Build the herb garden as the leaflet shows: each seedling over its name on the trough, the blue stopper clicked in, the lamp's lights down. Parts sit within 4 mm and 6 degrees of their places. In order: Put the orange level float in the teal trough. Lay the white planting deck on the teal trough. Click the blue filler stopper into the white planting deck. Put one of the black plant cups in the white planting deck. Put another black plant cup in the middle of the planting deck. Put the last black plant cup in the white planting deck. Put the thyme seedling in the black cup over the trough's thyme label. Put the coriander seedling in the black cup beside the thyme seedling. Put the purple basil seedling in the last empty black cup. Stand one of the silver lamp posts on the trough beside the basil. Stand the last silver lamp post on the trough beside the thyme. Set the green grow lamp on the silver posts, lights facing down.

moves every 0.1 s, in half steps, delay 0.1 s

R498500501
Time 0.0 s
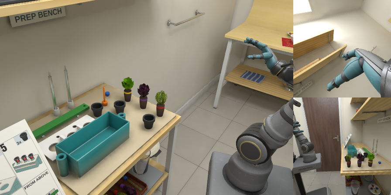C532 R604581474402483510516464592080t513490603i518589604m503590605e617568382

Rm500499500
Ri498500500m500484499
Ri496500500m500463488
Ri496500500m501452468
Ri497500500m502463463
Rm502482471
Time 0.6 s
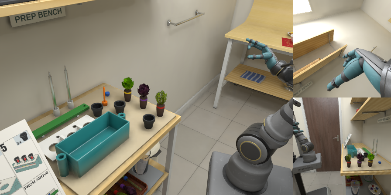C532 R604581474402483510516464592063t513490603i514589604m504541579e617568382

Rm501495487
Rm500498494
Rm500500496
R497494500
R497480500e499482498
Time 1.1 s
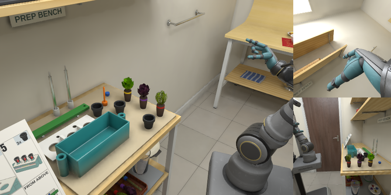C532 R604581474402483510516464592060t513489603i513589604m505537563e617568382

R497460500e499464498
R497444503e499448498
R497434503e500442497
R498436501e500440497
R498446501e501440502
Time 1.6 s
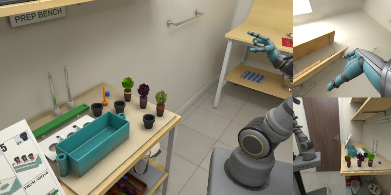C532 R604571474402483510516464592061t513489603i513589604m505537563e617560381

R498464501e501454504
hold
hold
hold
hold
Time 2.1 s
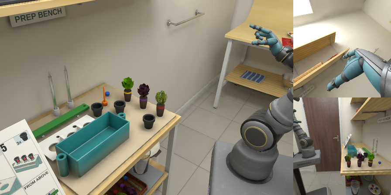C532 R604567474402483510516464592061t513489603i513589604m505537563e617554382

hold
R492502507497500497500
R477506523491498492500
R451514551480494486500
R418524580469492477500
R381534607460490466500
R342544623455490457500e412476591
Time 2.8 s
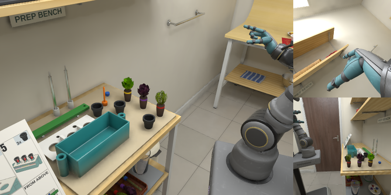C532 R595570484401493508509476597061t513489603i513589604m505537563e612551389

R302552626455490449500e386482592
R266558618460490442500e364492585
R236562599466492440500e347506568
R215562573477494440500e338518546
R207560539488494444500e340530521
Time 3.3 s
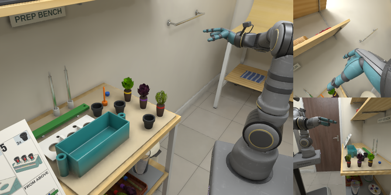C532 R553582505404530498498501600061t513489603i513589604m505537563e587550405

R216554507497494452500e351538498
R243550481503494460500e369542482
R284542466506496471500e394540473
R339532466508496479500e424532474
R398520475e453522480
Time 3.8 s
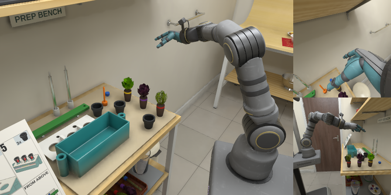C532 R507592503415553495495502600061t513489603i513589604m505537563e563557403

R447510485
hold
hold
hold
hold
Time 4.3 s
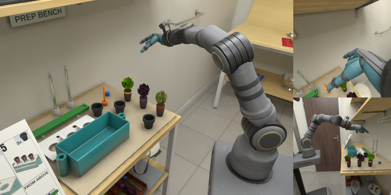C532 R501593501417555495494500600061t513489603i513589604m505537563e560559402

hold
B502502498
B508508491
B518517481
B528526470
B537534460
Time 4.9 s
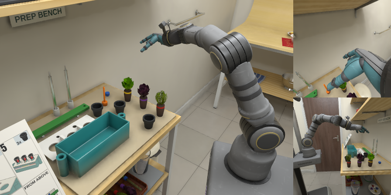C532 R500593502416555498497500600061t513489603i513589604m505537563e553559400

B543540453
B547543449
B549545447
B549544448
B545541451
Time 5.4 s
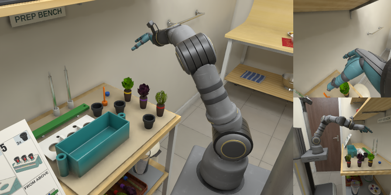C532 R491593507418555514516500599061t513489603i513589604m505537563e527559397

B539536457
B531529465
B522521476
B512511487
hold
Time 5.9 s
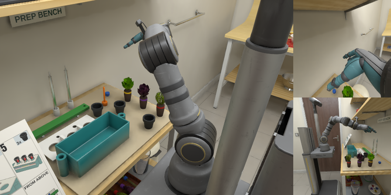C532 R486594511420555523527500596061t513489603i513589604m505537563e510559398

hold
hold
hold
hold
hold
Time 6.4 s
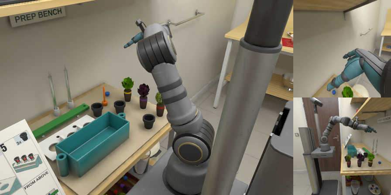C532 R487593511420555523527500596061t513489603i513589604m505537563e510559398

R500502500
R495512497500502500500t500506501i499495501
R490526494t500511501i499489501
R481544489500506500500t500512501i500488501
R474558485500506500500t500513500i500487500
R468574480500508500500t500512500i500488500
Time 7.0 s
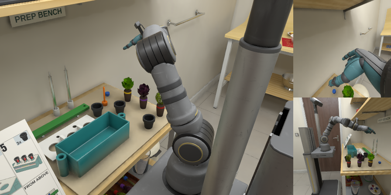C532 R485599510420555525529500596042t513502605i513576605m505537563e510559397

R464584475500510500500t500512500i500488500
R464590470498510499500t500513500i500488500e463516484
R463592468498510499500t500511500i500493500
R465592464i500495500
R467592465t500502500i500496500
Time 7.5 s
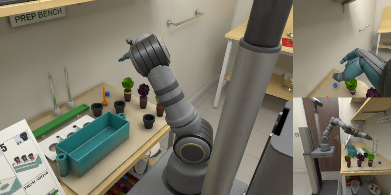C532 R478615505422555529535500594018t513518605i513561605m505537563e503561394

R469594469501498498500t500499500i500499500
R471594474501494498500t501511497i502488497m500500498
R473592483500492500500t500502500i500499500m500500499
R475588491500492500500t501510498i501490498m500500499
R479578497500492500500t499496501i499504501m500500501
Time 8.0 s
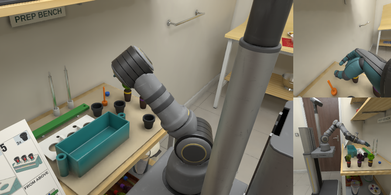C532 R472632500421555527532500595009t513524604i514555605m505537561e493570394

R479568500500492500500
R483554502
R485542503500496500500
R489526503
hold
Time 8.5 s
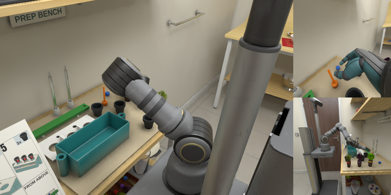C532 R469642500420555524529500596014t513521604i513557605m505537562e488578398

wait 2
R500500500
hold
R497502501t500502500i500499500
R483510506t500505500i500498500m500500499
R465518510499498502500t500502500i500499500m500499500
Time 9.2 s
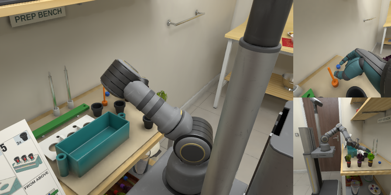C532 R468644500420555524528500596012t513522604i513557605m505537562e487579398

R453526515t500503500i500498500m500500499
R448528514t500504499i500497499m500500498
R455524514500500500500t500504500i500497500m500500501
R464520512t500504500i500497500m500500501
R477512508
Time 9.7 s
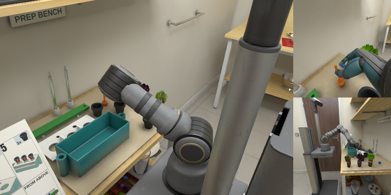C532 R459648502420555523528500596005t513527604i513554605m505536562e485584400

Rt500503500i500497500
Rt500504500i500497500
Rt500504500i500497500
Rt500504500i500497500
Rt500504500i500497500
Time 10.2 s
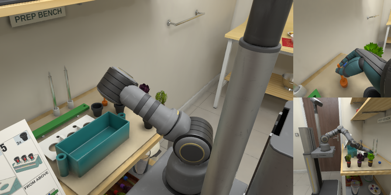C532 R458649503420555523528500596000t513532605i513550605m505537562e484585400

Rt500501500i499500500
Rt500503499i500497499m500500499
R500496500m500500497
R500482500500498500500t500505499i501495499
R503464499500494500500t500504499m500500497
R508442491500482500500m500500498
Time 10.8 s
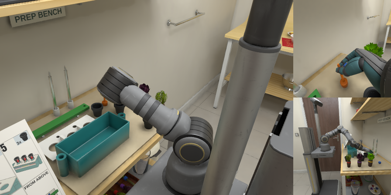C532 R458647503420555523527500596000t513532605i513549605m505537559e485584400

R516428479500470500500m500500498
R523420463500460500500
R530416450500454500500
R534418436498450499500
R535422426498448499500
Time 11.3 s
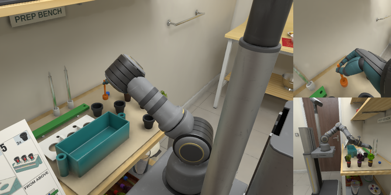C532 R461635497417555506507499600000t513532605i514549605m506537558e493572399

R531428412497448501500e553444479
R529436399499448502500e551448471
R524448385499448502500
R520458376500448500500
R516472369498446499500
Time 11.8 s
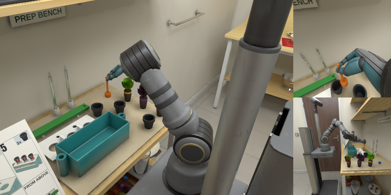C532 R466622478419555479475500597000t513532605i514549605m506537558e504561394

R514486365498446499500e551460462
R513498367498446499500e545468468
R514506370499446502500e540474474
R514512377499448502500e534480480
R516514383499448502500e529486484
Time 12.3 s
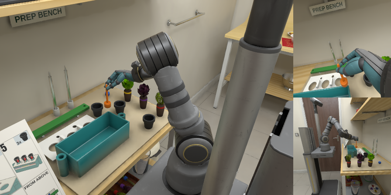C532 R470620453431555453444500583000t513532605i514549605m506537558e513555388

R516516394500452500500e523490488
R515518405498456499500
R513516425498464499500
R509514443498472499500
R506508464500482500500
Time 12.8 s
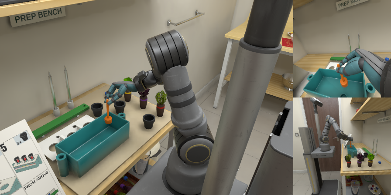C532 R473624433448555435422500563000t513532605i514549605m506537558e516553386

hold
hold
hold
R500500500500498500500
hold
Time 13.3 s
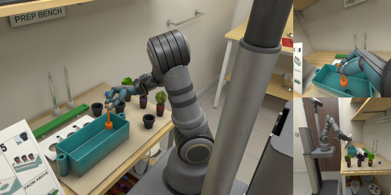C532 R474624430451555433419500559000t513532605i514549605m506537558e517553386

R499500502t501504499
hold
hold
R499518502498500499500
R500538504497500498500
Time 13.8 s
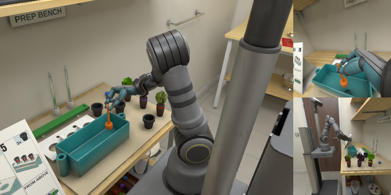C532 R474624430451555432419500559000t513532605i514549605m506537558e516553386

R500562504
R500576504
R501584503e431548546
R502584501
R502574501
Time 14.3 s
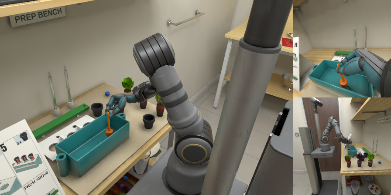C532 R474638430452555432419502559000t513532605i514549605m506537558e505561394

R500560500
R499546502
R499532502
R500520500
hold
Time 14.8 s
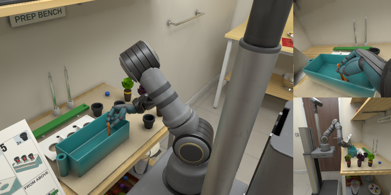C532 R474647430451554432419502559000t513532605i514549605m506537558e499566399

hold
hold
hold
Rt501502499i500498499
Rt499500500i500499500
Rt500499500i500501500
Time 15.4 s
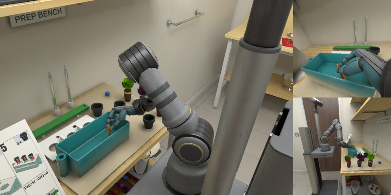C532 R474647430451555432419502559000t513532605i513549605m506537558e499567399

Rt500498500i500502500
Rt500498500i500503500
Rt500497500i500503500
Rt500492500i499506500m500500502
Rt500493500i499504500
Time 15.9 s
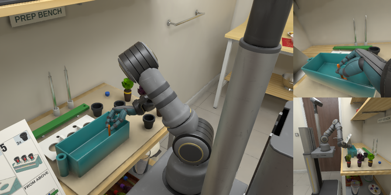C532 R474647430451555432419502559003t513529605i513552605m506537558e499567399

hold
Rm500500502
hold
Rm500500502
R503494506t500496500i500504500
R508488514t500490500i500510500m500500502
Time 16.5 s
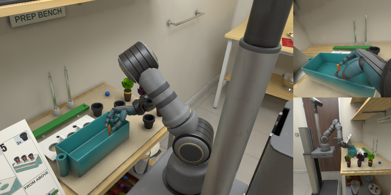C532 R474647430451555432419502559013t513521605i513557606m506537562e499567399

R511474518
R510458515
R507448508e525472475
R503446504e526470471
R502458501
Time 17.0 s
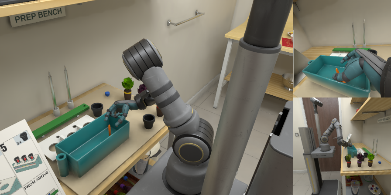C532 R475639432452555432419502559025t513513605i513566606m506537563e503563397

hold
hold
R499494502
hold
hold
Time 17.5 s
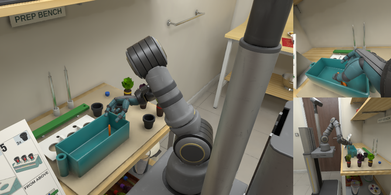C532 R475637433451555432419502559025t513513605i513566606m506537563e504561395

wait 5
Rt500499500i500501500
Rt500494501i501507501m499501510
Rt500486501i503515501m498511528
Rt500480499i505520499m498537540
Rt500482498i504517498m499549533
Rm500539516
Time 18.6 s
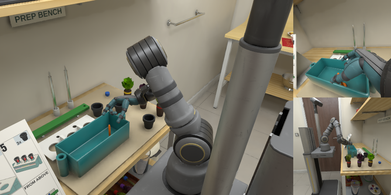C532 R475637433451555432419502559058t512498605i516583606m503554598e504561395

Ri501504499m500523502
Rm500511499
hold
Rm500503500
hold
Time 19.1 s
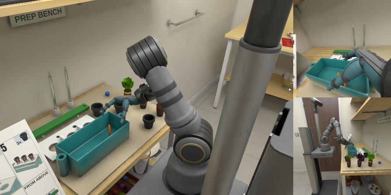C532 R475637433451555432419502559080t512490603i518589604m503590605e504561395

R499498502501498498500t500510501i500495501m500494500
R498496503505490496500t500516501i500489501m500488500
R494496506508482493500t500515501i500488501m500488500
R492496507514472492500t500512500i500488500m500488500
R485496510519464490500t500513500i500489500m500488500
R480498512522458489500t500513500i500489500m500488500
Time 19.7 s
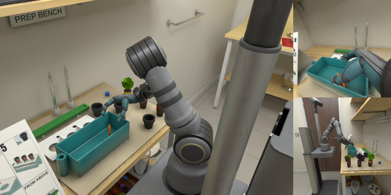C532 R475636433460559430414502551055t513507604i517574605m503575605e503562395

R474498513524456490500t500507500i500489500m500488500
R470500513524456490500t500504500i500494500m500495500e473522503
R466502515525456491500t500503500i500495500m500495500e470524504
R462504518526456494500t500502500i500498500m500499500e469526506
R457504519527456497500t500503499i500497499m500498499e472528509
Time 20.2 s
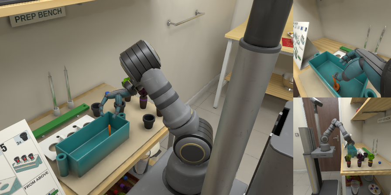C532 R470637436486573433402502522032t513518605i517562606m504562605e499566396

R453506522526456499500t501500500i500498500m500499500
R449506526526456499500t500503500i500497500m500498500
R445508529525456500500t500499500i500499500
R442510529527456501500t500503500i500498500
R438514529528456504500t500499500i500501500
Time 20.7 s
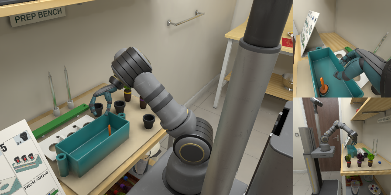C532 R462638440503583444400501496028t513519604i517559605m504560605e493572399

R437516531527456506500
R437520531526456508500
R437522531526458510500e475550527
R439526527526458510500
R442528525525458512500
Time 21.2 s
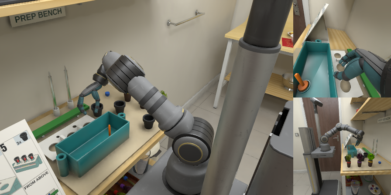C532 R449642447514592464406501465029t513519604i517560605m504560605e489581404

R446530522525456512500
R449532522524456514500
R452532519523456515500
R456532517522456517500
R462532515521456519500
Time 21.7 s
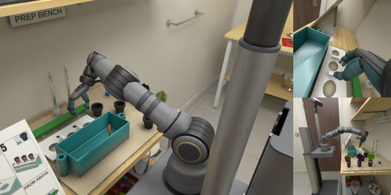C532 R439649452514598483420501440029t513519604i517560605m504560605e487590409

R468530512519458520500
R476526510517462519500
R485520506513468517500
R494514503511474513500
R497508501508482509500
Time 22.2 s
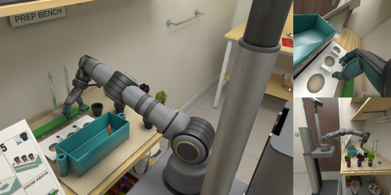C532 R435654454505600496437500423029t513519604i517560605m504560605e486595412

hold
hold
hold
hold
hold
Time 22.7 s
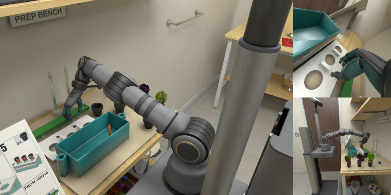C532 R434654454503600498440500420029t513519604i517560605m504560605e486594412

hold
R502500501
hold
R503500499
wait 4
R509518496t500502500i500499500m500499500
R517536491t500507499i500495499m500497499e488504484
R521552487t500502500i500498500m500499500
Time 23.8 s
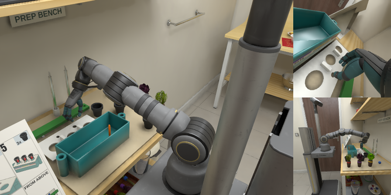C532 R436657453503600498440500420023t513522604i517558605m504559605e486594411

R522554485t500507498i500495499m500497499
R520548488t500502501i500497501m500496501
R516538488i500496500
R511524492t500501501i500497500m500496500
Rt500504500i500495500m500495500
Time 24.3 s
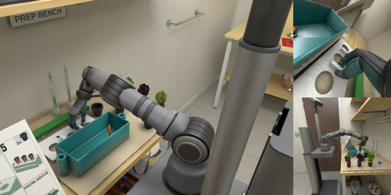C532 R439665451503600498440500420016t513525605i517553605m504554605e484595408

Rt500505500m500494500
Rt500505500i500496500
Rt500505500i500494500m500494500
Rt500503499i500498499m500498499
Rt501510497i500494498m500497498
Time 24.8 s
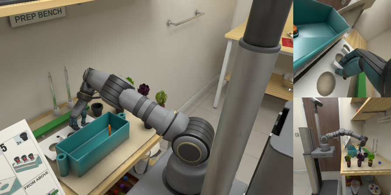C532 R439665450503600498440500420009t513528605i517549606m504549606e484595408

Rt502517494i500491496m500495497
R499498502497500501500t502519493i500489496m500494497
R501494503494500503500i499488496m500493497
R501488503492500507500
R503484504488500509500
R503480504487500511500
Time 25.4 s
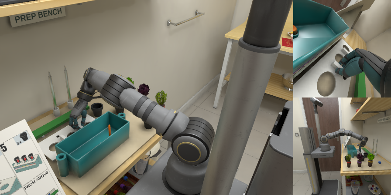C532 R439664451501600495440496420007t513529605i517549606m503549605e485595409

R502480501487500511500
R503480502485500510500
R502480501484500512500
R502474501484500512500
R499454502487500511500
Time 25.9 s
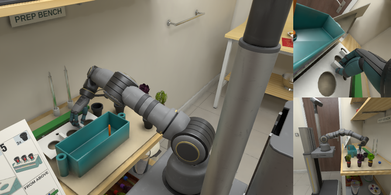C532 R439661451494599485441484421006t513530604i517549606m503549606e487595413

R497428501492502507500
R490396494497508505500e509452484
R479372488500516504500e509436468
R466360479502524505500
R456356473503532506500
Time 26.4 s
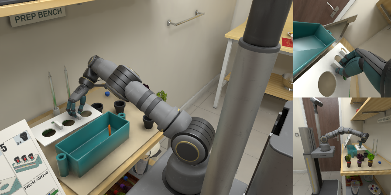C532 R436643449489598484437480425006t513530604i517549606m503549606e489586410

R447362468504540505500
R443370463506546506500
R443382463506550506500e522428420
R445394462505552507500e523436419
R450406463506554506500t501517493i500487494
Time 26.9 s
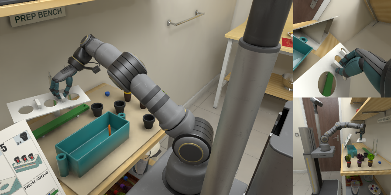C532 R425619443482598492419481445006t513530604i517549606m503549606e492572397

R453416465506554506500
R461426467507554504500
R469432469507552504500
R479440472507552504500
R487446474505552503500
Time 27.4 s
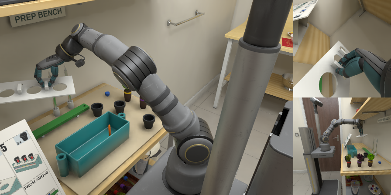C532 R418605437479598503405480475006t513530604i519549605m503550606e498563382

R497452477505554503500e538474432
R506458481503554502500e537480431
R516466484504554500500
R524472486503554499500
R530480487503554499500
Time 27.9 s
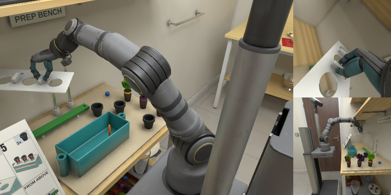C532 R419598433481597513402480509006t513530604i519549605m503550606e505559370

R536484488500554500500
R540490490500554500500
R543496490499554502500t502516494m501491496
R544500491499554502500e494540414
R545504489499554502500
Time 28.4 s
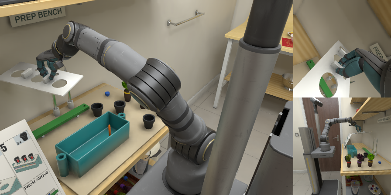C532 R427597431488597518413480545006t513530604i519549605m504550606e508562355

R545508489499552502500
R545512489498552503500
R544514488498554503500
R542516487498554503500
R539520488498554503500
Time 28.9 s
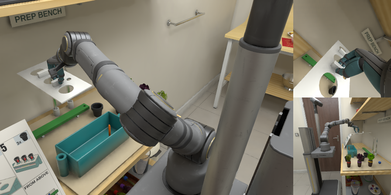C532 R435599428493598521434480573006t513530604i519549605m504550606e505572341

R537522487498554503500
R535524487498554503500
R533526486497554505500
R531528485497554505500
R531530485497554505500
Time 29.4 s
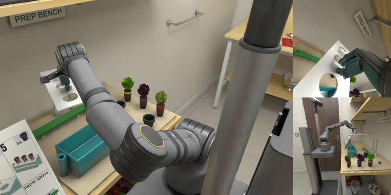C532 R442604425497598520464480591006t513530604i519549605m504550606e501586334

R531532485498554503500t503517494i498487495e479572481
R529534484500554504500e477572487
R527536485500554504500e477570492
R525538484499554506500
R525542484500554504500
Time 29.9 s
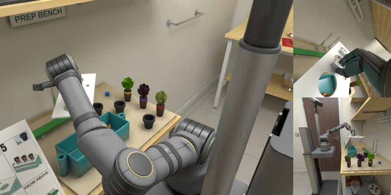C532 R447611422501598520498480598006t513530604i518549606m504549606e497599331

R524544486500552504500
R523548488500554504500
R521552487500554504500
R519558487502554505500
R516562488503552504500
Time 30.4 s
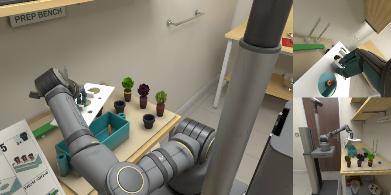C532 R451620419504598519529480594006t514530604i518549606m504549606e494608332

R514566492501550503500
R510566494502544501500
R508560498500538500500e483538518
R505552498500528500500
R503534499500518500500
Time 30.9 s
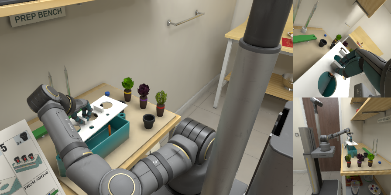C532 R453632417509598518554480582006t514530604i518549606m504549606e491616334

hold
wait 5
R501498503
R500498504
hold
hold
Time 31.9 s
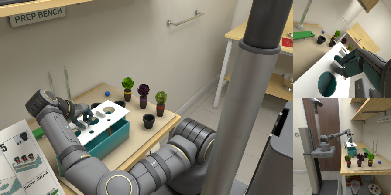C532 R453634417509598518558480579006t514530604i518549606m504549606e490617335

hold
hold
R501512503497500501500
R502526505496500500500
R502538505
R501542503
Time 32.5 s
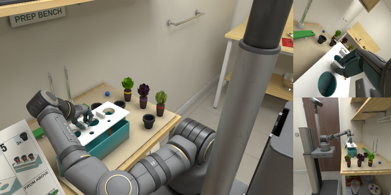C532 R453638418509598516558481580006t514530604i518549606m504549606e490618335

R499544502
R501542503
R501536503
R501528503
R502518501
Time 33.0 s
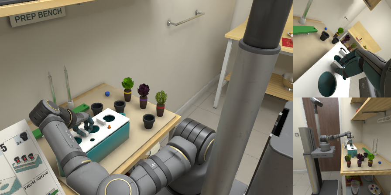C532 R453645418509598516557482580006t514530604i518549606m504549606e491620335

hold
hold
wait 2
R501502503499500502500t501508498i499493498m500496498
Rt500499500i500499500m500499500
Ri500501500m500501500
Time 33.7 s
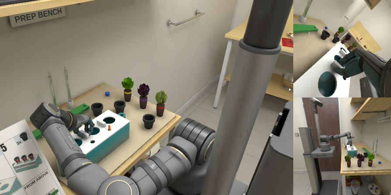C532 R453646418509598516558482580008t514529605i518549606m504550606e491621334

Rt500498500i500502500m500502500
Rt500499500i500502500m500503500
Rt500498500i500503500m500503500
Rt500495500i500505500m500506500
Ri500505499m500504499
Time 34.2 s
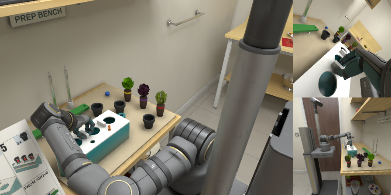C532 R453647418508598516558482580015t513526605i518553606m504554606e491621334

hold
Rt499498500i499501500
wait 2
R502490501t500494500i500505500m500505500
R505478498t500491500i500509500m500510500e500498500
R508460498m500509500
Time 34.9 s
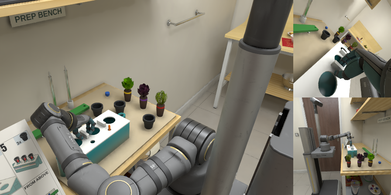C532 R453646418508598516558482580029t513518605i518560606m504560605e491621334

R508448498
R505442498
R502448501
R501460503t500499500
R501476503
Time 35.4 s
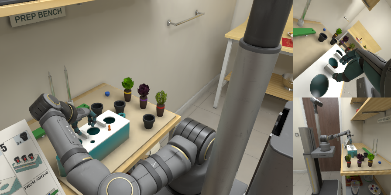C532 R454636417508598516558482580039t513514604i518565606m504566605e491617334

hold
hold
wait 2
Ri500501500
Rt500497500i500504500m500496499
Rt500490501i498512501m500483490
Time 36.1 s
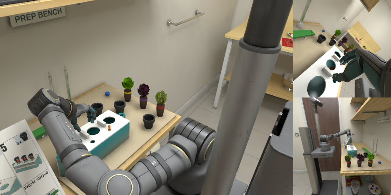C532 R454635417508598516558482580040t513513604i518565606m504566605e491616335

Rt500482500i496519499m501472473
Rt500480499i496519498m501476464
Rt500485498i497513497m501487471
Rm501498484
Rm500498494
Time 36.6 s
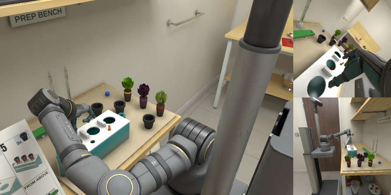C532 R454635417508598516558482580058t512491604i513588604m505537569e491616335

Rm500500495
R502498505t500502501i499497501
R504498525499498502500t500508501i499492501
R506498551t500511501i500488501
R508500587499496506500t500511501i500489500e469492535
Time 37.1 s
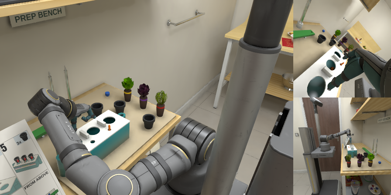C532 R454635419508598515557483580050t512495604i512579606m505537562e490615335

R510502616498494508500t500509500i500491499e458490554
R512504638499492511500t500506499i500491499
R513504648499492511500t500503498i500496500
R513506652500492512500t500507499i500496500
R512508654500492512500t500501500i500496500
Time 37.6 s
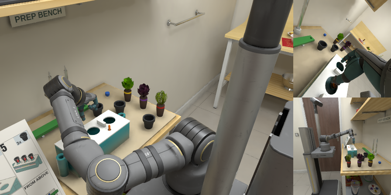C532 R456635443502599514555487583033t512506604i513568605m505537562e481612348

R512512654500490512500t501507500i501490499m500500498e460474604
R509516654499488513500t500503500i500499500m501500500e466478609
R509522654499486513500t500505500i500497500
R509530652499484513500t500502500i500504501m500500501
R507536651498482512500i500503500
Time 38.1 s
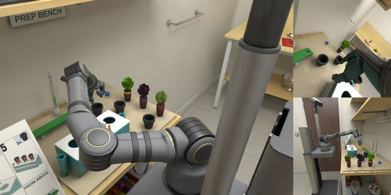C532 R457638469494599513550492586025t513512604i513563605m506537562e475607368

R508542649498478512500e498486623
R511546648499476511500e505492629
R513548648499474511500e516498631
R516550647499472511500
R517548645499472511500
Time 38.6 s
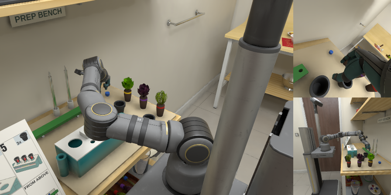C532 R458646496487599510538496592026t513512604i513566605m505537562e476605393

R517544636499472511500
R516540622498474508500
R513532599498478508500
R510526577499484506500
R505516549500490504500
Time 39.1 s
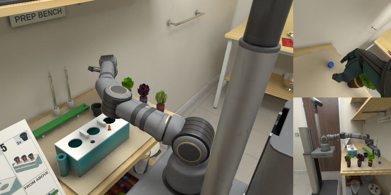C532 R461654521480598505522500598026t513512604i513566605m505537562e486607416

hold
hold
hold
hold
hold
R489518503t500502500i500498500
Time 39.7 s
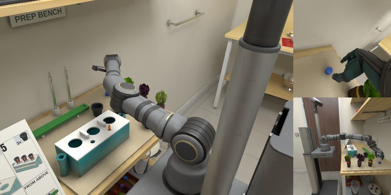C532 R462656524479598504520500598026t513512604i513566605m505537562e489608420

R478536506t500507499i500494499m500500499
R474556506t500502500i500498500m500499500
R476564505t500507499i500494499m500500499
R487558502t500503501i500497501m500500501
R493546501t500508500i500492500
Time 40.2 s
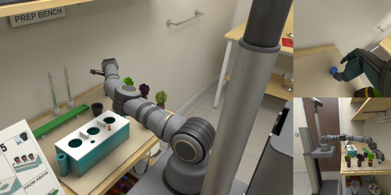C532 R458663525479598504520500598018t513518604i513561605m505536562e491613423

R497528501t500510501i500490501
Rt500502500i500498500
Rt500506498i501494498m500500499
Rt501511496i502490496m500500497
Rt501513496i502488496
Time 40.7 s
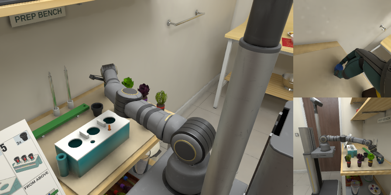C532 R457668525479598505520500598010t513523604i513555605m505537562e491615423

Rt501513496m500500497
Rm500500497
hold
Rt501512497m500500497
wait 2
R501502498i501489497m500500498
hold
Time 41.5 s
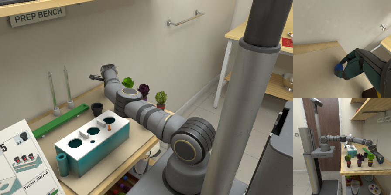C532 R457668525479598505520500598009t513524604i514555605m505537556e491615423

hold
Rm500501498
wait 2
R501488494
R500474484500502500500
R500458459500504500500e456476448
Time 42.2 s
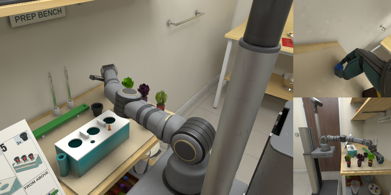C532 R458668525479598504520500598010t513524604i513555605m505538553e490614422

R502448432500508500500
R504440403500510500500
R506434384500512500500
R507434369498514499500
R508434364498514499500e460460356
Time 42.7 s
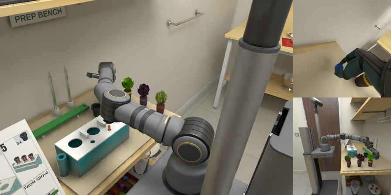C532 R458658510479598506525499597010t513524604i513555605m505538553e478606402

R509436363498516499500
R509436363498516499500
R510436361498516499500
R510438361498516499500
R511440362498518499500e515494368
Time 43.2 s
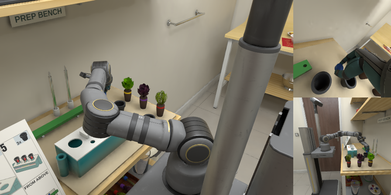C532 R459645482480598508535500594010t513524604i513555605m505538553e475600375

R511442362500520500500
R512446360500520500500
R512452357500520500500
R511460355498520499500
R507468353498518499500e554528388
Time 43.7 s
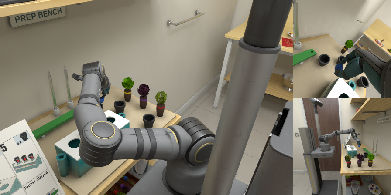C532 R461635455480597510546500589010t513524604i513555605m505538553e481601351

R505478353e562538390
R501486351498508499500
R498498352
R496510356
R496526372
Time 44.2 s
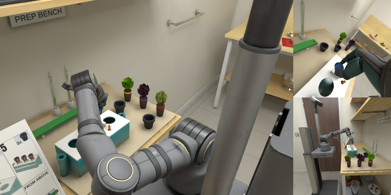C532 R461633427481598511551500586010t513524604i513555605m505538553e494608331

R495540391
R497548425
R499550453
R498538478e519530487
Re507520495
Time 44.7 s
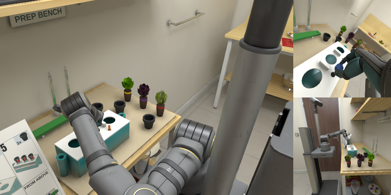C532 R461641412481598511551500586010t513524604i513555605m505538553e505615323

R498510499500502500500
hold
R501500503
hold
hold
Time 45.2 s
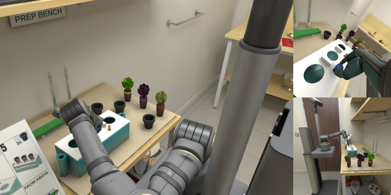C532 R461642412481598511552500585010t513524604i513555605m505538553e505617323

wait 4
R500500504503500499500
R500502504504500497500
R498504503507500495500
R499504502509500496500
R499504502509500496500
R499504502509500496500
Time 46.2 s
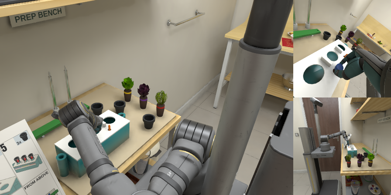C532 R461643412483597515552496585010t513524604i513555605m505538553e505619322

R499506502509500496500
R499506502509500496500
R499510502509500496500
R499514502506500497500
R498518503506500497500
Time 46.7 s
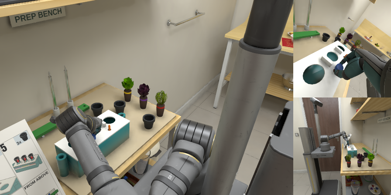C532 R460644412486597521552489585010t513524604i513555605m505538553e507622322

R500520504t501509498i501491498
Rt500503499i500497499
R501508503t500499500i500501500
Rt500499500i500502500
Rt500499500i500502500
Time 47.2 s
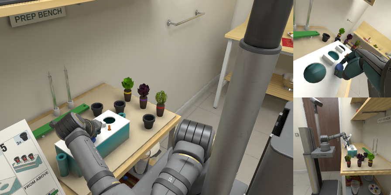C532 R460647412487596523552487585012t513522604i513557605m505538553e507624322

Rt500498500i500503500
Rt500496500i500504500
Rt500496500i500503500
Rt500495500i500501500
hold
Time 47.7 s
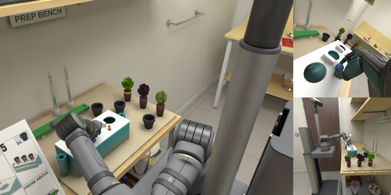C532 R460647412487596523552487585016t514520604i513561605m505538553e507624322

hold
Rt499497500
hold
hold
R501496503
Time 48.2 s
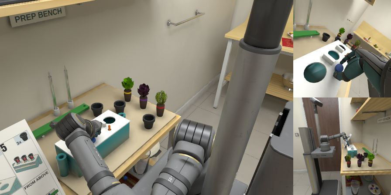C532 R460647412487596523552487585018t513518604i513560605m505538553e507624322

R501492503
R501484503
R501480503t500501501i500499501m500499510
R501480503t500508501i500493501
R502484501t500503500i500498500
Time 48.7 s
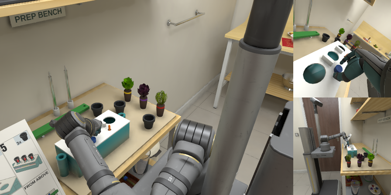C532 R460645412487596523552487585019t513517604i513560605m505537557e507623322

R502488501t501512498i501488497m500500501
Rt500503500i500495500m500500501
Rt500503500
Rt499501501i499499501m500500501
Rt499503500i500495500
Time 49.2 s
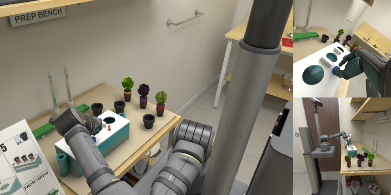C532 R461643412487596523552487585006t513525604i513551606m505536563e507622322

Rt500504500i501494500
Rt500505500i501494500
Rt500505500i501494499
Rt500504500
R501502503t500505500
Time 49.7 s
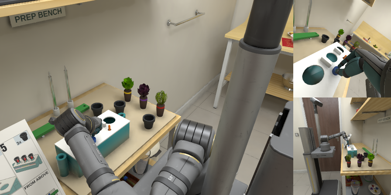C532 R461643412487596523552487585000t513530605i514544605m505536563e507622322

R501504503t500505500
R501508503t500505500i500499500
R501512503t500506498i500496499m500500499
R501514503t501513495i502486495m500500498
R500518504t503522489i505477488m500500497
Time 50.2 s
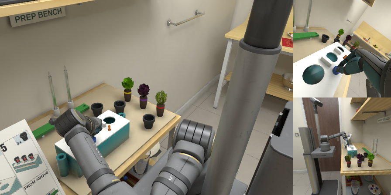C532 R460643412487596523552487585000t513535604i514543605m505536562e507622322

R502520505498500499500t503526487i505473485m500500497
R501522507t503525487m500500497
R502522505t503515492i504481490m500500497
Rt504521488i505474485
R502520505m500500497
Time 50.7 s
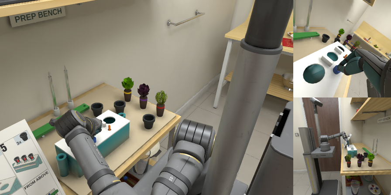C532 R460644412486596523551487585000t511538603i514543605m505537558e507622322

hold
Rm500500497
Rt504522489i505473485
Rm500501498
hold
R502514505m500501499
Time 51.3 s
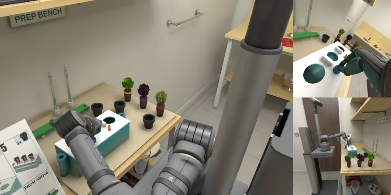C532 R460644412486596523551487585000t511538602i514543605m505537553e507622322

R502508505
R502500505
R503492504i505474485
R503482504t504508497i502488495m500500502e497498501
R503472504t505477505i497524505m500499503e497498501
R502470513501496503500t503455505i496549506m500499506e494494503
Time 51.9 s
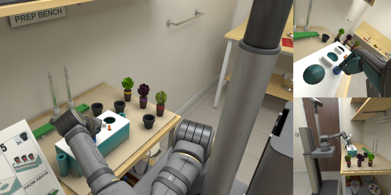C532 R461643412487597523552487585000t508543600i516532601m505538554e507622322

R502470524502492505500t504455504i497545505m500499504
R506472547504484509500t505467500i499535499m500501504
R509468569505478512500i500514498m500500505
R513466590507474513500m500500504
R515464605507472516500
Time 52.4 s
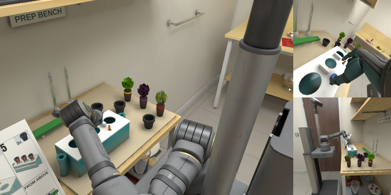C532 R461637421480595523543488589048t513498604i512582606m505537562e504618323

R517464613507470516500e457434531
R518466615508470518500e453422542
R520468619506472517500
R520470619506472517500
R522472620506474517500
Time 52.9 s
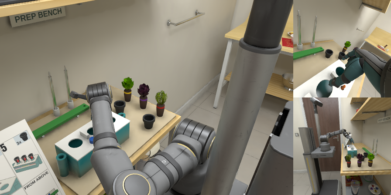C532 R464630441465592520527489596049t513498604i512582606m505537562e495602331

R524476621506476517500e462382600
R525484622505478519500e467390615
R527492623504478518500e470404627
R532502622503480520500e473422638
R536512619503480523500e474442648
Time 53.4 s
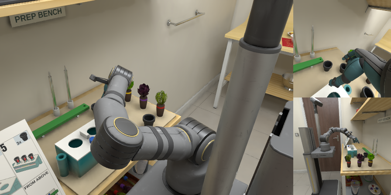C532 R467628461454587516514489598049t513498604i512582606m505537562e488582353

R541526615503480527500e475464654
R542540609504480530500e479484660
R542554597503480531500e483504660
R539566582503478531500e490520657
R531570563499480530500e495530639
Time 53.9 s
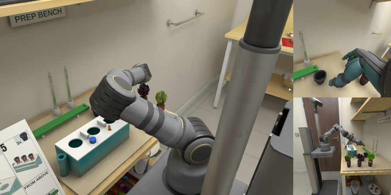C532 R474634481438578510503490599049t513498604i512582606m505537562e484579382

R523570545500482525500
R517562528500486521500
R510552515501488514500
R505534507500492509500
hold
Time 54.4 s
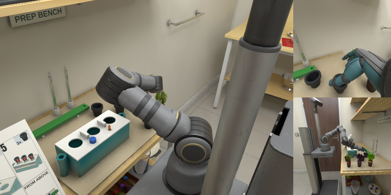C532 R477646488427568502493489599049t513498604i512582606m505537562e484585399

R502508501
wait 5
R500500500
hold
hold
Rm500500501
R500500500t500498501i502502500m499500510
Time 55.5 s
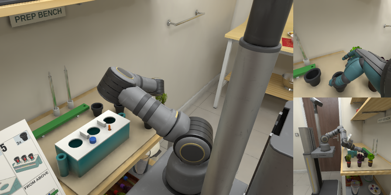C532 R478647488426567502493490599049t513497604i512582606m505537563e484585400

Rt500495500i503505499m498511528
Rt500493499i505506499m498537540
Ri504505499m499549533
Rt500496499m500539516
Rm500523502
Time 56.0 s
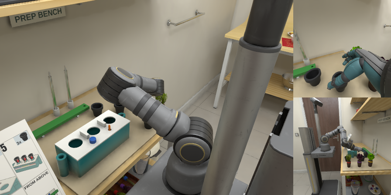C532 R478647488426567502493490599080t513490603i518589604m503579606e484585400

Rm500511499
hold
R500500500t500501500i500499500m500499500
R500514500t500505501i500495501m500495500
R498534499t500506501i500495501
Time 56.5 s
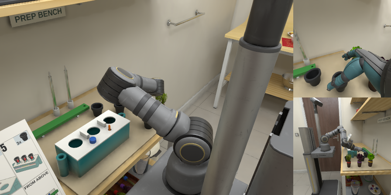C532 R477648488426567502493490599080t513492604i518586605m503585605e484585400

R497552501t500508501i500493501m500495500
R497560501t500507500i500494500m500494500
R497556501t500510500i500490500m500489500
R500546500t499512500i500489500m500488500
R500532500t499513500i500489500m500488500
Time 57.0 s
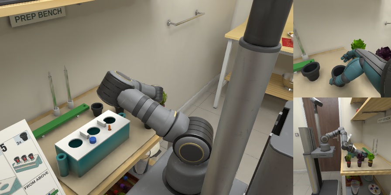C532 R477657488426567502493490599058t513504604i518574605m503575605e483590403

Rt500513500i500489500m500488500
Rt500503500i500489500m500497500
Rt499500500i500498500m500499500
Rt499504500i500501500m500498500
Rt499508499i500501499m500497499
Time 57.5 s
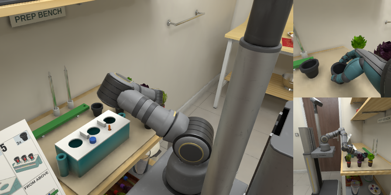C532 R477659488426567502493490599046t513509605i518565606m503571606e483592404

Ri500499499m500496499
Rt499508499i500497499m500495499
Rt499507500
R500486500500498500500e498498495
R499466497500496500500
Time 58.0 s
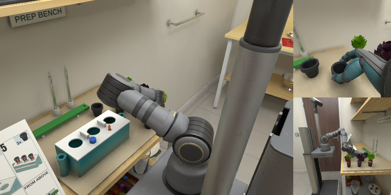C532 R477659488426567501492490599045t513510605i518565605m503571605e483592404

R495436481500486500500
R489408462500474500500
R485392441500462500500e516440463
R483384424500456500500e518438455
R485388409500452500500e520442449
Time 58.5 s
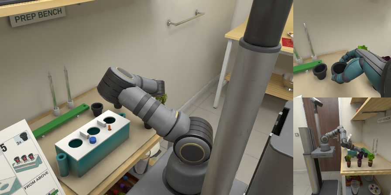C532 R475644481427568490477489597045t513510605i518565605m503571605e485583398

R485396395499450502500e521444443
R486418382499448502500e519452442
R486444370497448501500e516462440
R486476370497450501500e508474445
R486506378498452499500
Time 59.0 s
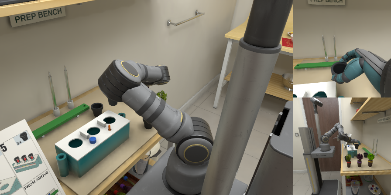C532 R473629458434568468448489585045t513510605i518565605m503571605e488574387

R486524403499460502500
R490534432500466500500
R492528461
R496518482500486500500
hold
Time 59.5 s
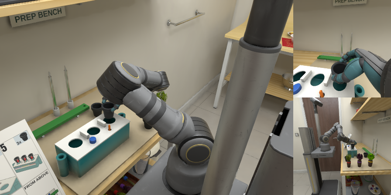C532 R471634444442568455432489572045t513510605i518565605m503571605e488574384

hold
hold
hold
R502508501
R504518500501500498500
R504532500
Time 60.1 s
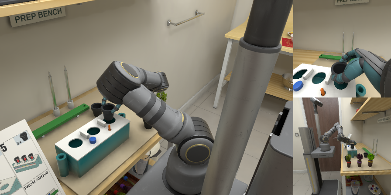C532 R471635444442568454431489571045t513510605i518565605m503571605e487574385

R503544499e488520514
R500552500e486524520
R500554500e485526522
R501546503
R502536501t501505499i499498500
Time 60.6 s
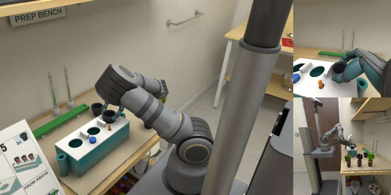C532 R471644444443568454431490571045t513510605i518565605m503571605e485578389

Rt500502500i500499500m500499500
Rt500499500i500501500m500501500
Rt500499500i500502500m500502500
Rt500498500i500503500m500502500
Rt500498500i500503500m500503500
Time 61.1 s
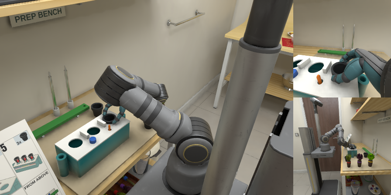C532 R471646444443568454431490571050t513508605i518567605m503573605e485580390

R499500502t500495500i500508500m500505500
Rt500493500i500511500m500507500
Rm500504500
Rt500496500m500501500
hold
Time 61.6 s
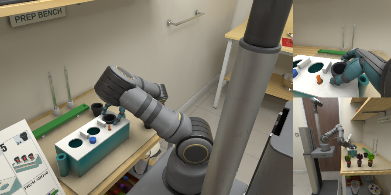C532 R471647444443568454431490571065t513500605i518578605m503579605e485580390

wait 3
R508488507t500497500i500504501m500503500
R517478514500504500500
R542466524499512502500e523470515
R568462534499522502500e535460524
R600468543498534503500e538464542
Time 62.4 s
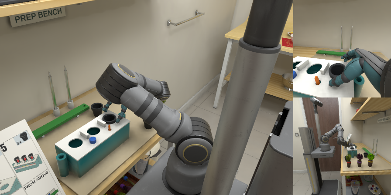C532 R477642447439568458436489576072t513497605i518582606m503582605e487576392

R623478551497542505500e547466559
R636498556494546506500e554474579
R639514560496548507500e556490591
R629528557497546505500e549506592
R613534548497544505500e540518584
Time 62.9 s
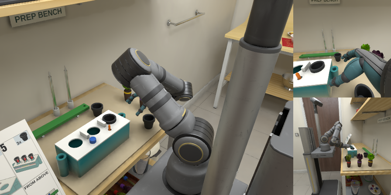C532 R502642458427564476461489591072t513497605i518582606m503582605e496573406

R588534536498536503500
R566530526498530503500
R540520515
R520512509
hold
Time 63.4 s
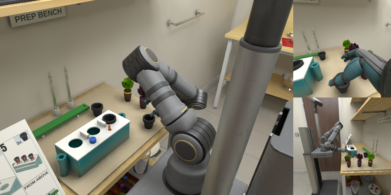C532 R512647463423562487476489596072t513497605i518582606m503582605e501575415

hold
hold
hold
R499520502i500499500
R497540501t500504501m500499500
R497556501t500502500m500498500
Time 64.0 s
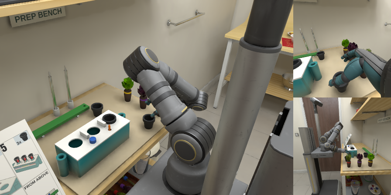C532 R512649463423562488476489597071t513498605i518581606m503582605e501577417

R497560501i500501500m501500500
R497554501t500504500i500498500m500498500
R497542501t500502500i500497500m500495500e497532521
R498528499t500507500i500491500m500490500
R500514500t500510500i500491500m500488500
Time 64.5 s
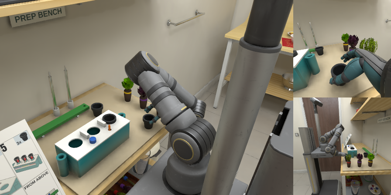C532 R511659463423562488476489597058t513504605i518576606m503574605e502583422

R500506500t500510500i500491500m500488500
Rt499509500i500491500m500488500
Rt499497499i500491499m500501499
Ri500489499
Rt500501500i500501500m500497499
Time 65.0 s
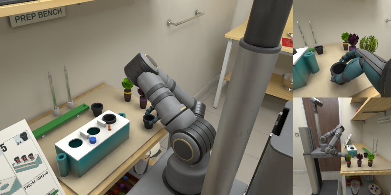C532 R511659463423562488476489596049t513505604i518562605m503571605e501584423

Rt500507500i499500500m500495500
Rt500509500i499499499m500493500
hold
Ri500497499m500493499
hold
hold
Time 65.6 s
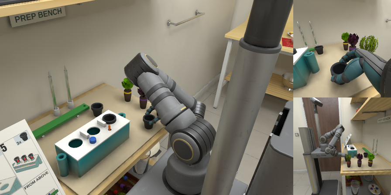C532 R511659463423562488476489596046t513507605i518563605m503569605e501584423

R496480500e509474489
R490456497500496500500e516448472
R472426489500486500500
R453404478500476500500
R433392469500466500500
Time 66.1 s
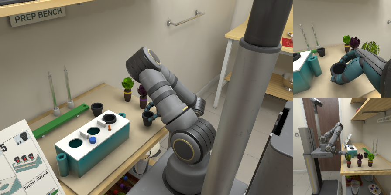C532 R508651462424563484471489595046t513507605i518563605m503569605e503575416

R420388459499462502500e495428394
R409390453499458502500e497438391
R403394448499456502500e501448393
R398404440499454502500e502458395
R393418433499454502500e501470400
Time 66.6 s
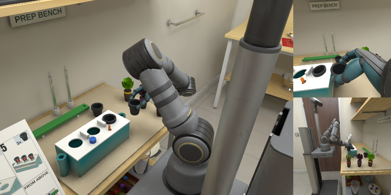C532 R490629451432562462445489583046t513507605i518563605m503569606e502563396

R387438423499456502500e498482405
R382460415500458500500t498507500i500498500m501494499e495490412
R381484410500462500500e492498420
R381504410500466500500e490504432
R393530421499472502500e484512454
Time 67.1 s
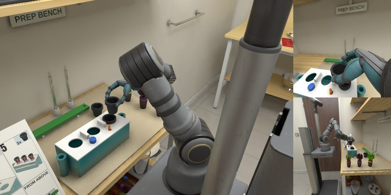C532 R471623436443563447427490567046t512506605i518563605m503569605e501561379

R410548436499476502500
R439558457
R464558475t501508500i500499500
R484542488500496500500
R493524496
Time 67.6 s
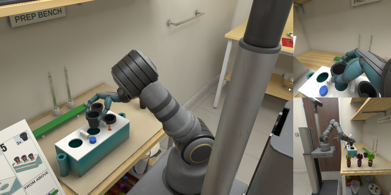C532 R459633427448562441420489559046t512506605i518563605m503569605e497564378

hold
hold
hold
hold
R500508504501500503500
R500518504
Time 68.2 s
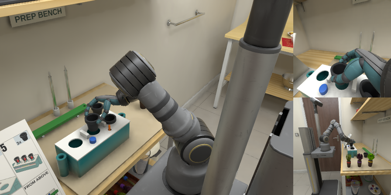C532 R458634427448562441420489559046t513507605i518563605m503569605e496565378

R500534504500500504500
R500544504501500503500
R501552503e469532526
R501554503
R501548503
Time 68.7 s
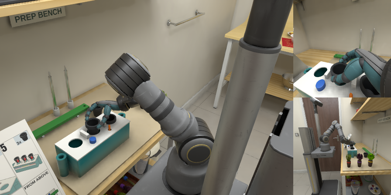C532 R458643428447561441420488559046t513507605i518563605m503569605e492569383

R501536503t500506500m500496499
R502522501t500502500i500499500m500498500
Rt500499500i500501500m500501500
R500504500t500499500i500502500m500501500
Rt500498500i500503500m500502500
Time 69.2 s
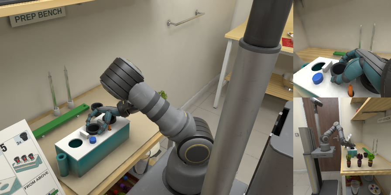C532 R458647428447561441420487559049t513505605i518563605m503570606e490572385

Rt500497500i500503500m500502500
Rt499494500i500507500m500506500
Rt499490500i500513501m500508500
Rt499490499i500512500
Rt498492499m500503500
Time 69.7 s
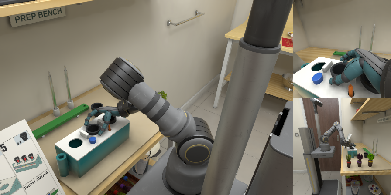C532 R458647428447562441420488559067t514497605i518576606m503578606e490572385

hold
Rt498497499
Rt498499499
hold
Rt497501499
Rt497501500
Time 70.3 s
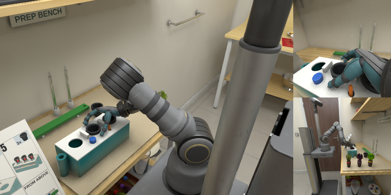C532 R458647428447562441420488559072t514493604i518579605m503579606e490572385

Rt497502500
R501500503t497499500i499504500m500504499
R505490507t497499500
R507478516500502500500i500502500m500502499
R507460532499510502500
R502446549499518502500t501502501
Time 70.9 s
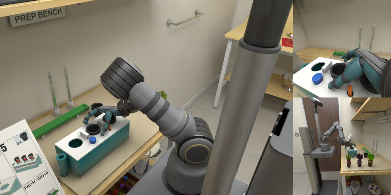C532 R459645429447562441420488559076t511493604i518582605m503582605e491571385

R496440576496528503500t502504501m500500501e518480501
R490442600496534503500e510490510
R490458620495536504500e497508533
R493480631497536505500e488524553
R500506638497534505500e483540571
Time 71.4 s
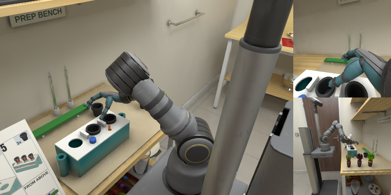C532 R457635447435559452434488574072t512497605i518581605m503582606e492569388

R505528638498532503500e482550581
R509546636498532503500e484560585
R509556631498530503500e487564584
R511560619498528503500e491564577
R510560604499526502500
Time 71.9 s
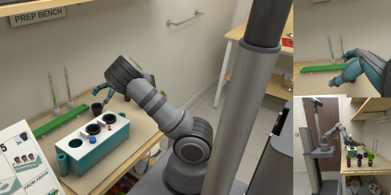C532 R458641470427557464448488585072t513497605i518581605m503582606e489580404

R508552583499522502500
R506544563499518502500
R503528539
hold
hold
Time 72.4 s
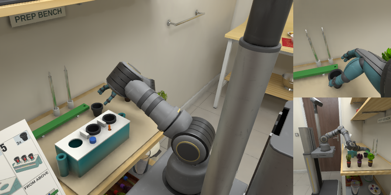C532 R459649484422556472459488590072t513497605i518581605m503582606e489587412

hold
R499500502
hold
hold
R489516496t500502500i500498500m500498500
R478532490t500504501i500497501m500499500
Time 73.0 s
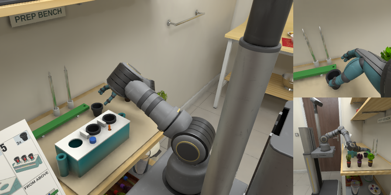C532 R458650485422556473460488591070t513498605i518580605m503581606e489587412

R468546487t500502500i500499500m500499500
R465550485t500503500i500497500
R470544488t500505500i500496500m500498499
R476534489t500502500m500496500
Rt500506500i500493500m500490500
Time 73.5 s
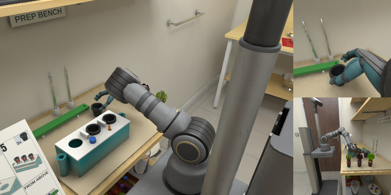C532 R453659482422556473460488591062t513502605i518576606m503578605e487591411

R493510496t500510500i500489500m500488500
Ri500489500m500488500
Rt500509500i500489500m500488500
Rt500499500i500500499m500499500
Rt500503499i500500499m500499499
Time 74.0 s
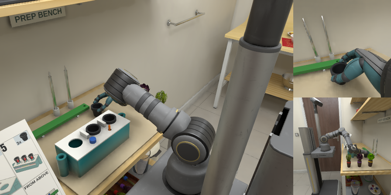C532 R452659482422556473460488591047t513507605i518564606m503569606e487592411

Rt500506500
Rt500507499i500498500m501497499
R500498500i500496500m501495499
R499486497t499506500
R497472489500498500500m500494500e496486482
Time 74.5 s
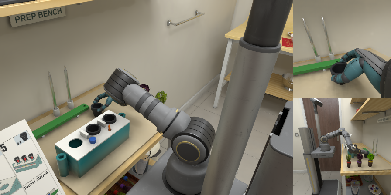C532 R452659482422556473460488591047t513508604i518564605m504570605e487591411

R492456470500494500500t500507500
R487444446500490500500
R482432421500488500500
R481422404500484500500
R479418391500480500500
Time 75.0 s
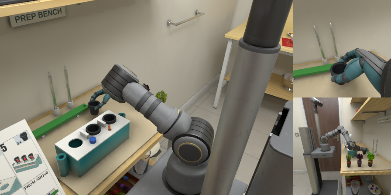C532 R449647470424556468454488588047t513507605i518564605m503570606e487583402

R479414387500478500500e526422414
R481416384499474502500e534426416
R482416382499470502500e542428418
R483420380499466502500e550432427
R486424378497460501500e557438436
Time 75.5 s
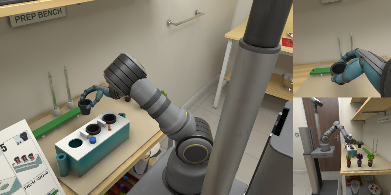C532 R446633450429556457441487580047t513507605i518564605m503570606e493568386

R491436373498456499500e560444442
R496448369498456499500e563452446
R500470365500462500500e563456446
R503492364500470500500e563462446
R504520378
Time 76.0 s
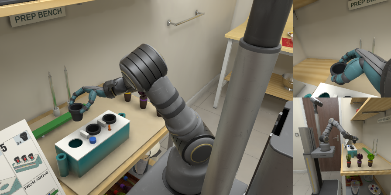C532 R445624424443556440423488563047t513507605i518564605m503570606e505558375

R506542400500488500500
R504554431
R504554461
R501540482
R501524494
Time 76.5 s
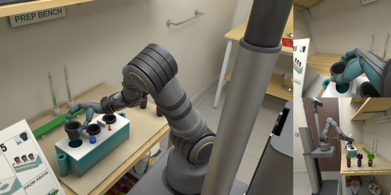C532 R446633410446556438420488559047t513507605i518564605m503570606e506558371

hold
hold
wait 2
R500508504
R501516507502500501500
R501530507
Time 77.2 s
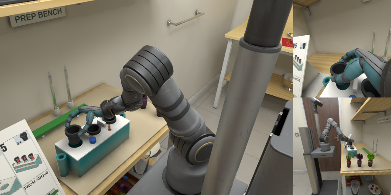C532 R446635410446556438420488559047t513507605i518564605m503570606e504559371

R502542505
R500550504
R501556503
R499548502
R501538503t500506500i500498500m500497499e464532507
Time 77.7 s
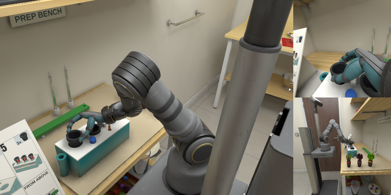C532 R446644411446556438420487558047t513507605i518564605m503570606e496565374

R501524503t500502500i500499500m500499500
Rt500499500i500501500m500501500
Rt500498500m500501500
Rt500498500i500503500m500502500
R500500500t499497500i500503500m500502500
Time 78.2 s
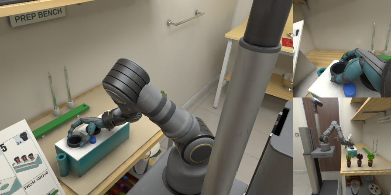C532 R446647411445556438420487558049t514506605i518565605m503572606e493568374

Rt499493500i500508500m500506500
Rt499490499i500512500m500507499
Rt498490499
Rt498492499
Rt498494499m500501500
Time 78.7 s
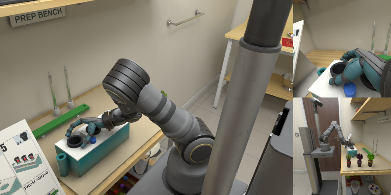C532 R446647411446556438420487558067t514498604i518577605m503578605e493568374

Rt497496499
hold
Rt497499500
Rt496500500
Rt496501500
Rt496501500
R501498503t496499500i499503500m500502500
R505488507
R513476519t497503500i500496500m500497500
R524456534t500510500m500495500
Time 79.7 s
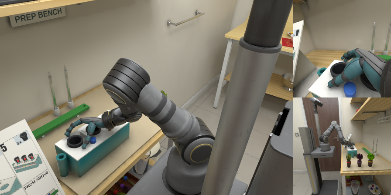C532 R446646411446557438420487558074t512494604i517581605m503580605e494567375

R538440551t502511500
R556430571501502503500t501504500i500499500m500499500e530474528
R576430589502504501500t501502500i500495500m500497500e524482539
R593440600502506501500t500501500i500498500e513492554
R604452605500508500500m500499500e507500566
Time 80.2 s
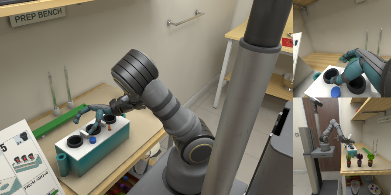C532 R457634424444557439421486560057t513503605i518572605m503574605e499563380

R614466603500512500500t500507500i500497500m500498500e504504574
R621474598501518498500t500499500i499500500m500499500
R628478591501524498500t500503500i500497500m500498500e535490572
R633478582501528498500t500499500i500502500m501500500e548484566
R638476573501534498500m500501500e568472554
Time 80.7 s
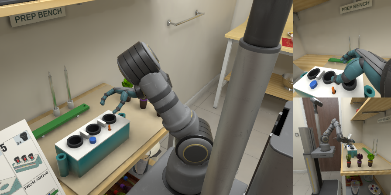C532 R479628443438557447428486568052t513507605i518571605m503573605e502562394

R641476568503538499500t500499500m500501500e566476546
R644478563504542497500e557482541
R646484559504546497500e545492542
R646492559502548497500e537502548
R646502559502550497500e535510556
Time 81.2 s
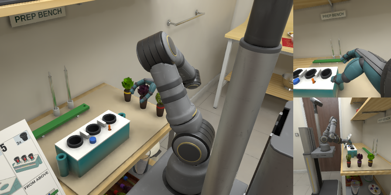C532 R503625454427558464447485583054t513506605i518573605m504573605e513559402

R641516563502552497500e533520567
R636532565502552497500e535530577
R626550569502550497500e537542585
R617566573502548497500e537552590
R599584577499548497500e535560589
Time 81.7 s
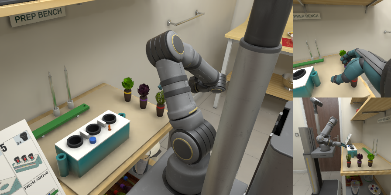C532 R529629467421560490476485596054t513506605i518573605m503573605e519565417

R580598577499548497500e528564580
R547606572499544497500e515562563
R514604561502538497500e500554546
R484586544502530497500e485538526
R468564528501522498500
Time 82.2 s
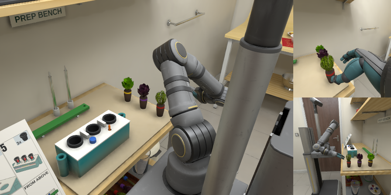C532 R541649482422561514505485599054t513506605i518573605m503573605e522576429

R470540513
hold
hold
hold
R497500501
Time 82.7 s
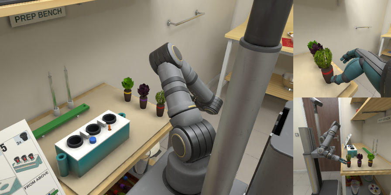C532 R537654484423561518511485598054t513506605i518573605m503573605e520577429

hold
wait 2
R480506503i500499500
R460512505t500504500i500496500m500498500
R443516507501500498500t500501500i500498500
R439516507t500502500i500498500m500499500
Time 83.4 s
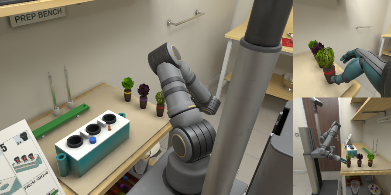C532 R533655485423561518511485598051t513508605i518570605m504572605e518577428

R447514505t500504500i500497500m500498500
R459510504i500495500m500495500
R473506503t500508500i500490500m500490500
Rt500511500i500488500m500488500
Rt500511500i500488500m500488500
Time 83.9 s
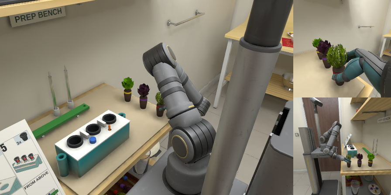C532 R525657486424562518511484598035t513514605i518562605m504563605e515576426

Rt500504500i500493500m500488500
Rt500503499i500498499m500500499
Rt500506499i499498499
Rt500507498
Rt500509498i500496499m500497499
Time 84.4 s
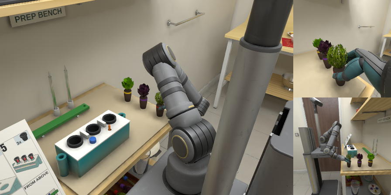C532 R525657486424562518511484598032t513516605i518560605m503562605e515576426

R500498500t500507499
R498486499498498499500
R496472495500494500500
R483454481500484500500t501506499
R469442462500472500500t501505499i499499500e497462461
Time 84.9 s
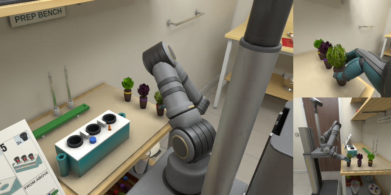C532 R524654485423562516508484598030t512517605i518557605m503561605e515574424

R450430442500462500500e494452446
R434424426500456500500
R421422416500452500500i500498500
R414424412500450500500t500506500i500497500
R407426413500448500500t500506499
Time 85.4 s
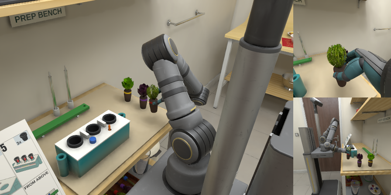C532 R511639469422562493479484596029t513517605i518557605m503561605e514563411

R400430416500448500500e520444403
R393434421497448501500e524452408
R386436429497448501500e528462417
R381440435499448502500e529470432
R377444437500448500500e524478445
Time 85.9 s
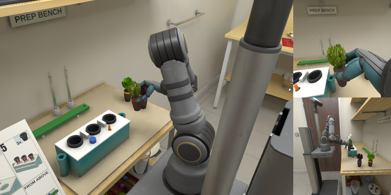C532 R490627454429562467448485584029t512517604i518557605m503561605e519554394

R372452437500448500500
R371458436500448500500
R371468432499450502500
R372476426499454502500
R379488413499458502500
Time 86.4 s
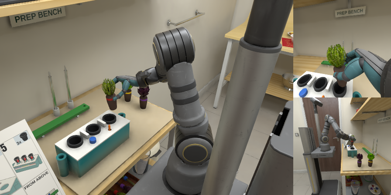C532 R467620441443562446424485563029t512517604i518557605m503560605e519552388

R389500403499462502500e487502474
R403512390499468502500e494500474
R416522384500474500500e500498472
R433530387500480500500
R449536395500484500500
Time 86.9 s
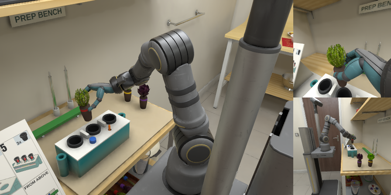C532 R451623422454562437414485548028t512518604i518557605m503560605e518552383

R464538418
R476536441
R487526465
R494516483500498500500
hold
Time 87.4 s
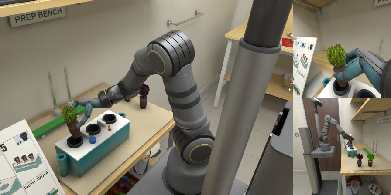C532 R446629410457562435412484544028t512518604i518557605m503560605e517552381

hold
hold
hold
R501500503496500503500
R501500503495500504500
R501502503494500506500
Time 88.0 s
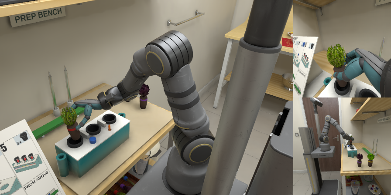C532 R446629410456561434411484544028t512518604i518557605m503560605e516553381

R503502504493500508500
R503504504492500507500
R503504504492500507500
R503504504492500507500
R501504503492500507500
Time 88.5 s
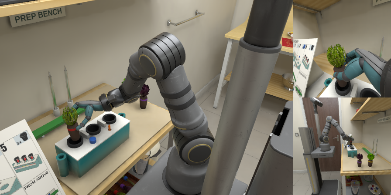C532 R446630410454556431412482544028t512518604i518557605m503560605e512555382

R501506503493500508500
R502506501493500508500
R503512504494500506500
R502518501495500504500
R501532503496500503500
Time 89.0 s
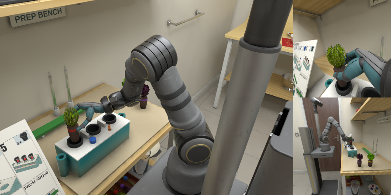C532 R446631410452551429413481545028t512518604i518557605m503560605e507557383

R501544503
R501552503
R502554501e447540512
R502548501
R500538500t500504500
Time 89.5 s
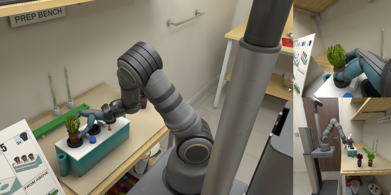C532 R446640410451550428413480545028t512518604i518557605m503560605e498563386

R499524502t500501500i500499500m500499500
Rt500499500i500501500m500501500
Rt500499500i500502500m500502500
Rt500498500i500503500m500503500
Rt500498500i500503500m500503500
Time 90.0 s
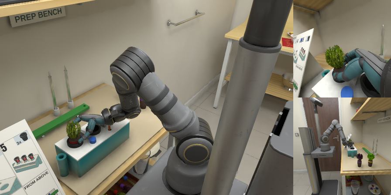C532 R446643410451550428413480545032t512516605i518559605m503562605e496566386

Rt500494500i500507500m500505500
Rt500494500i500509500m500506500
hold
hold
hold
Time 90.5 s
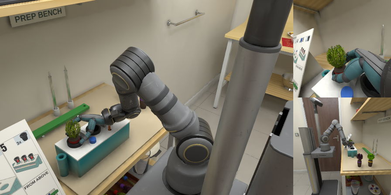C532 R446643410451550428413480545046t512510605i518568606m503569605e496566386

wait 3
R506490510t501496500i500504500m500504500
R512480523
R524468548500502500500i500504500
R533460571500504500500
R544458601501506498500e509502537
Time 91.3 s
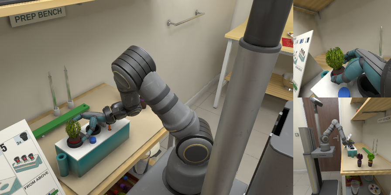C532 R448640414451550429413480546054t513506605i518573606m503573605e498564388

R554460620501506498500e501514551
R561466636501508498500e496524564
R565472642501508498500e496532576
R566478643501510498500
R565482645502510497500e518532590
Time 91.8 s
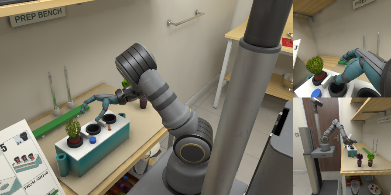C532 R458634437448551431415481549054t513506605i518573606m503573605e498568400

R564486644504512497500e537526594
R565486645504512497500e547526595
R565488645504514497500e546534590
R565486645504516497500e541544585
R564486644505518496500e542550581
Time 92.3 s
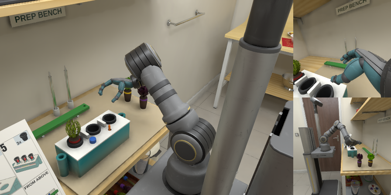C532 R470631465445553436419481555054t513506605i518573606m503573605e505575418

R564484644505520496500e545552576
R564484644506522494500e550552570
R564484644506526494500e556554568
R563484641505532491500e558552560
R564488639506536490500
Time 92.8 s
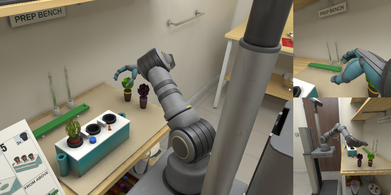C532 R483628495438558447427483566054t513506605i518573606m503573605e514585432

R564506635507540488500
R564532628507540488500
R559566611508534491500
R549596592507524492500
R533614564505516496500
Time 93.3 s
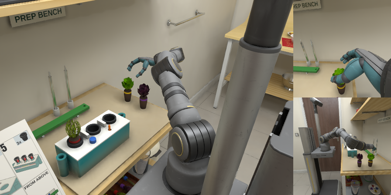C532 R494633517433564462441485579054t513506605i518573606m503573605e527597441

R516618541502510497500
R496600516
R484576500
R482548492
hold
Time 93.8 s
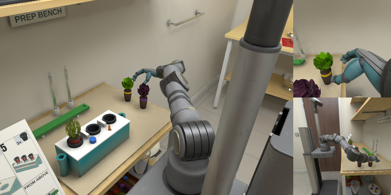C532 R496652523432565467445485582054t513506605i518573606m503573605e530609443

hold
R498502499
hold
hold
R483504490t500502500e475494495
R466510479t500506500i500497500m500498500
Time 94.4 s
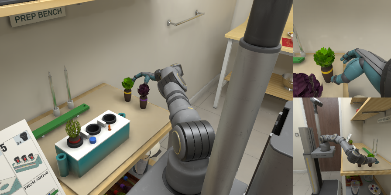C532 R494654522432566467445485582054t513506605i518573606m503573605e529609443

R453514469t500502500i500499500
R451516465t500503500i500499500
R458514469t500505500i500497500m500497500
R465512476t500504500i500496500m500495500
R478508483t500509500i500490500m500490500
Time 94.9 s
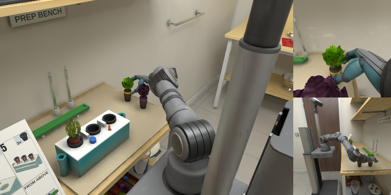C532 R486657516432566467445485582043t513513605i518569606m503568605e520604440

Rt500511500i500489500m500488500
Rt500511500i500488500m500488500
Rt500499500i500498500m500493500
Rt500503499i500497499m500500499
Rt500506498
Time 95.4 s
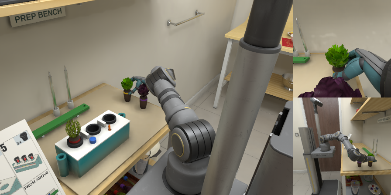C532 R485657516432566467445485582033t513515605i518561606m503560606e518603440

Rt500510498i500495499m501499499
Rm501497499
R498496499500498500500t500506499i500495499
R497480498500496500500t500505499
R490458494500492500500
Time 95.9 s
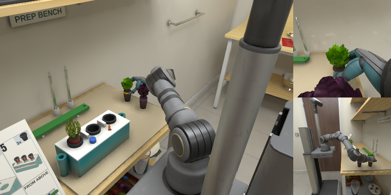C532 R485657515432566466445485582030t513517604i518560605m504561605e518603440

R475432479501482498500i499498500
R456416459501470498500
R443406438501460498500e472460480
R435404420500454500500
R438406403500456500500t501506499m500496499
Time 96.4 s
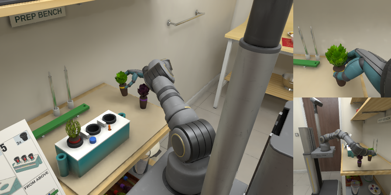C532 R478643507440566455431485571030t513518604i517559605m504561605e515597437

R443412390500458500500i500498499
R451418378500464500500
R460426372500470500500e452414422
R465434366499474502500i500498500e456412411
R471440360499480502500e464412401
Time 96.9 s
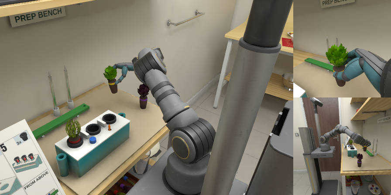C532 R469628485452567443417485553029t514518604i518559605m504560605e506582425

R474450355499484502500
R478460352
R479474350498496499500
R478488348498502499500e526414377
R478506348498508499500
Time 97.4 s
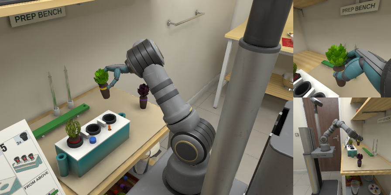C532 R464620458455567441414484548028t514518604i518559605m504560605e505564403

R477522349498512499500
R479536362497516501500
R479542378497516501500
R483544403498514499500
R487538429
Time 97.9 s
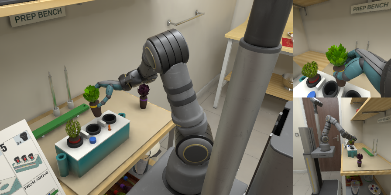C532 R459626433449566445419484556028t514518604i518559605m504560605e519552386

R493526455
R497514477498502499500
hold
hold
R499500502
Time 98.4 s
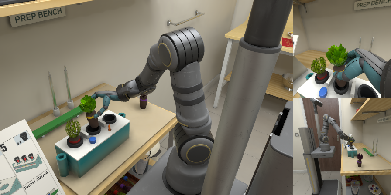C532 R459629427448566445420485558028t514518604i518559605m504560605e523551385

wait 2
R501500503496500507500
R503500504494500515500
R505502507490500522500
R505504507491500525500
R507504508491500525500
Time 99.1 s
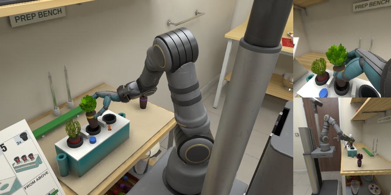C532 R459629427444560443421481559028t514518604i518559605m504560605e517553387

R506504506494500519500
R504502505495500513500t499506499
hold
hold
hold
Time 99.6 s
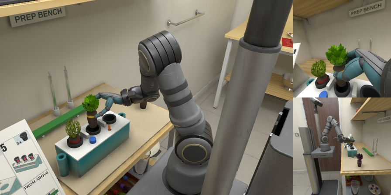C532 R459629428438552441424475560028t513519604i518559605m504560605e512556390

hold
R499508497e485508498
R499520497498500499500e475514504
R499538497e459526511
R498550499e449534522
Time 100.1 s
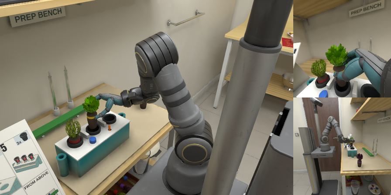C532 R459631427438551441424476560028t513519604i518559605m504560605e509557390

R500560500e443542528
R500562500e446546531
R502554501e457542528
R502542501t501504500i500499500
R502526501t500501500m500499500
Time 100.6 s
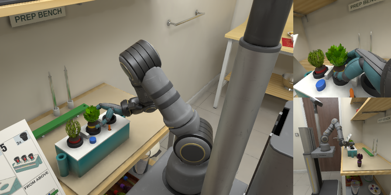C532 R459643427438551441423476560028t513518604i518559605m504560605e499565395

Rt500499500i500501500m500501500
Rt500499500i500502500m500502500
Rt499498500i500503500m500502500
Rt499497500i500503500m500503500
Rt499493500i500506500m500506500
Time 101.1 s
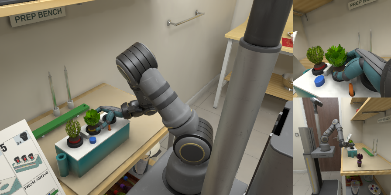C532 R459644427438551441423476560033t514517604i518562605m503563605e498566396

Rt498489500i500507500m500506500
Rt498489500i500506500m500505500
Rt497489500
Rt499497500
Rt500502500
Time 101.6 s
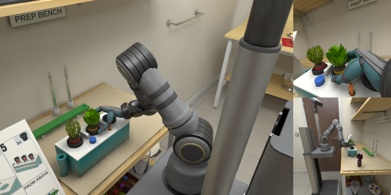C532 R459644427438551441423476560049t512507604i518569605m503569605e498566396

hold
hold
Rt500502500
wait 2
R506490510t500497500i500504500m500504500
R515480522
R529464546500504500500
R544454568498510499500t500498500
R558452592499522497500i500501500
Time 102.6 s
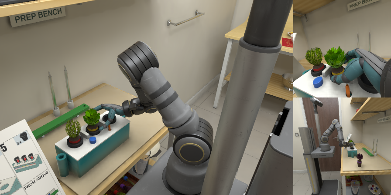C532 R463640432437551442424476561053t513506604i518572605m503573605e501564397

R571456611499532497500e526492524
R581468621500544496500e521498528
R589480623500550496500e515504534
R599488618500552496500e516506537
R610494610500552496500e518508542
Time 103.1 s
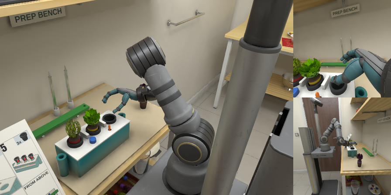C532 R477634454425553460442478578054t513506604i518573605m503573605e505564403

R623496599500550496500e521510544
R633498586497546496500e525514549
R640502577497542496500e527518554
R641508572497540496500e528522560
R637518575498542495500e530530565
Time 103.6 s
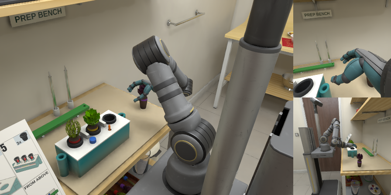C532 R499634471418554481465480591054t513506604i518573605m503573605e509567412

R628532579498544495500e527536566
R606550589497548494500e521546565
R578568597497550494500
R543580595497550494500
R511584587496544495500
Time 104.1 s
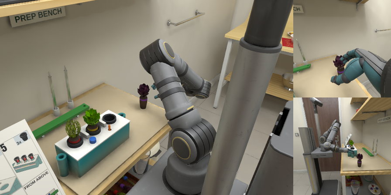C532 R521643489418557506495483598054t513506604i518573605m503573605e513575424

R483574566497534496500
R470558545497522496500
R472536525
hold
R490508506500504500500
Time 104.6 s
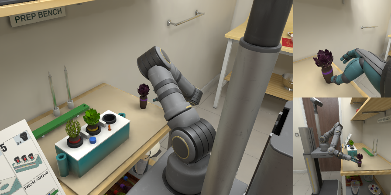C532 R518653499421559517510484598055t513506604i518573605m503573605e510580427

R495502502
hold
hold
R478504502t500501500i500499500
R460510505t500506500i500497500m500498500
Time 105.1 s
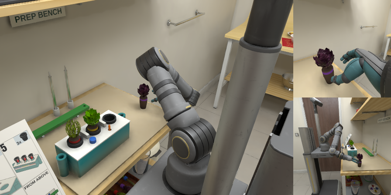C532 R517654499421559518511484598054t513506604i518573605m503573605e510580426

R444516505t500502500i500498500
R440518505t500505500i500497500e473510487
R447516505t500502500m500498500
R459512504t500507500i500492500m500493500
R473506503t500511500i500488500m500488500
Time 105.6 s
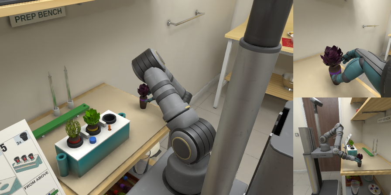C532 R508657500421559518511484598047t513510604i518570605m503571605e505581424

Rt500511500i500488500m500488500
Rt500510500i500488500m500487500
Rt500500499i500499500m500499500
Rt500504498i500500499m500499498
Rt500505498
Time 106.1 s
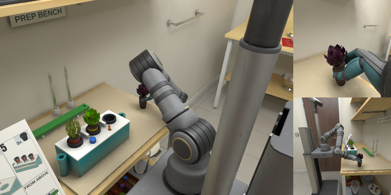C532 R505657500421559518511484598031t513516605i518558606m503561606e505581424

Rt500509499i499497499m500496499
R500500500t500507500i499496500
R500498500
R497488498501498498500m501495499
R493474492501494498500
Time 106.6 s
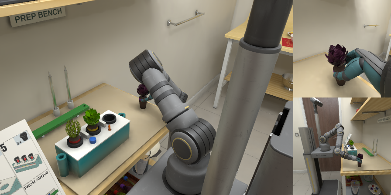C532 R505657500421559518511484598029t513518605i518559605m503561606e505581423

R483458477500486500500
R471446458500476500500
R458436440500464500500
R448430425500456500500
R442424415500452500500e508444445
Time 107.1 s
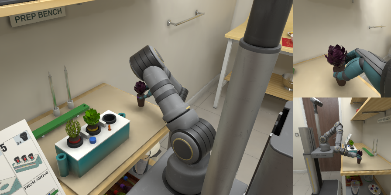C532 R500647492420559506495484599029t513518605i517558605m504561606e506573417

R440422411499450502500e511444440
R437418407499448502500e514444434
R437418405499448502500e522444432
R436418402500448500500e527444428
R435422399500448500500
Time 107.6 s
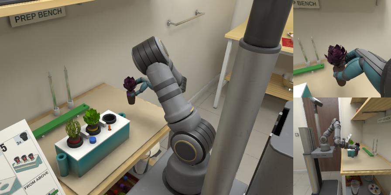C532 R489634476421559483467484593028t513518605i517558605m504560606e509563405

R436434397500448500500
R438452398500448500500
R442476403500448500500
R444498409500450500500
R450514421500452500500e481508496
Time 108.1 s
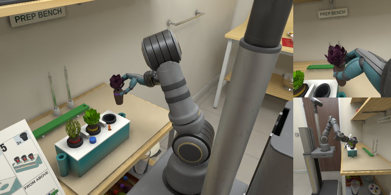C532 R477624454433560456436483575028t513518605i517558605m504560606e514556395

R458524435498458499500e468516507
R471528454499466502500e464522514
R481526469497474501500
R491518483499484502500
R495510493
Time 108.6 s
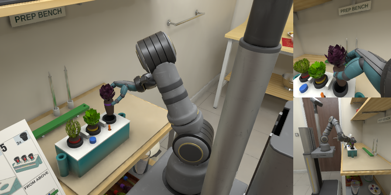C532 R471629444444559442421484560028t513518605i517558605m504560606e509559397

R498504499500496500500
hold
hold
hold
R499502502499500502500
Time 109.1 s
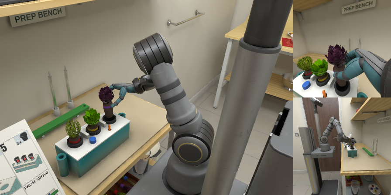C532 R471629444445559441420484558028t513518605i517558605m504560606e508560398

R501504503497500505500
R501508503494500506500
R503510504493500508500
R503514504494500506500
R502522505494500506500
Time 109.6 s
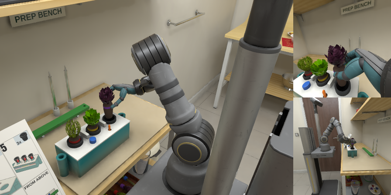C532 R471630444443556440421482559028t513518605i517558605m504560606e507562400

R501538503
R501552503
R499560502
R500558500
R500548500
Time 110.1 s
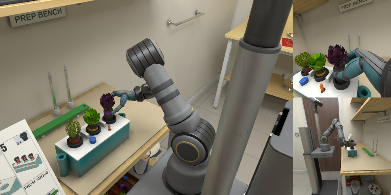C532 R471640445442553438421482559028t513518605i517558605m504560606e503567406

R502538501t500505499m500498499
Rt500502500i500499500m500499500
Rt500499500i500501500m500501500
R500504500t500498500i500502500m500501500
Rt499497500i500502500m500502500
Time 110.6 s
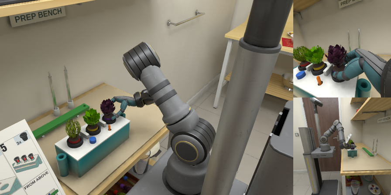C532 R471644445442553439421482559030t514518605i518559605m504562606e501570409

Rt499496500i500503500m500503500
Rt499493500i500507500m500506500
Rt498489499i500512499m500509499
Rt498488499i500509499m500506499
Ri500504500m500502500
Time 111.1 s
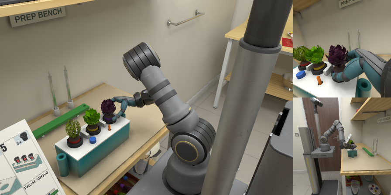C532 R471644445442554439421482559049t513508604i518570605m504570605e501570409

Rt498497500
Rt499502500
Rt500504501i500499500
hold
hold
hold
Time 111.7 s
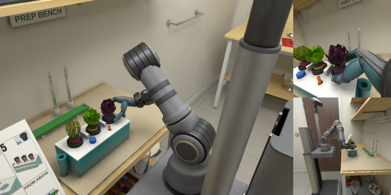C532 R471644445442554439421482559048t512509605i518569605m504569606e501570409

R508496511t500500499i500501500m500501500e495506504
R514492524t500502500i500497500m500497500
R521486548t500504500i500495500m500495500
R519480573498502499500t500505500
R502478598497506496500t500505500i500495500m500494500
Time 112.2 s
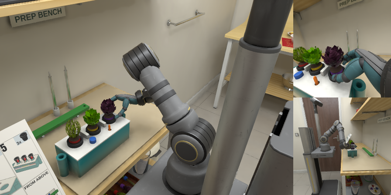C532 R474642450442554439421482559041t513512605i517565605m504565606e501572411

R481476615496510495500t500504500i500495500
R455478621494516494500t500504500e498534536
R434478621492522493500t500501500i500499500e493534528
R414482612491530492500t500505499i500497499m500497499e487530515
R401486603491536492500t500501500i500499500m500499500e484526507
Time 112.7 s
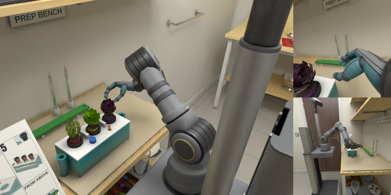C532 R464638474438554443428489568030t513517604i517560605m504560605e501578418

R391488595490538494500t500504499i500497499m500498499e478526502
R385492589491540495500t500500501i500501500m500501500
R382494587491540495500
R381496585491538495500i500502501
R388498577492536498500
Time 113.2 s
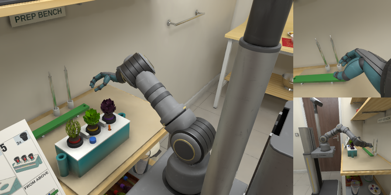C532 R445637489429553454444496583029t513518605i517560605m504560605e498584419

R400498568492532498500t500500499
R418498555494526499500
R437498543497520498500
R459500528498514499500
R478500515
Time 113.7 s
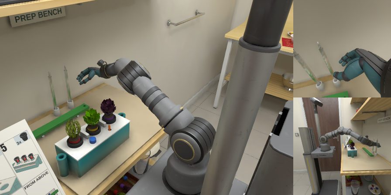C532 R430637500423553464457500590030t513518604i517561605m504561605e496591422

hold
hold
hold
hold
R482506492t500502500i500498500m500498500e489508491
R464512482i500497500m500499500e482512487
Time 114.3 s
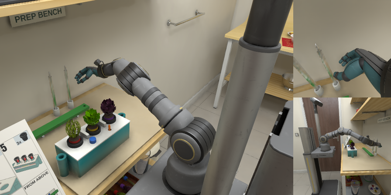C532 R428637501422553465459500591029t513518604i517560605m504560605e495591421

R449518476t500507499i500494499m500498500
R446518474t500503500i500497500m500496500
R453516478t500503500i500495500m500495500
R461512483t500502501i500496500m500495500
Ri500495500m500495500
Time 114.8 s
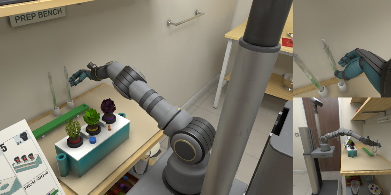C532 R420640497423553465459500591020t513523604i517555605m504556605e492594419

R489502496t500503500i500495500m500495500
Rt500504500i500495500m500495500
Rt500505500i500495500m500495500
Rm500496500
R500500500t500504499i500497499m500499500
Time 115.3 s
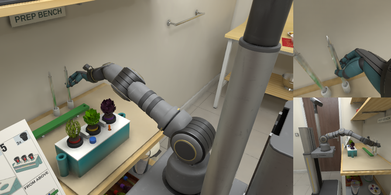C532 R418641496422553465459500591010t513526605i517549606m504549606e491594419

Rt501510496i500493497m500498498
Rt501515494i500491495m500497497
Rt501514495i499491496
Rt501514495i499490496m500495498
R500496500
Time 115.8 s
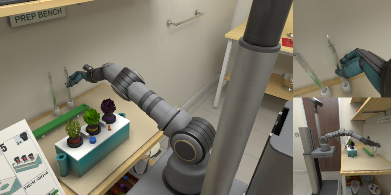C532 R418641496422553465459500591008t513528604i517548605m503549604e491594419

R500484500
R500470500
R502456501
R502448501
R502440501
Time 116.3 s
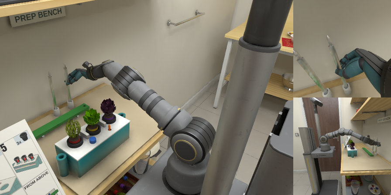C532 R418636496422553465459500591008t513528604i518548605m503549605e492592418

R500434500
R501428498
R505430496
R525442489500498500500e505466480
R550458476500494500500
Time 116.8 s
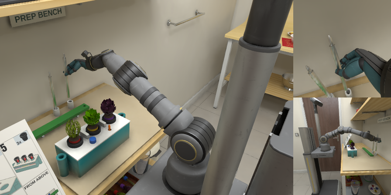C532 R419623495423553465459500591008t513528604i518548605m503549605e493586416

R583470459501488498500
R607472448501484498500
R626470440501482498500
R635468436502480497500
R637464437502480497500e547430465
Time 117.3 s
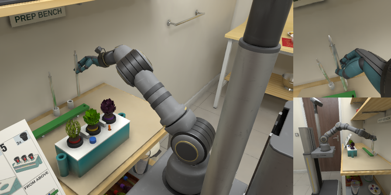C532 R440617485427554459450500587008t513528604i518548605m503549605e498573409

R640460439502480497500e549436466
R640462439502482497500e551442467
R639466436500484496500
R634482426500490496500
R626500415500494496500
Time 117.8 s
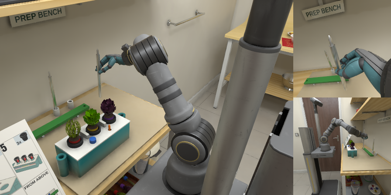C532 R465611473432557453443500582008t513528604i518548605m503549605e508561402

R610516411502500497500
R595528413e575452444
R574532425501502498500e567464455
R554530441
R533522461498500499500
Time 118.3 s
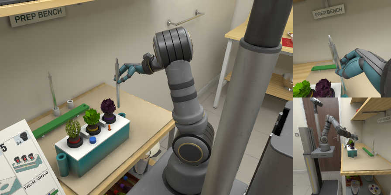C532 R481615459432558455444499583008t513528604i518548605m503549605e522552392

R516512479498500499500
R507506492
hold
hold
hold
R498508503499500502500
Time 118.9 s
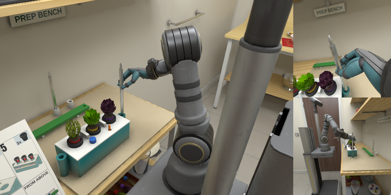C532 R483617457432558454444500583008t513528604i518548605m503549605e524551391

R498516503
R497528505498500503500
R498534503
R499542502
R499544502
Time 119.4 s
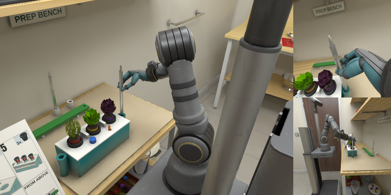C532 R482622457431556454444500583008t513528604i518548605m503549605e519554395

R500546500
R499544502
R500538500
R500530500
R502520501
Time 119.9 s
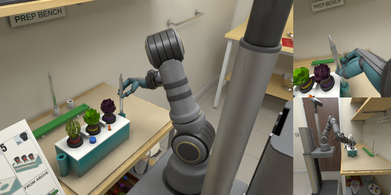C532 R482629457431556454444500583008t513528604i518548605m503549605e514557399

hold
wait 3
Rt501507498i500495498m500497499
Rt499500500i500499500m500499500
Rt500499500i500501500m500501500
Rt500499500i500502500m500502500
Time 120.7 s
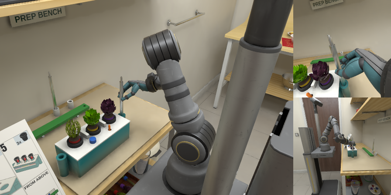C532 R483631457431556454444500583011t513526604i518549605m503550605e514558400

Rt500498500i500502500m500503500
Rt500498500i500503500m500503500
Rt500494500i500508500m500507500
Rt500495500m500507500
Rt500497500
hold
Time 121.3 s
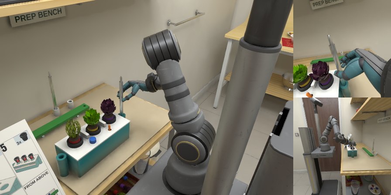C532 R483631457431556454444500583024t513520604i518557605m503558605e514558400

R504498505t500498500i500503500m500503500
R516494512
R528484527500502500500
R541470546500504500500e501508519
R528454564500510500500e498508515
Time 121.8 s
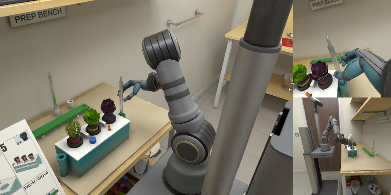C532 R486629460431556454445500583029t513519604i518560605m503561605e514558402

R501438579499514497500
R460430583499520497500
R422428578502524497500
R392434565502526497500
R372442552504528497500e479496460
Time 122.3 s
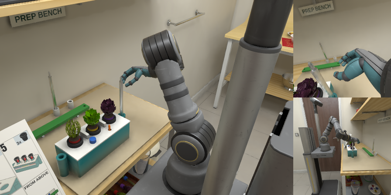C532 R479617475427558462455501589029t513519604i518560605m503561605e513558401

R359452538502530497500e472498457
R351462524502532497500e467500452
R345476511502536497500e465504448
R342490498502538497500
R345508491502538497500
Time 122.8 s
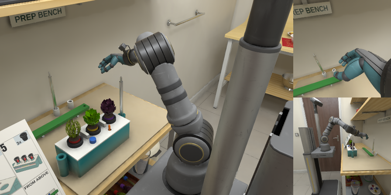C532 R455611480423560476471501596029t513519604i518560605m503561605e507559393

R349528484502536497500
R362554484502532497500
R383586492502526497500
R408608501e419574498
R431616509
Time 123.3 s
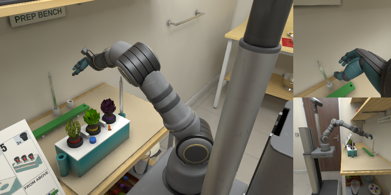C532 R427621479422562494493500600029t513519604i518560605m503561605e495567388

R446606513
R455582511500500500500
R465556505
R477532503
hold
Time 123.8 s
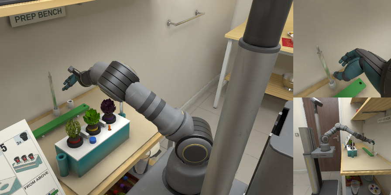C532 R418636480422562495493500600029t513519604i518560605m503561605e486578391

R497504501
hold
hold
hold
R480504498t500501500i500498500m500498500
R460510498t500504500m500499500
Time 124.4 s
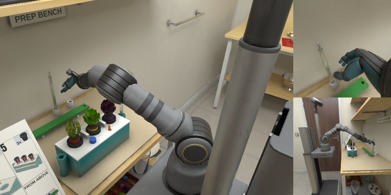C532 R417637480422562495493500600028t513519604i518560605m503560605e485579391

R445516496t500501500m500499500
R442518497t500503500i500498500
R451516498t500507499i499495499m500497500
R460512498t500503500i500496500m500496500
R475508500t500503500i500496500m500496500
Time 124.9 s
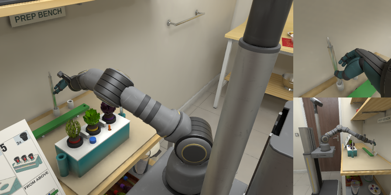C532 R407640480422562495494501600019t513525604i518555605m503558605e483583393

Rt500501501i500497501m500496501
Rt500502500i500496500m500496500
Rt500503500i500495500m500495500
Rt500504500i500494500m500494500
Rm500495500
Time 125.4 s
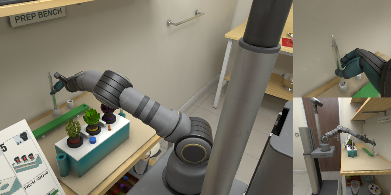C532 R406641480422562495493500600010t513527604i518550606m503550606e483585393

Rt500501500i500498500m500500499
Rt500507498i500496498m500499499
Rt501513495i499492496m500498498
Rt501514495i499491496m500496499
R500496500t502514495i499490496m501495498
R500484500
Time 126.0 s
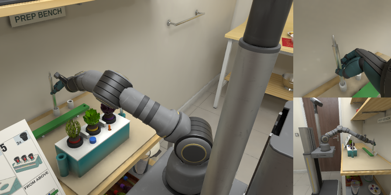C532 R406641480422562495494500600008t513529604i518549605m503550605e483584393

R500470500
R502456501m500495498
R502448501
R502440501
R502434501
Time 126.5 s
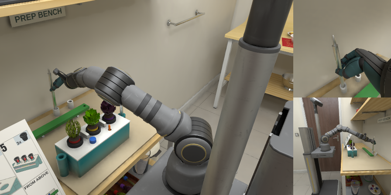C532 R406634480422562495494500600008t513529604i518549605m504549605e485580393

R502428501
R501430498501498498500
R501440487501490498500
R502452469501480498500e518474489
R505460438501468498500e527462481
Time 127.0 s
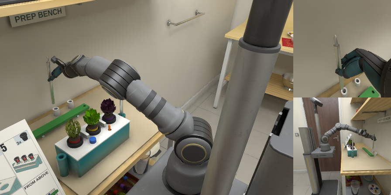C532 R406622478423563492490500599008t513529604i518549605m503549605e488575392

R507458410501458498500e536450472
R507454385501450498500
R509454370499446497500
R508456360499446497500
R511458355499446497500
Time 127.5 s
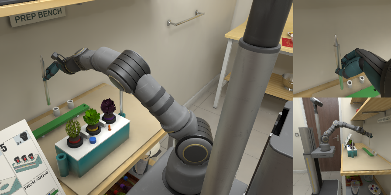C532 R407614460428564473464500593008t513529604i518549605m503549605e497565387

R514464352501446498500
R519468352501444498500
R527478354502444497500
R537486358502444497500
R551498365502444497500
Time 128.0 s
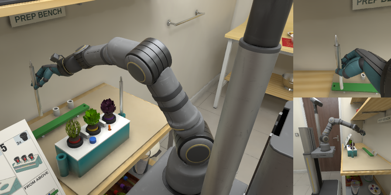C532 R410608432443565451435499576007t513529604i518549605m503549605e509556382

R563508372501444498500
R578520381501444498500
R590530390501446498500
R592536402501448498500
R591536416501454498500
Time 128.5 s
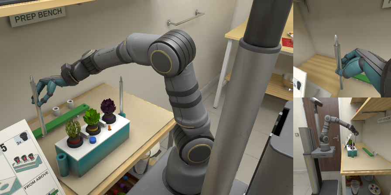C532 R426612406465567434411499546007t513529604i518549605m503549605e522551382

R578534436501462498500
R561528452501470498500
R539518471
R522510485
R509504496
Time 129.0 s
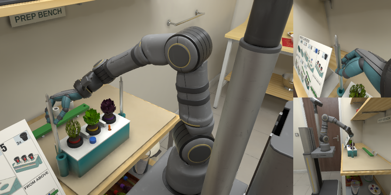C532 R437617396479568430404500529007t513529604i518549605m503549605e528550383

hold
hold
hold
R499506502499500502500
R498516503500500504500
R499528502
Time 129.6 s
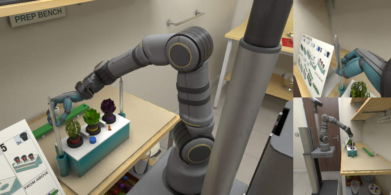C532 R438618396478567429404499528007t513529604i518549605m503549605e527550383

R501536503
R501542503e464508491
R501544503
R499546502
R500542500
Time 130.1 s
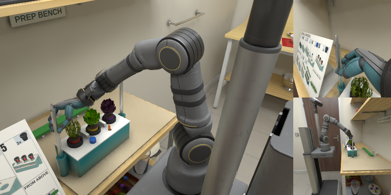C532 R437626396478567429404498528007t513529604i518549605m503549605e521551382

R501536503
R501528503
R501518503
hold
hold
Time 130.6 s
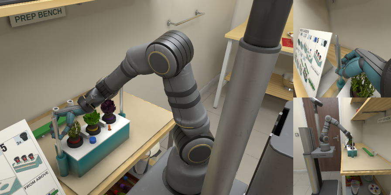C532 R438631396478567429404498528007t513529604i518549605m503549605e517553381

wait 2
Rt501507498i500495498m500498499
Rt499500500i500499500m500499500
Rt500499500i500501500m500501500
Rt500498500i500502500m500502500
Rt500498500i500502500m500503500
Rt500498500i500503500m500503500
Rt500494500i500507500m500507500
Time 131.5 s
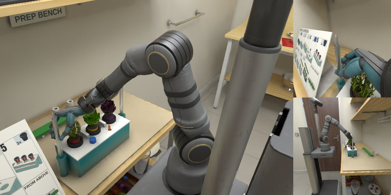C532 R438631396478567429404498528014t513526604i518552605m503552605e517553381

Rt500495500
Ri500505500
hold
hold
hold
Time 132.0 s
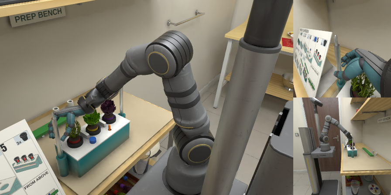C532 R438631396478567429404498528024t513521604i518558605m503558605e517553381

R502494505t500494500i500505500m500505500
R502482513t500489500i500511500m500511500
R505464528t500484500i500515500m500515500
R503444548503500499500t500488500
R494434572508500498500
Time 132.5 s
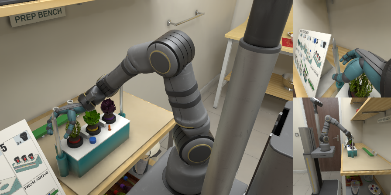C532 R438627399478567430404498528051t513507604i518572606m503572605e518552382

R478434596515502494500
R462450616523504492500
R449472627532508488500
R446500633537512487500e415542512
R450526633539516483500
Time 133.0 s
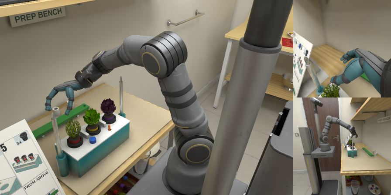C532 R431619423480580443405499531056t513505604i518574605m503574605e511555384

R459548630539520483500
R466566625537524484500
R468580622533524486500
R468590618530526487500
R466596614526524487500
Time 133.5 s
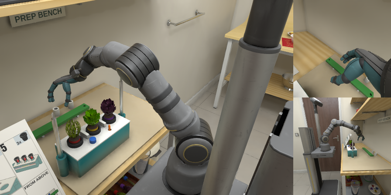C532 R424632446483592465411501545056t513505604i518574605m503574605e496566389

R463602610523524488500
R462602600520524488500e441588540
R463600587518522489500e447588537
R466592564516518493500e457578527
R474578543513514493500
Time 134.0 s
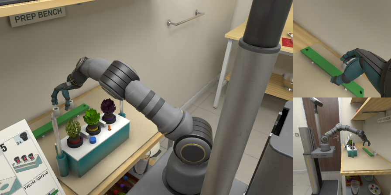C532 R417649463486596477417501556056t513505604i518574605m503574605e485582397

R483558522509510496500
R490536510
hold
R499506502
hold
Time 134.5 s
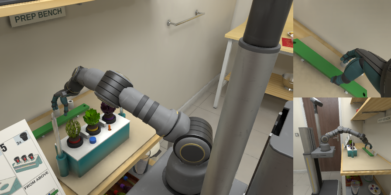C532 R415656466487597481419501559056t513505604i518574605m503574605e483587398

hold
R497518494t500502500i500498500m500498500
R492536486t500506500i500497500
R486552480t500502500i500498500
R484556480t500503500i500498500m500498500
R487548481t500507500i500493500m500493500
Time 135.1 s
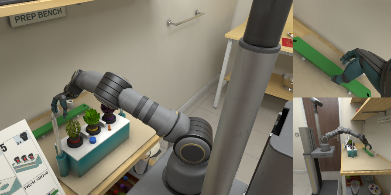C532 R414662464487597481419501559051t513508604i518572605m503572605e482589397

R492538486t500512500i500488500m500488500
R493524492t500512500i500488500m500488500
Rt500507500
Rt500506499i500497499m500501500
R501506498500500500500t501515497i499493498m500499499
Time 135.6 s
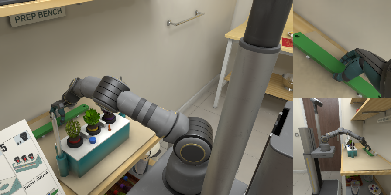C532 R412667462487597482420500559036t513514605i518562606m503563605e481591397

Rt502521495i499490497m500497498
R502504501
Rt501520495i500486497m500492498
Ri500485497
R502500501
R502480501
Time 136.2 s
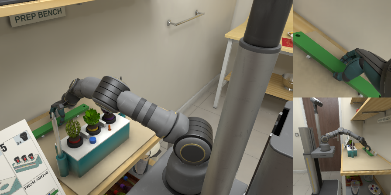C532 R412667461487597482420500559034t513516604i518563605m503564605e481591397

R504456497
R515420490500502500500e512454470
R529390477e522432453
R545374465500504500500
R557370456500506500500
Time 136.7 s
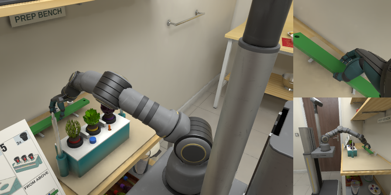C532 R416651458486597482420500560034t512516604i518563605m503563605e483582392

R565372449
R573374444500506500500
R574374443498506499500e580412431
R575374444498506499500e587420432
R574374445498506499500
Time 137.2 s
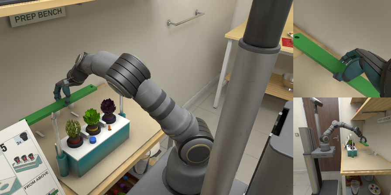C532 R427630449485598483423499563034t512516604i518563605m503563605e497564379

R573374447
R574374450e603444452
R576376451e598456452
R582388448e587470443
R590406443498496499500e572486430
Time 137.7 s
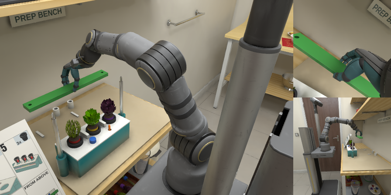C532 R441607439485598484424499565034t512516604i518563605m503563605e515554368

R594436438498492499500
R593466437498488499500
R580490444
R562504455499490502500
R539506471t503521495i499487497
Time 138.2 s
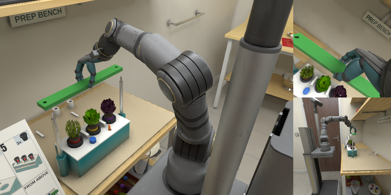C532 R457600428486597482420500561034t512516604i518563605m503563605e523555354

hold
hold
R503500499
hold
hold
R502506505498498499500
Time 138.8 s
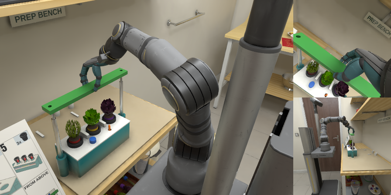C532 R460601426486597482419500559034t513516604i517563605m503563605e524556351

R502514508497496498500
R502522508496496500500
R502526505
R501530503
R501530503
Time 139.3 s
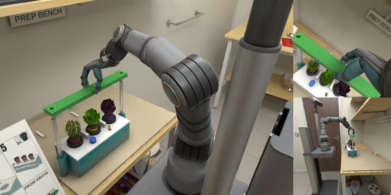C532 R460605426487597480418501558034t513516604i517563605m503563605e524555354

R501530503
R501524503
R501516503
Rt501521495
hold
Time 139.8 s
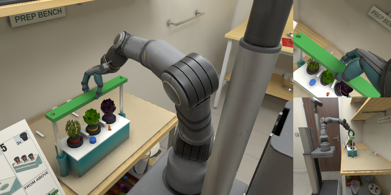C532 R460609426487597479418501558034t513516604i517563605m503563605e525555354

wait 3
R499500502
hold
hold
R499502502t500511498i500493499m500497499
Rt501500500i500499500m500499500
Rt500499500i500501500m500501500
Rt500499500i500502500m500502500
Rt500499500i500503500m500503500
R501500503t500498500i500503500m500503500
Rt500493500i500506500m500506500
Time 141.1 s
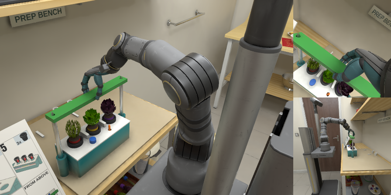C532 R460610426487597479418501558040t513513604i518566605m503566605e525555354

Rt500495500i500504500m500504500
Ri500503500
hold
R502494505t500495500i500505500m501505500
R504482509t500490500i500510500m501510500
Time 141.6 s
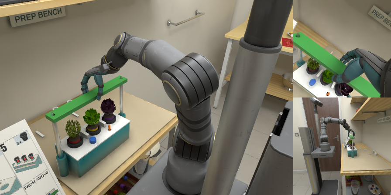C532 R460609427487597480418501558050t513508605i518571605m503571605e525555354

R508458514t500489500i500511500m500511500
R511432518500498500500i500507500
R511408518e501496510
R510396515t500499500m500501500e502496513
R508398511e503494515
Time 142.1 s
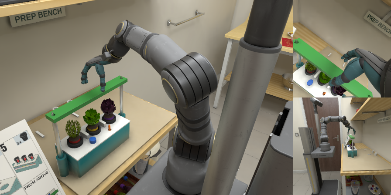C532 R462597429487597480418501557072t513497604i518581605m503582605e524555355

R506412510500502500500
R505436507
R503462506
hold
hold
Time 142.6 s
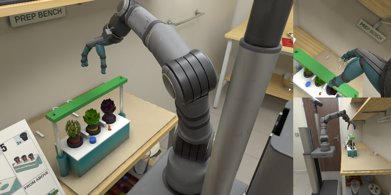C532 R463585430487597480418501558072t513497605i518581605m503582605e524554357

hold
hold
hold
hold
hold
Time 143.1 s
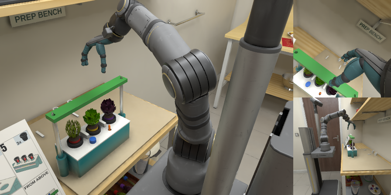C532 R463585430487597480418501558072t513497605i518581605m503582605e524554357

hold
hold
hold
hold
hold
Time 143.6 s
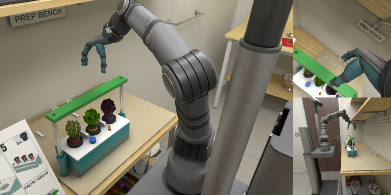C532 R463585430487597480418501558072t513497605i518581605m503582605e524554357

done
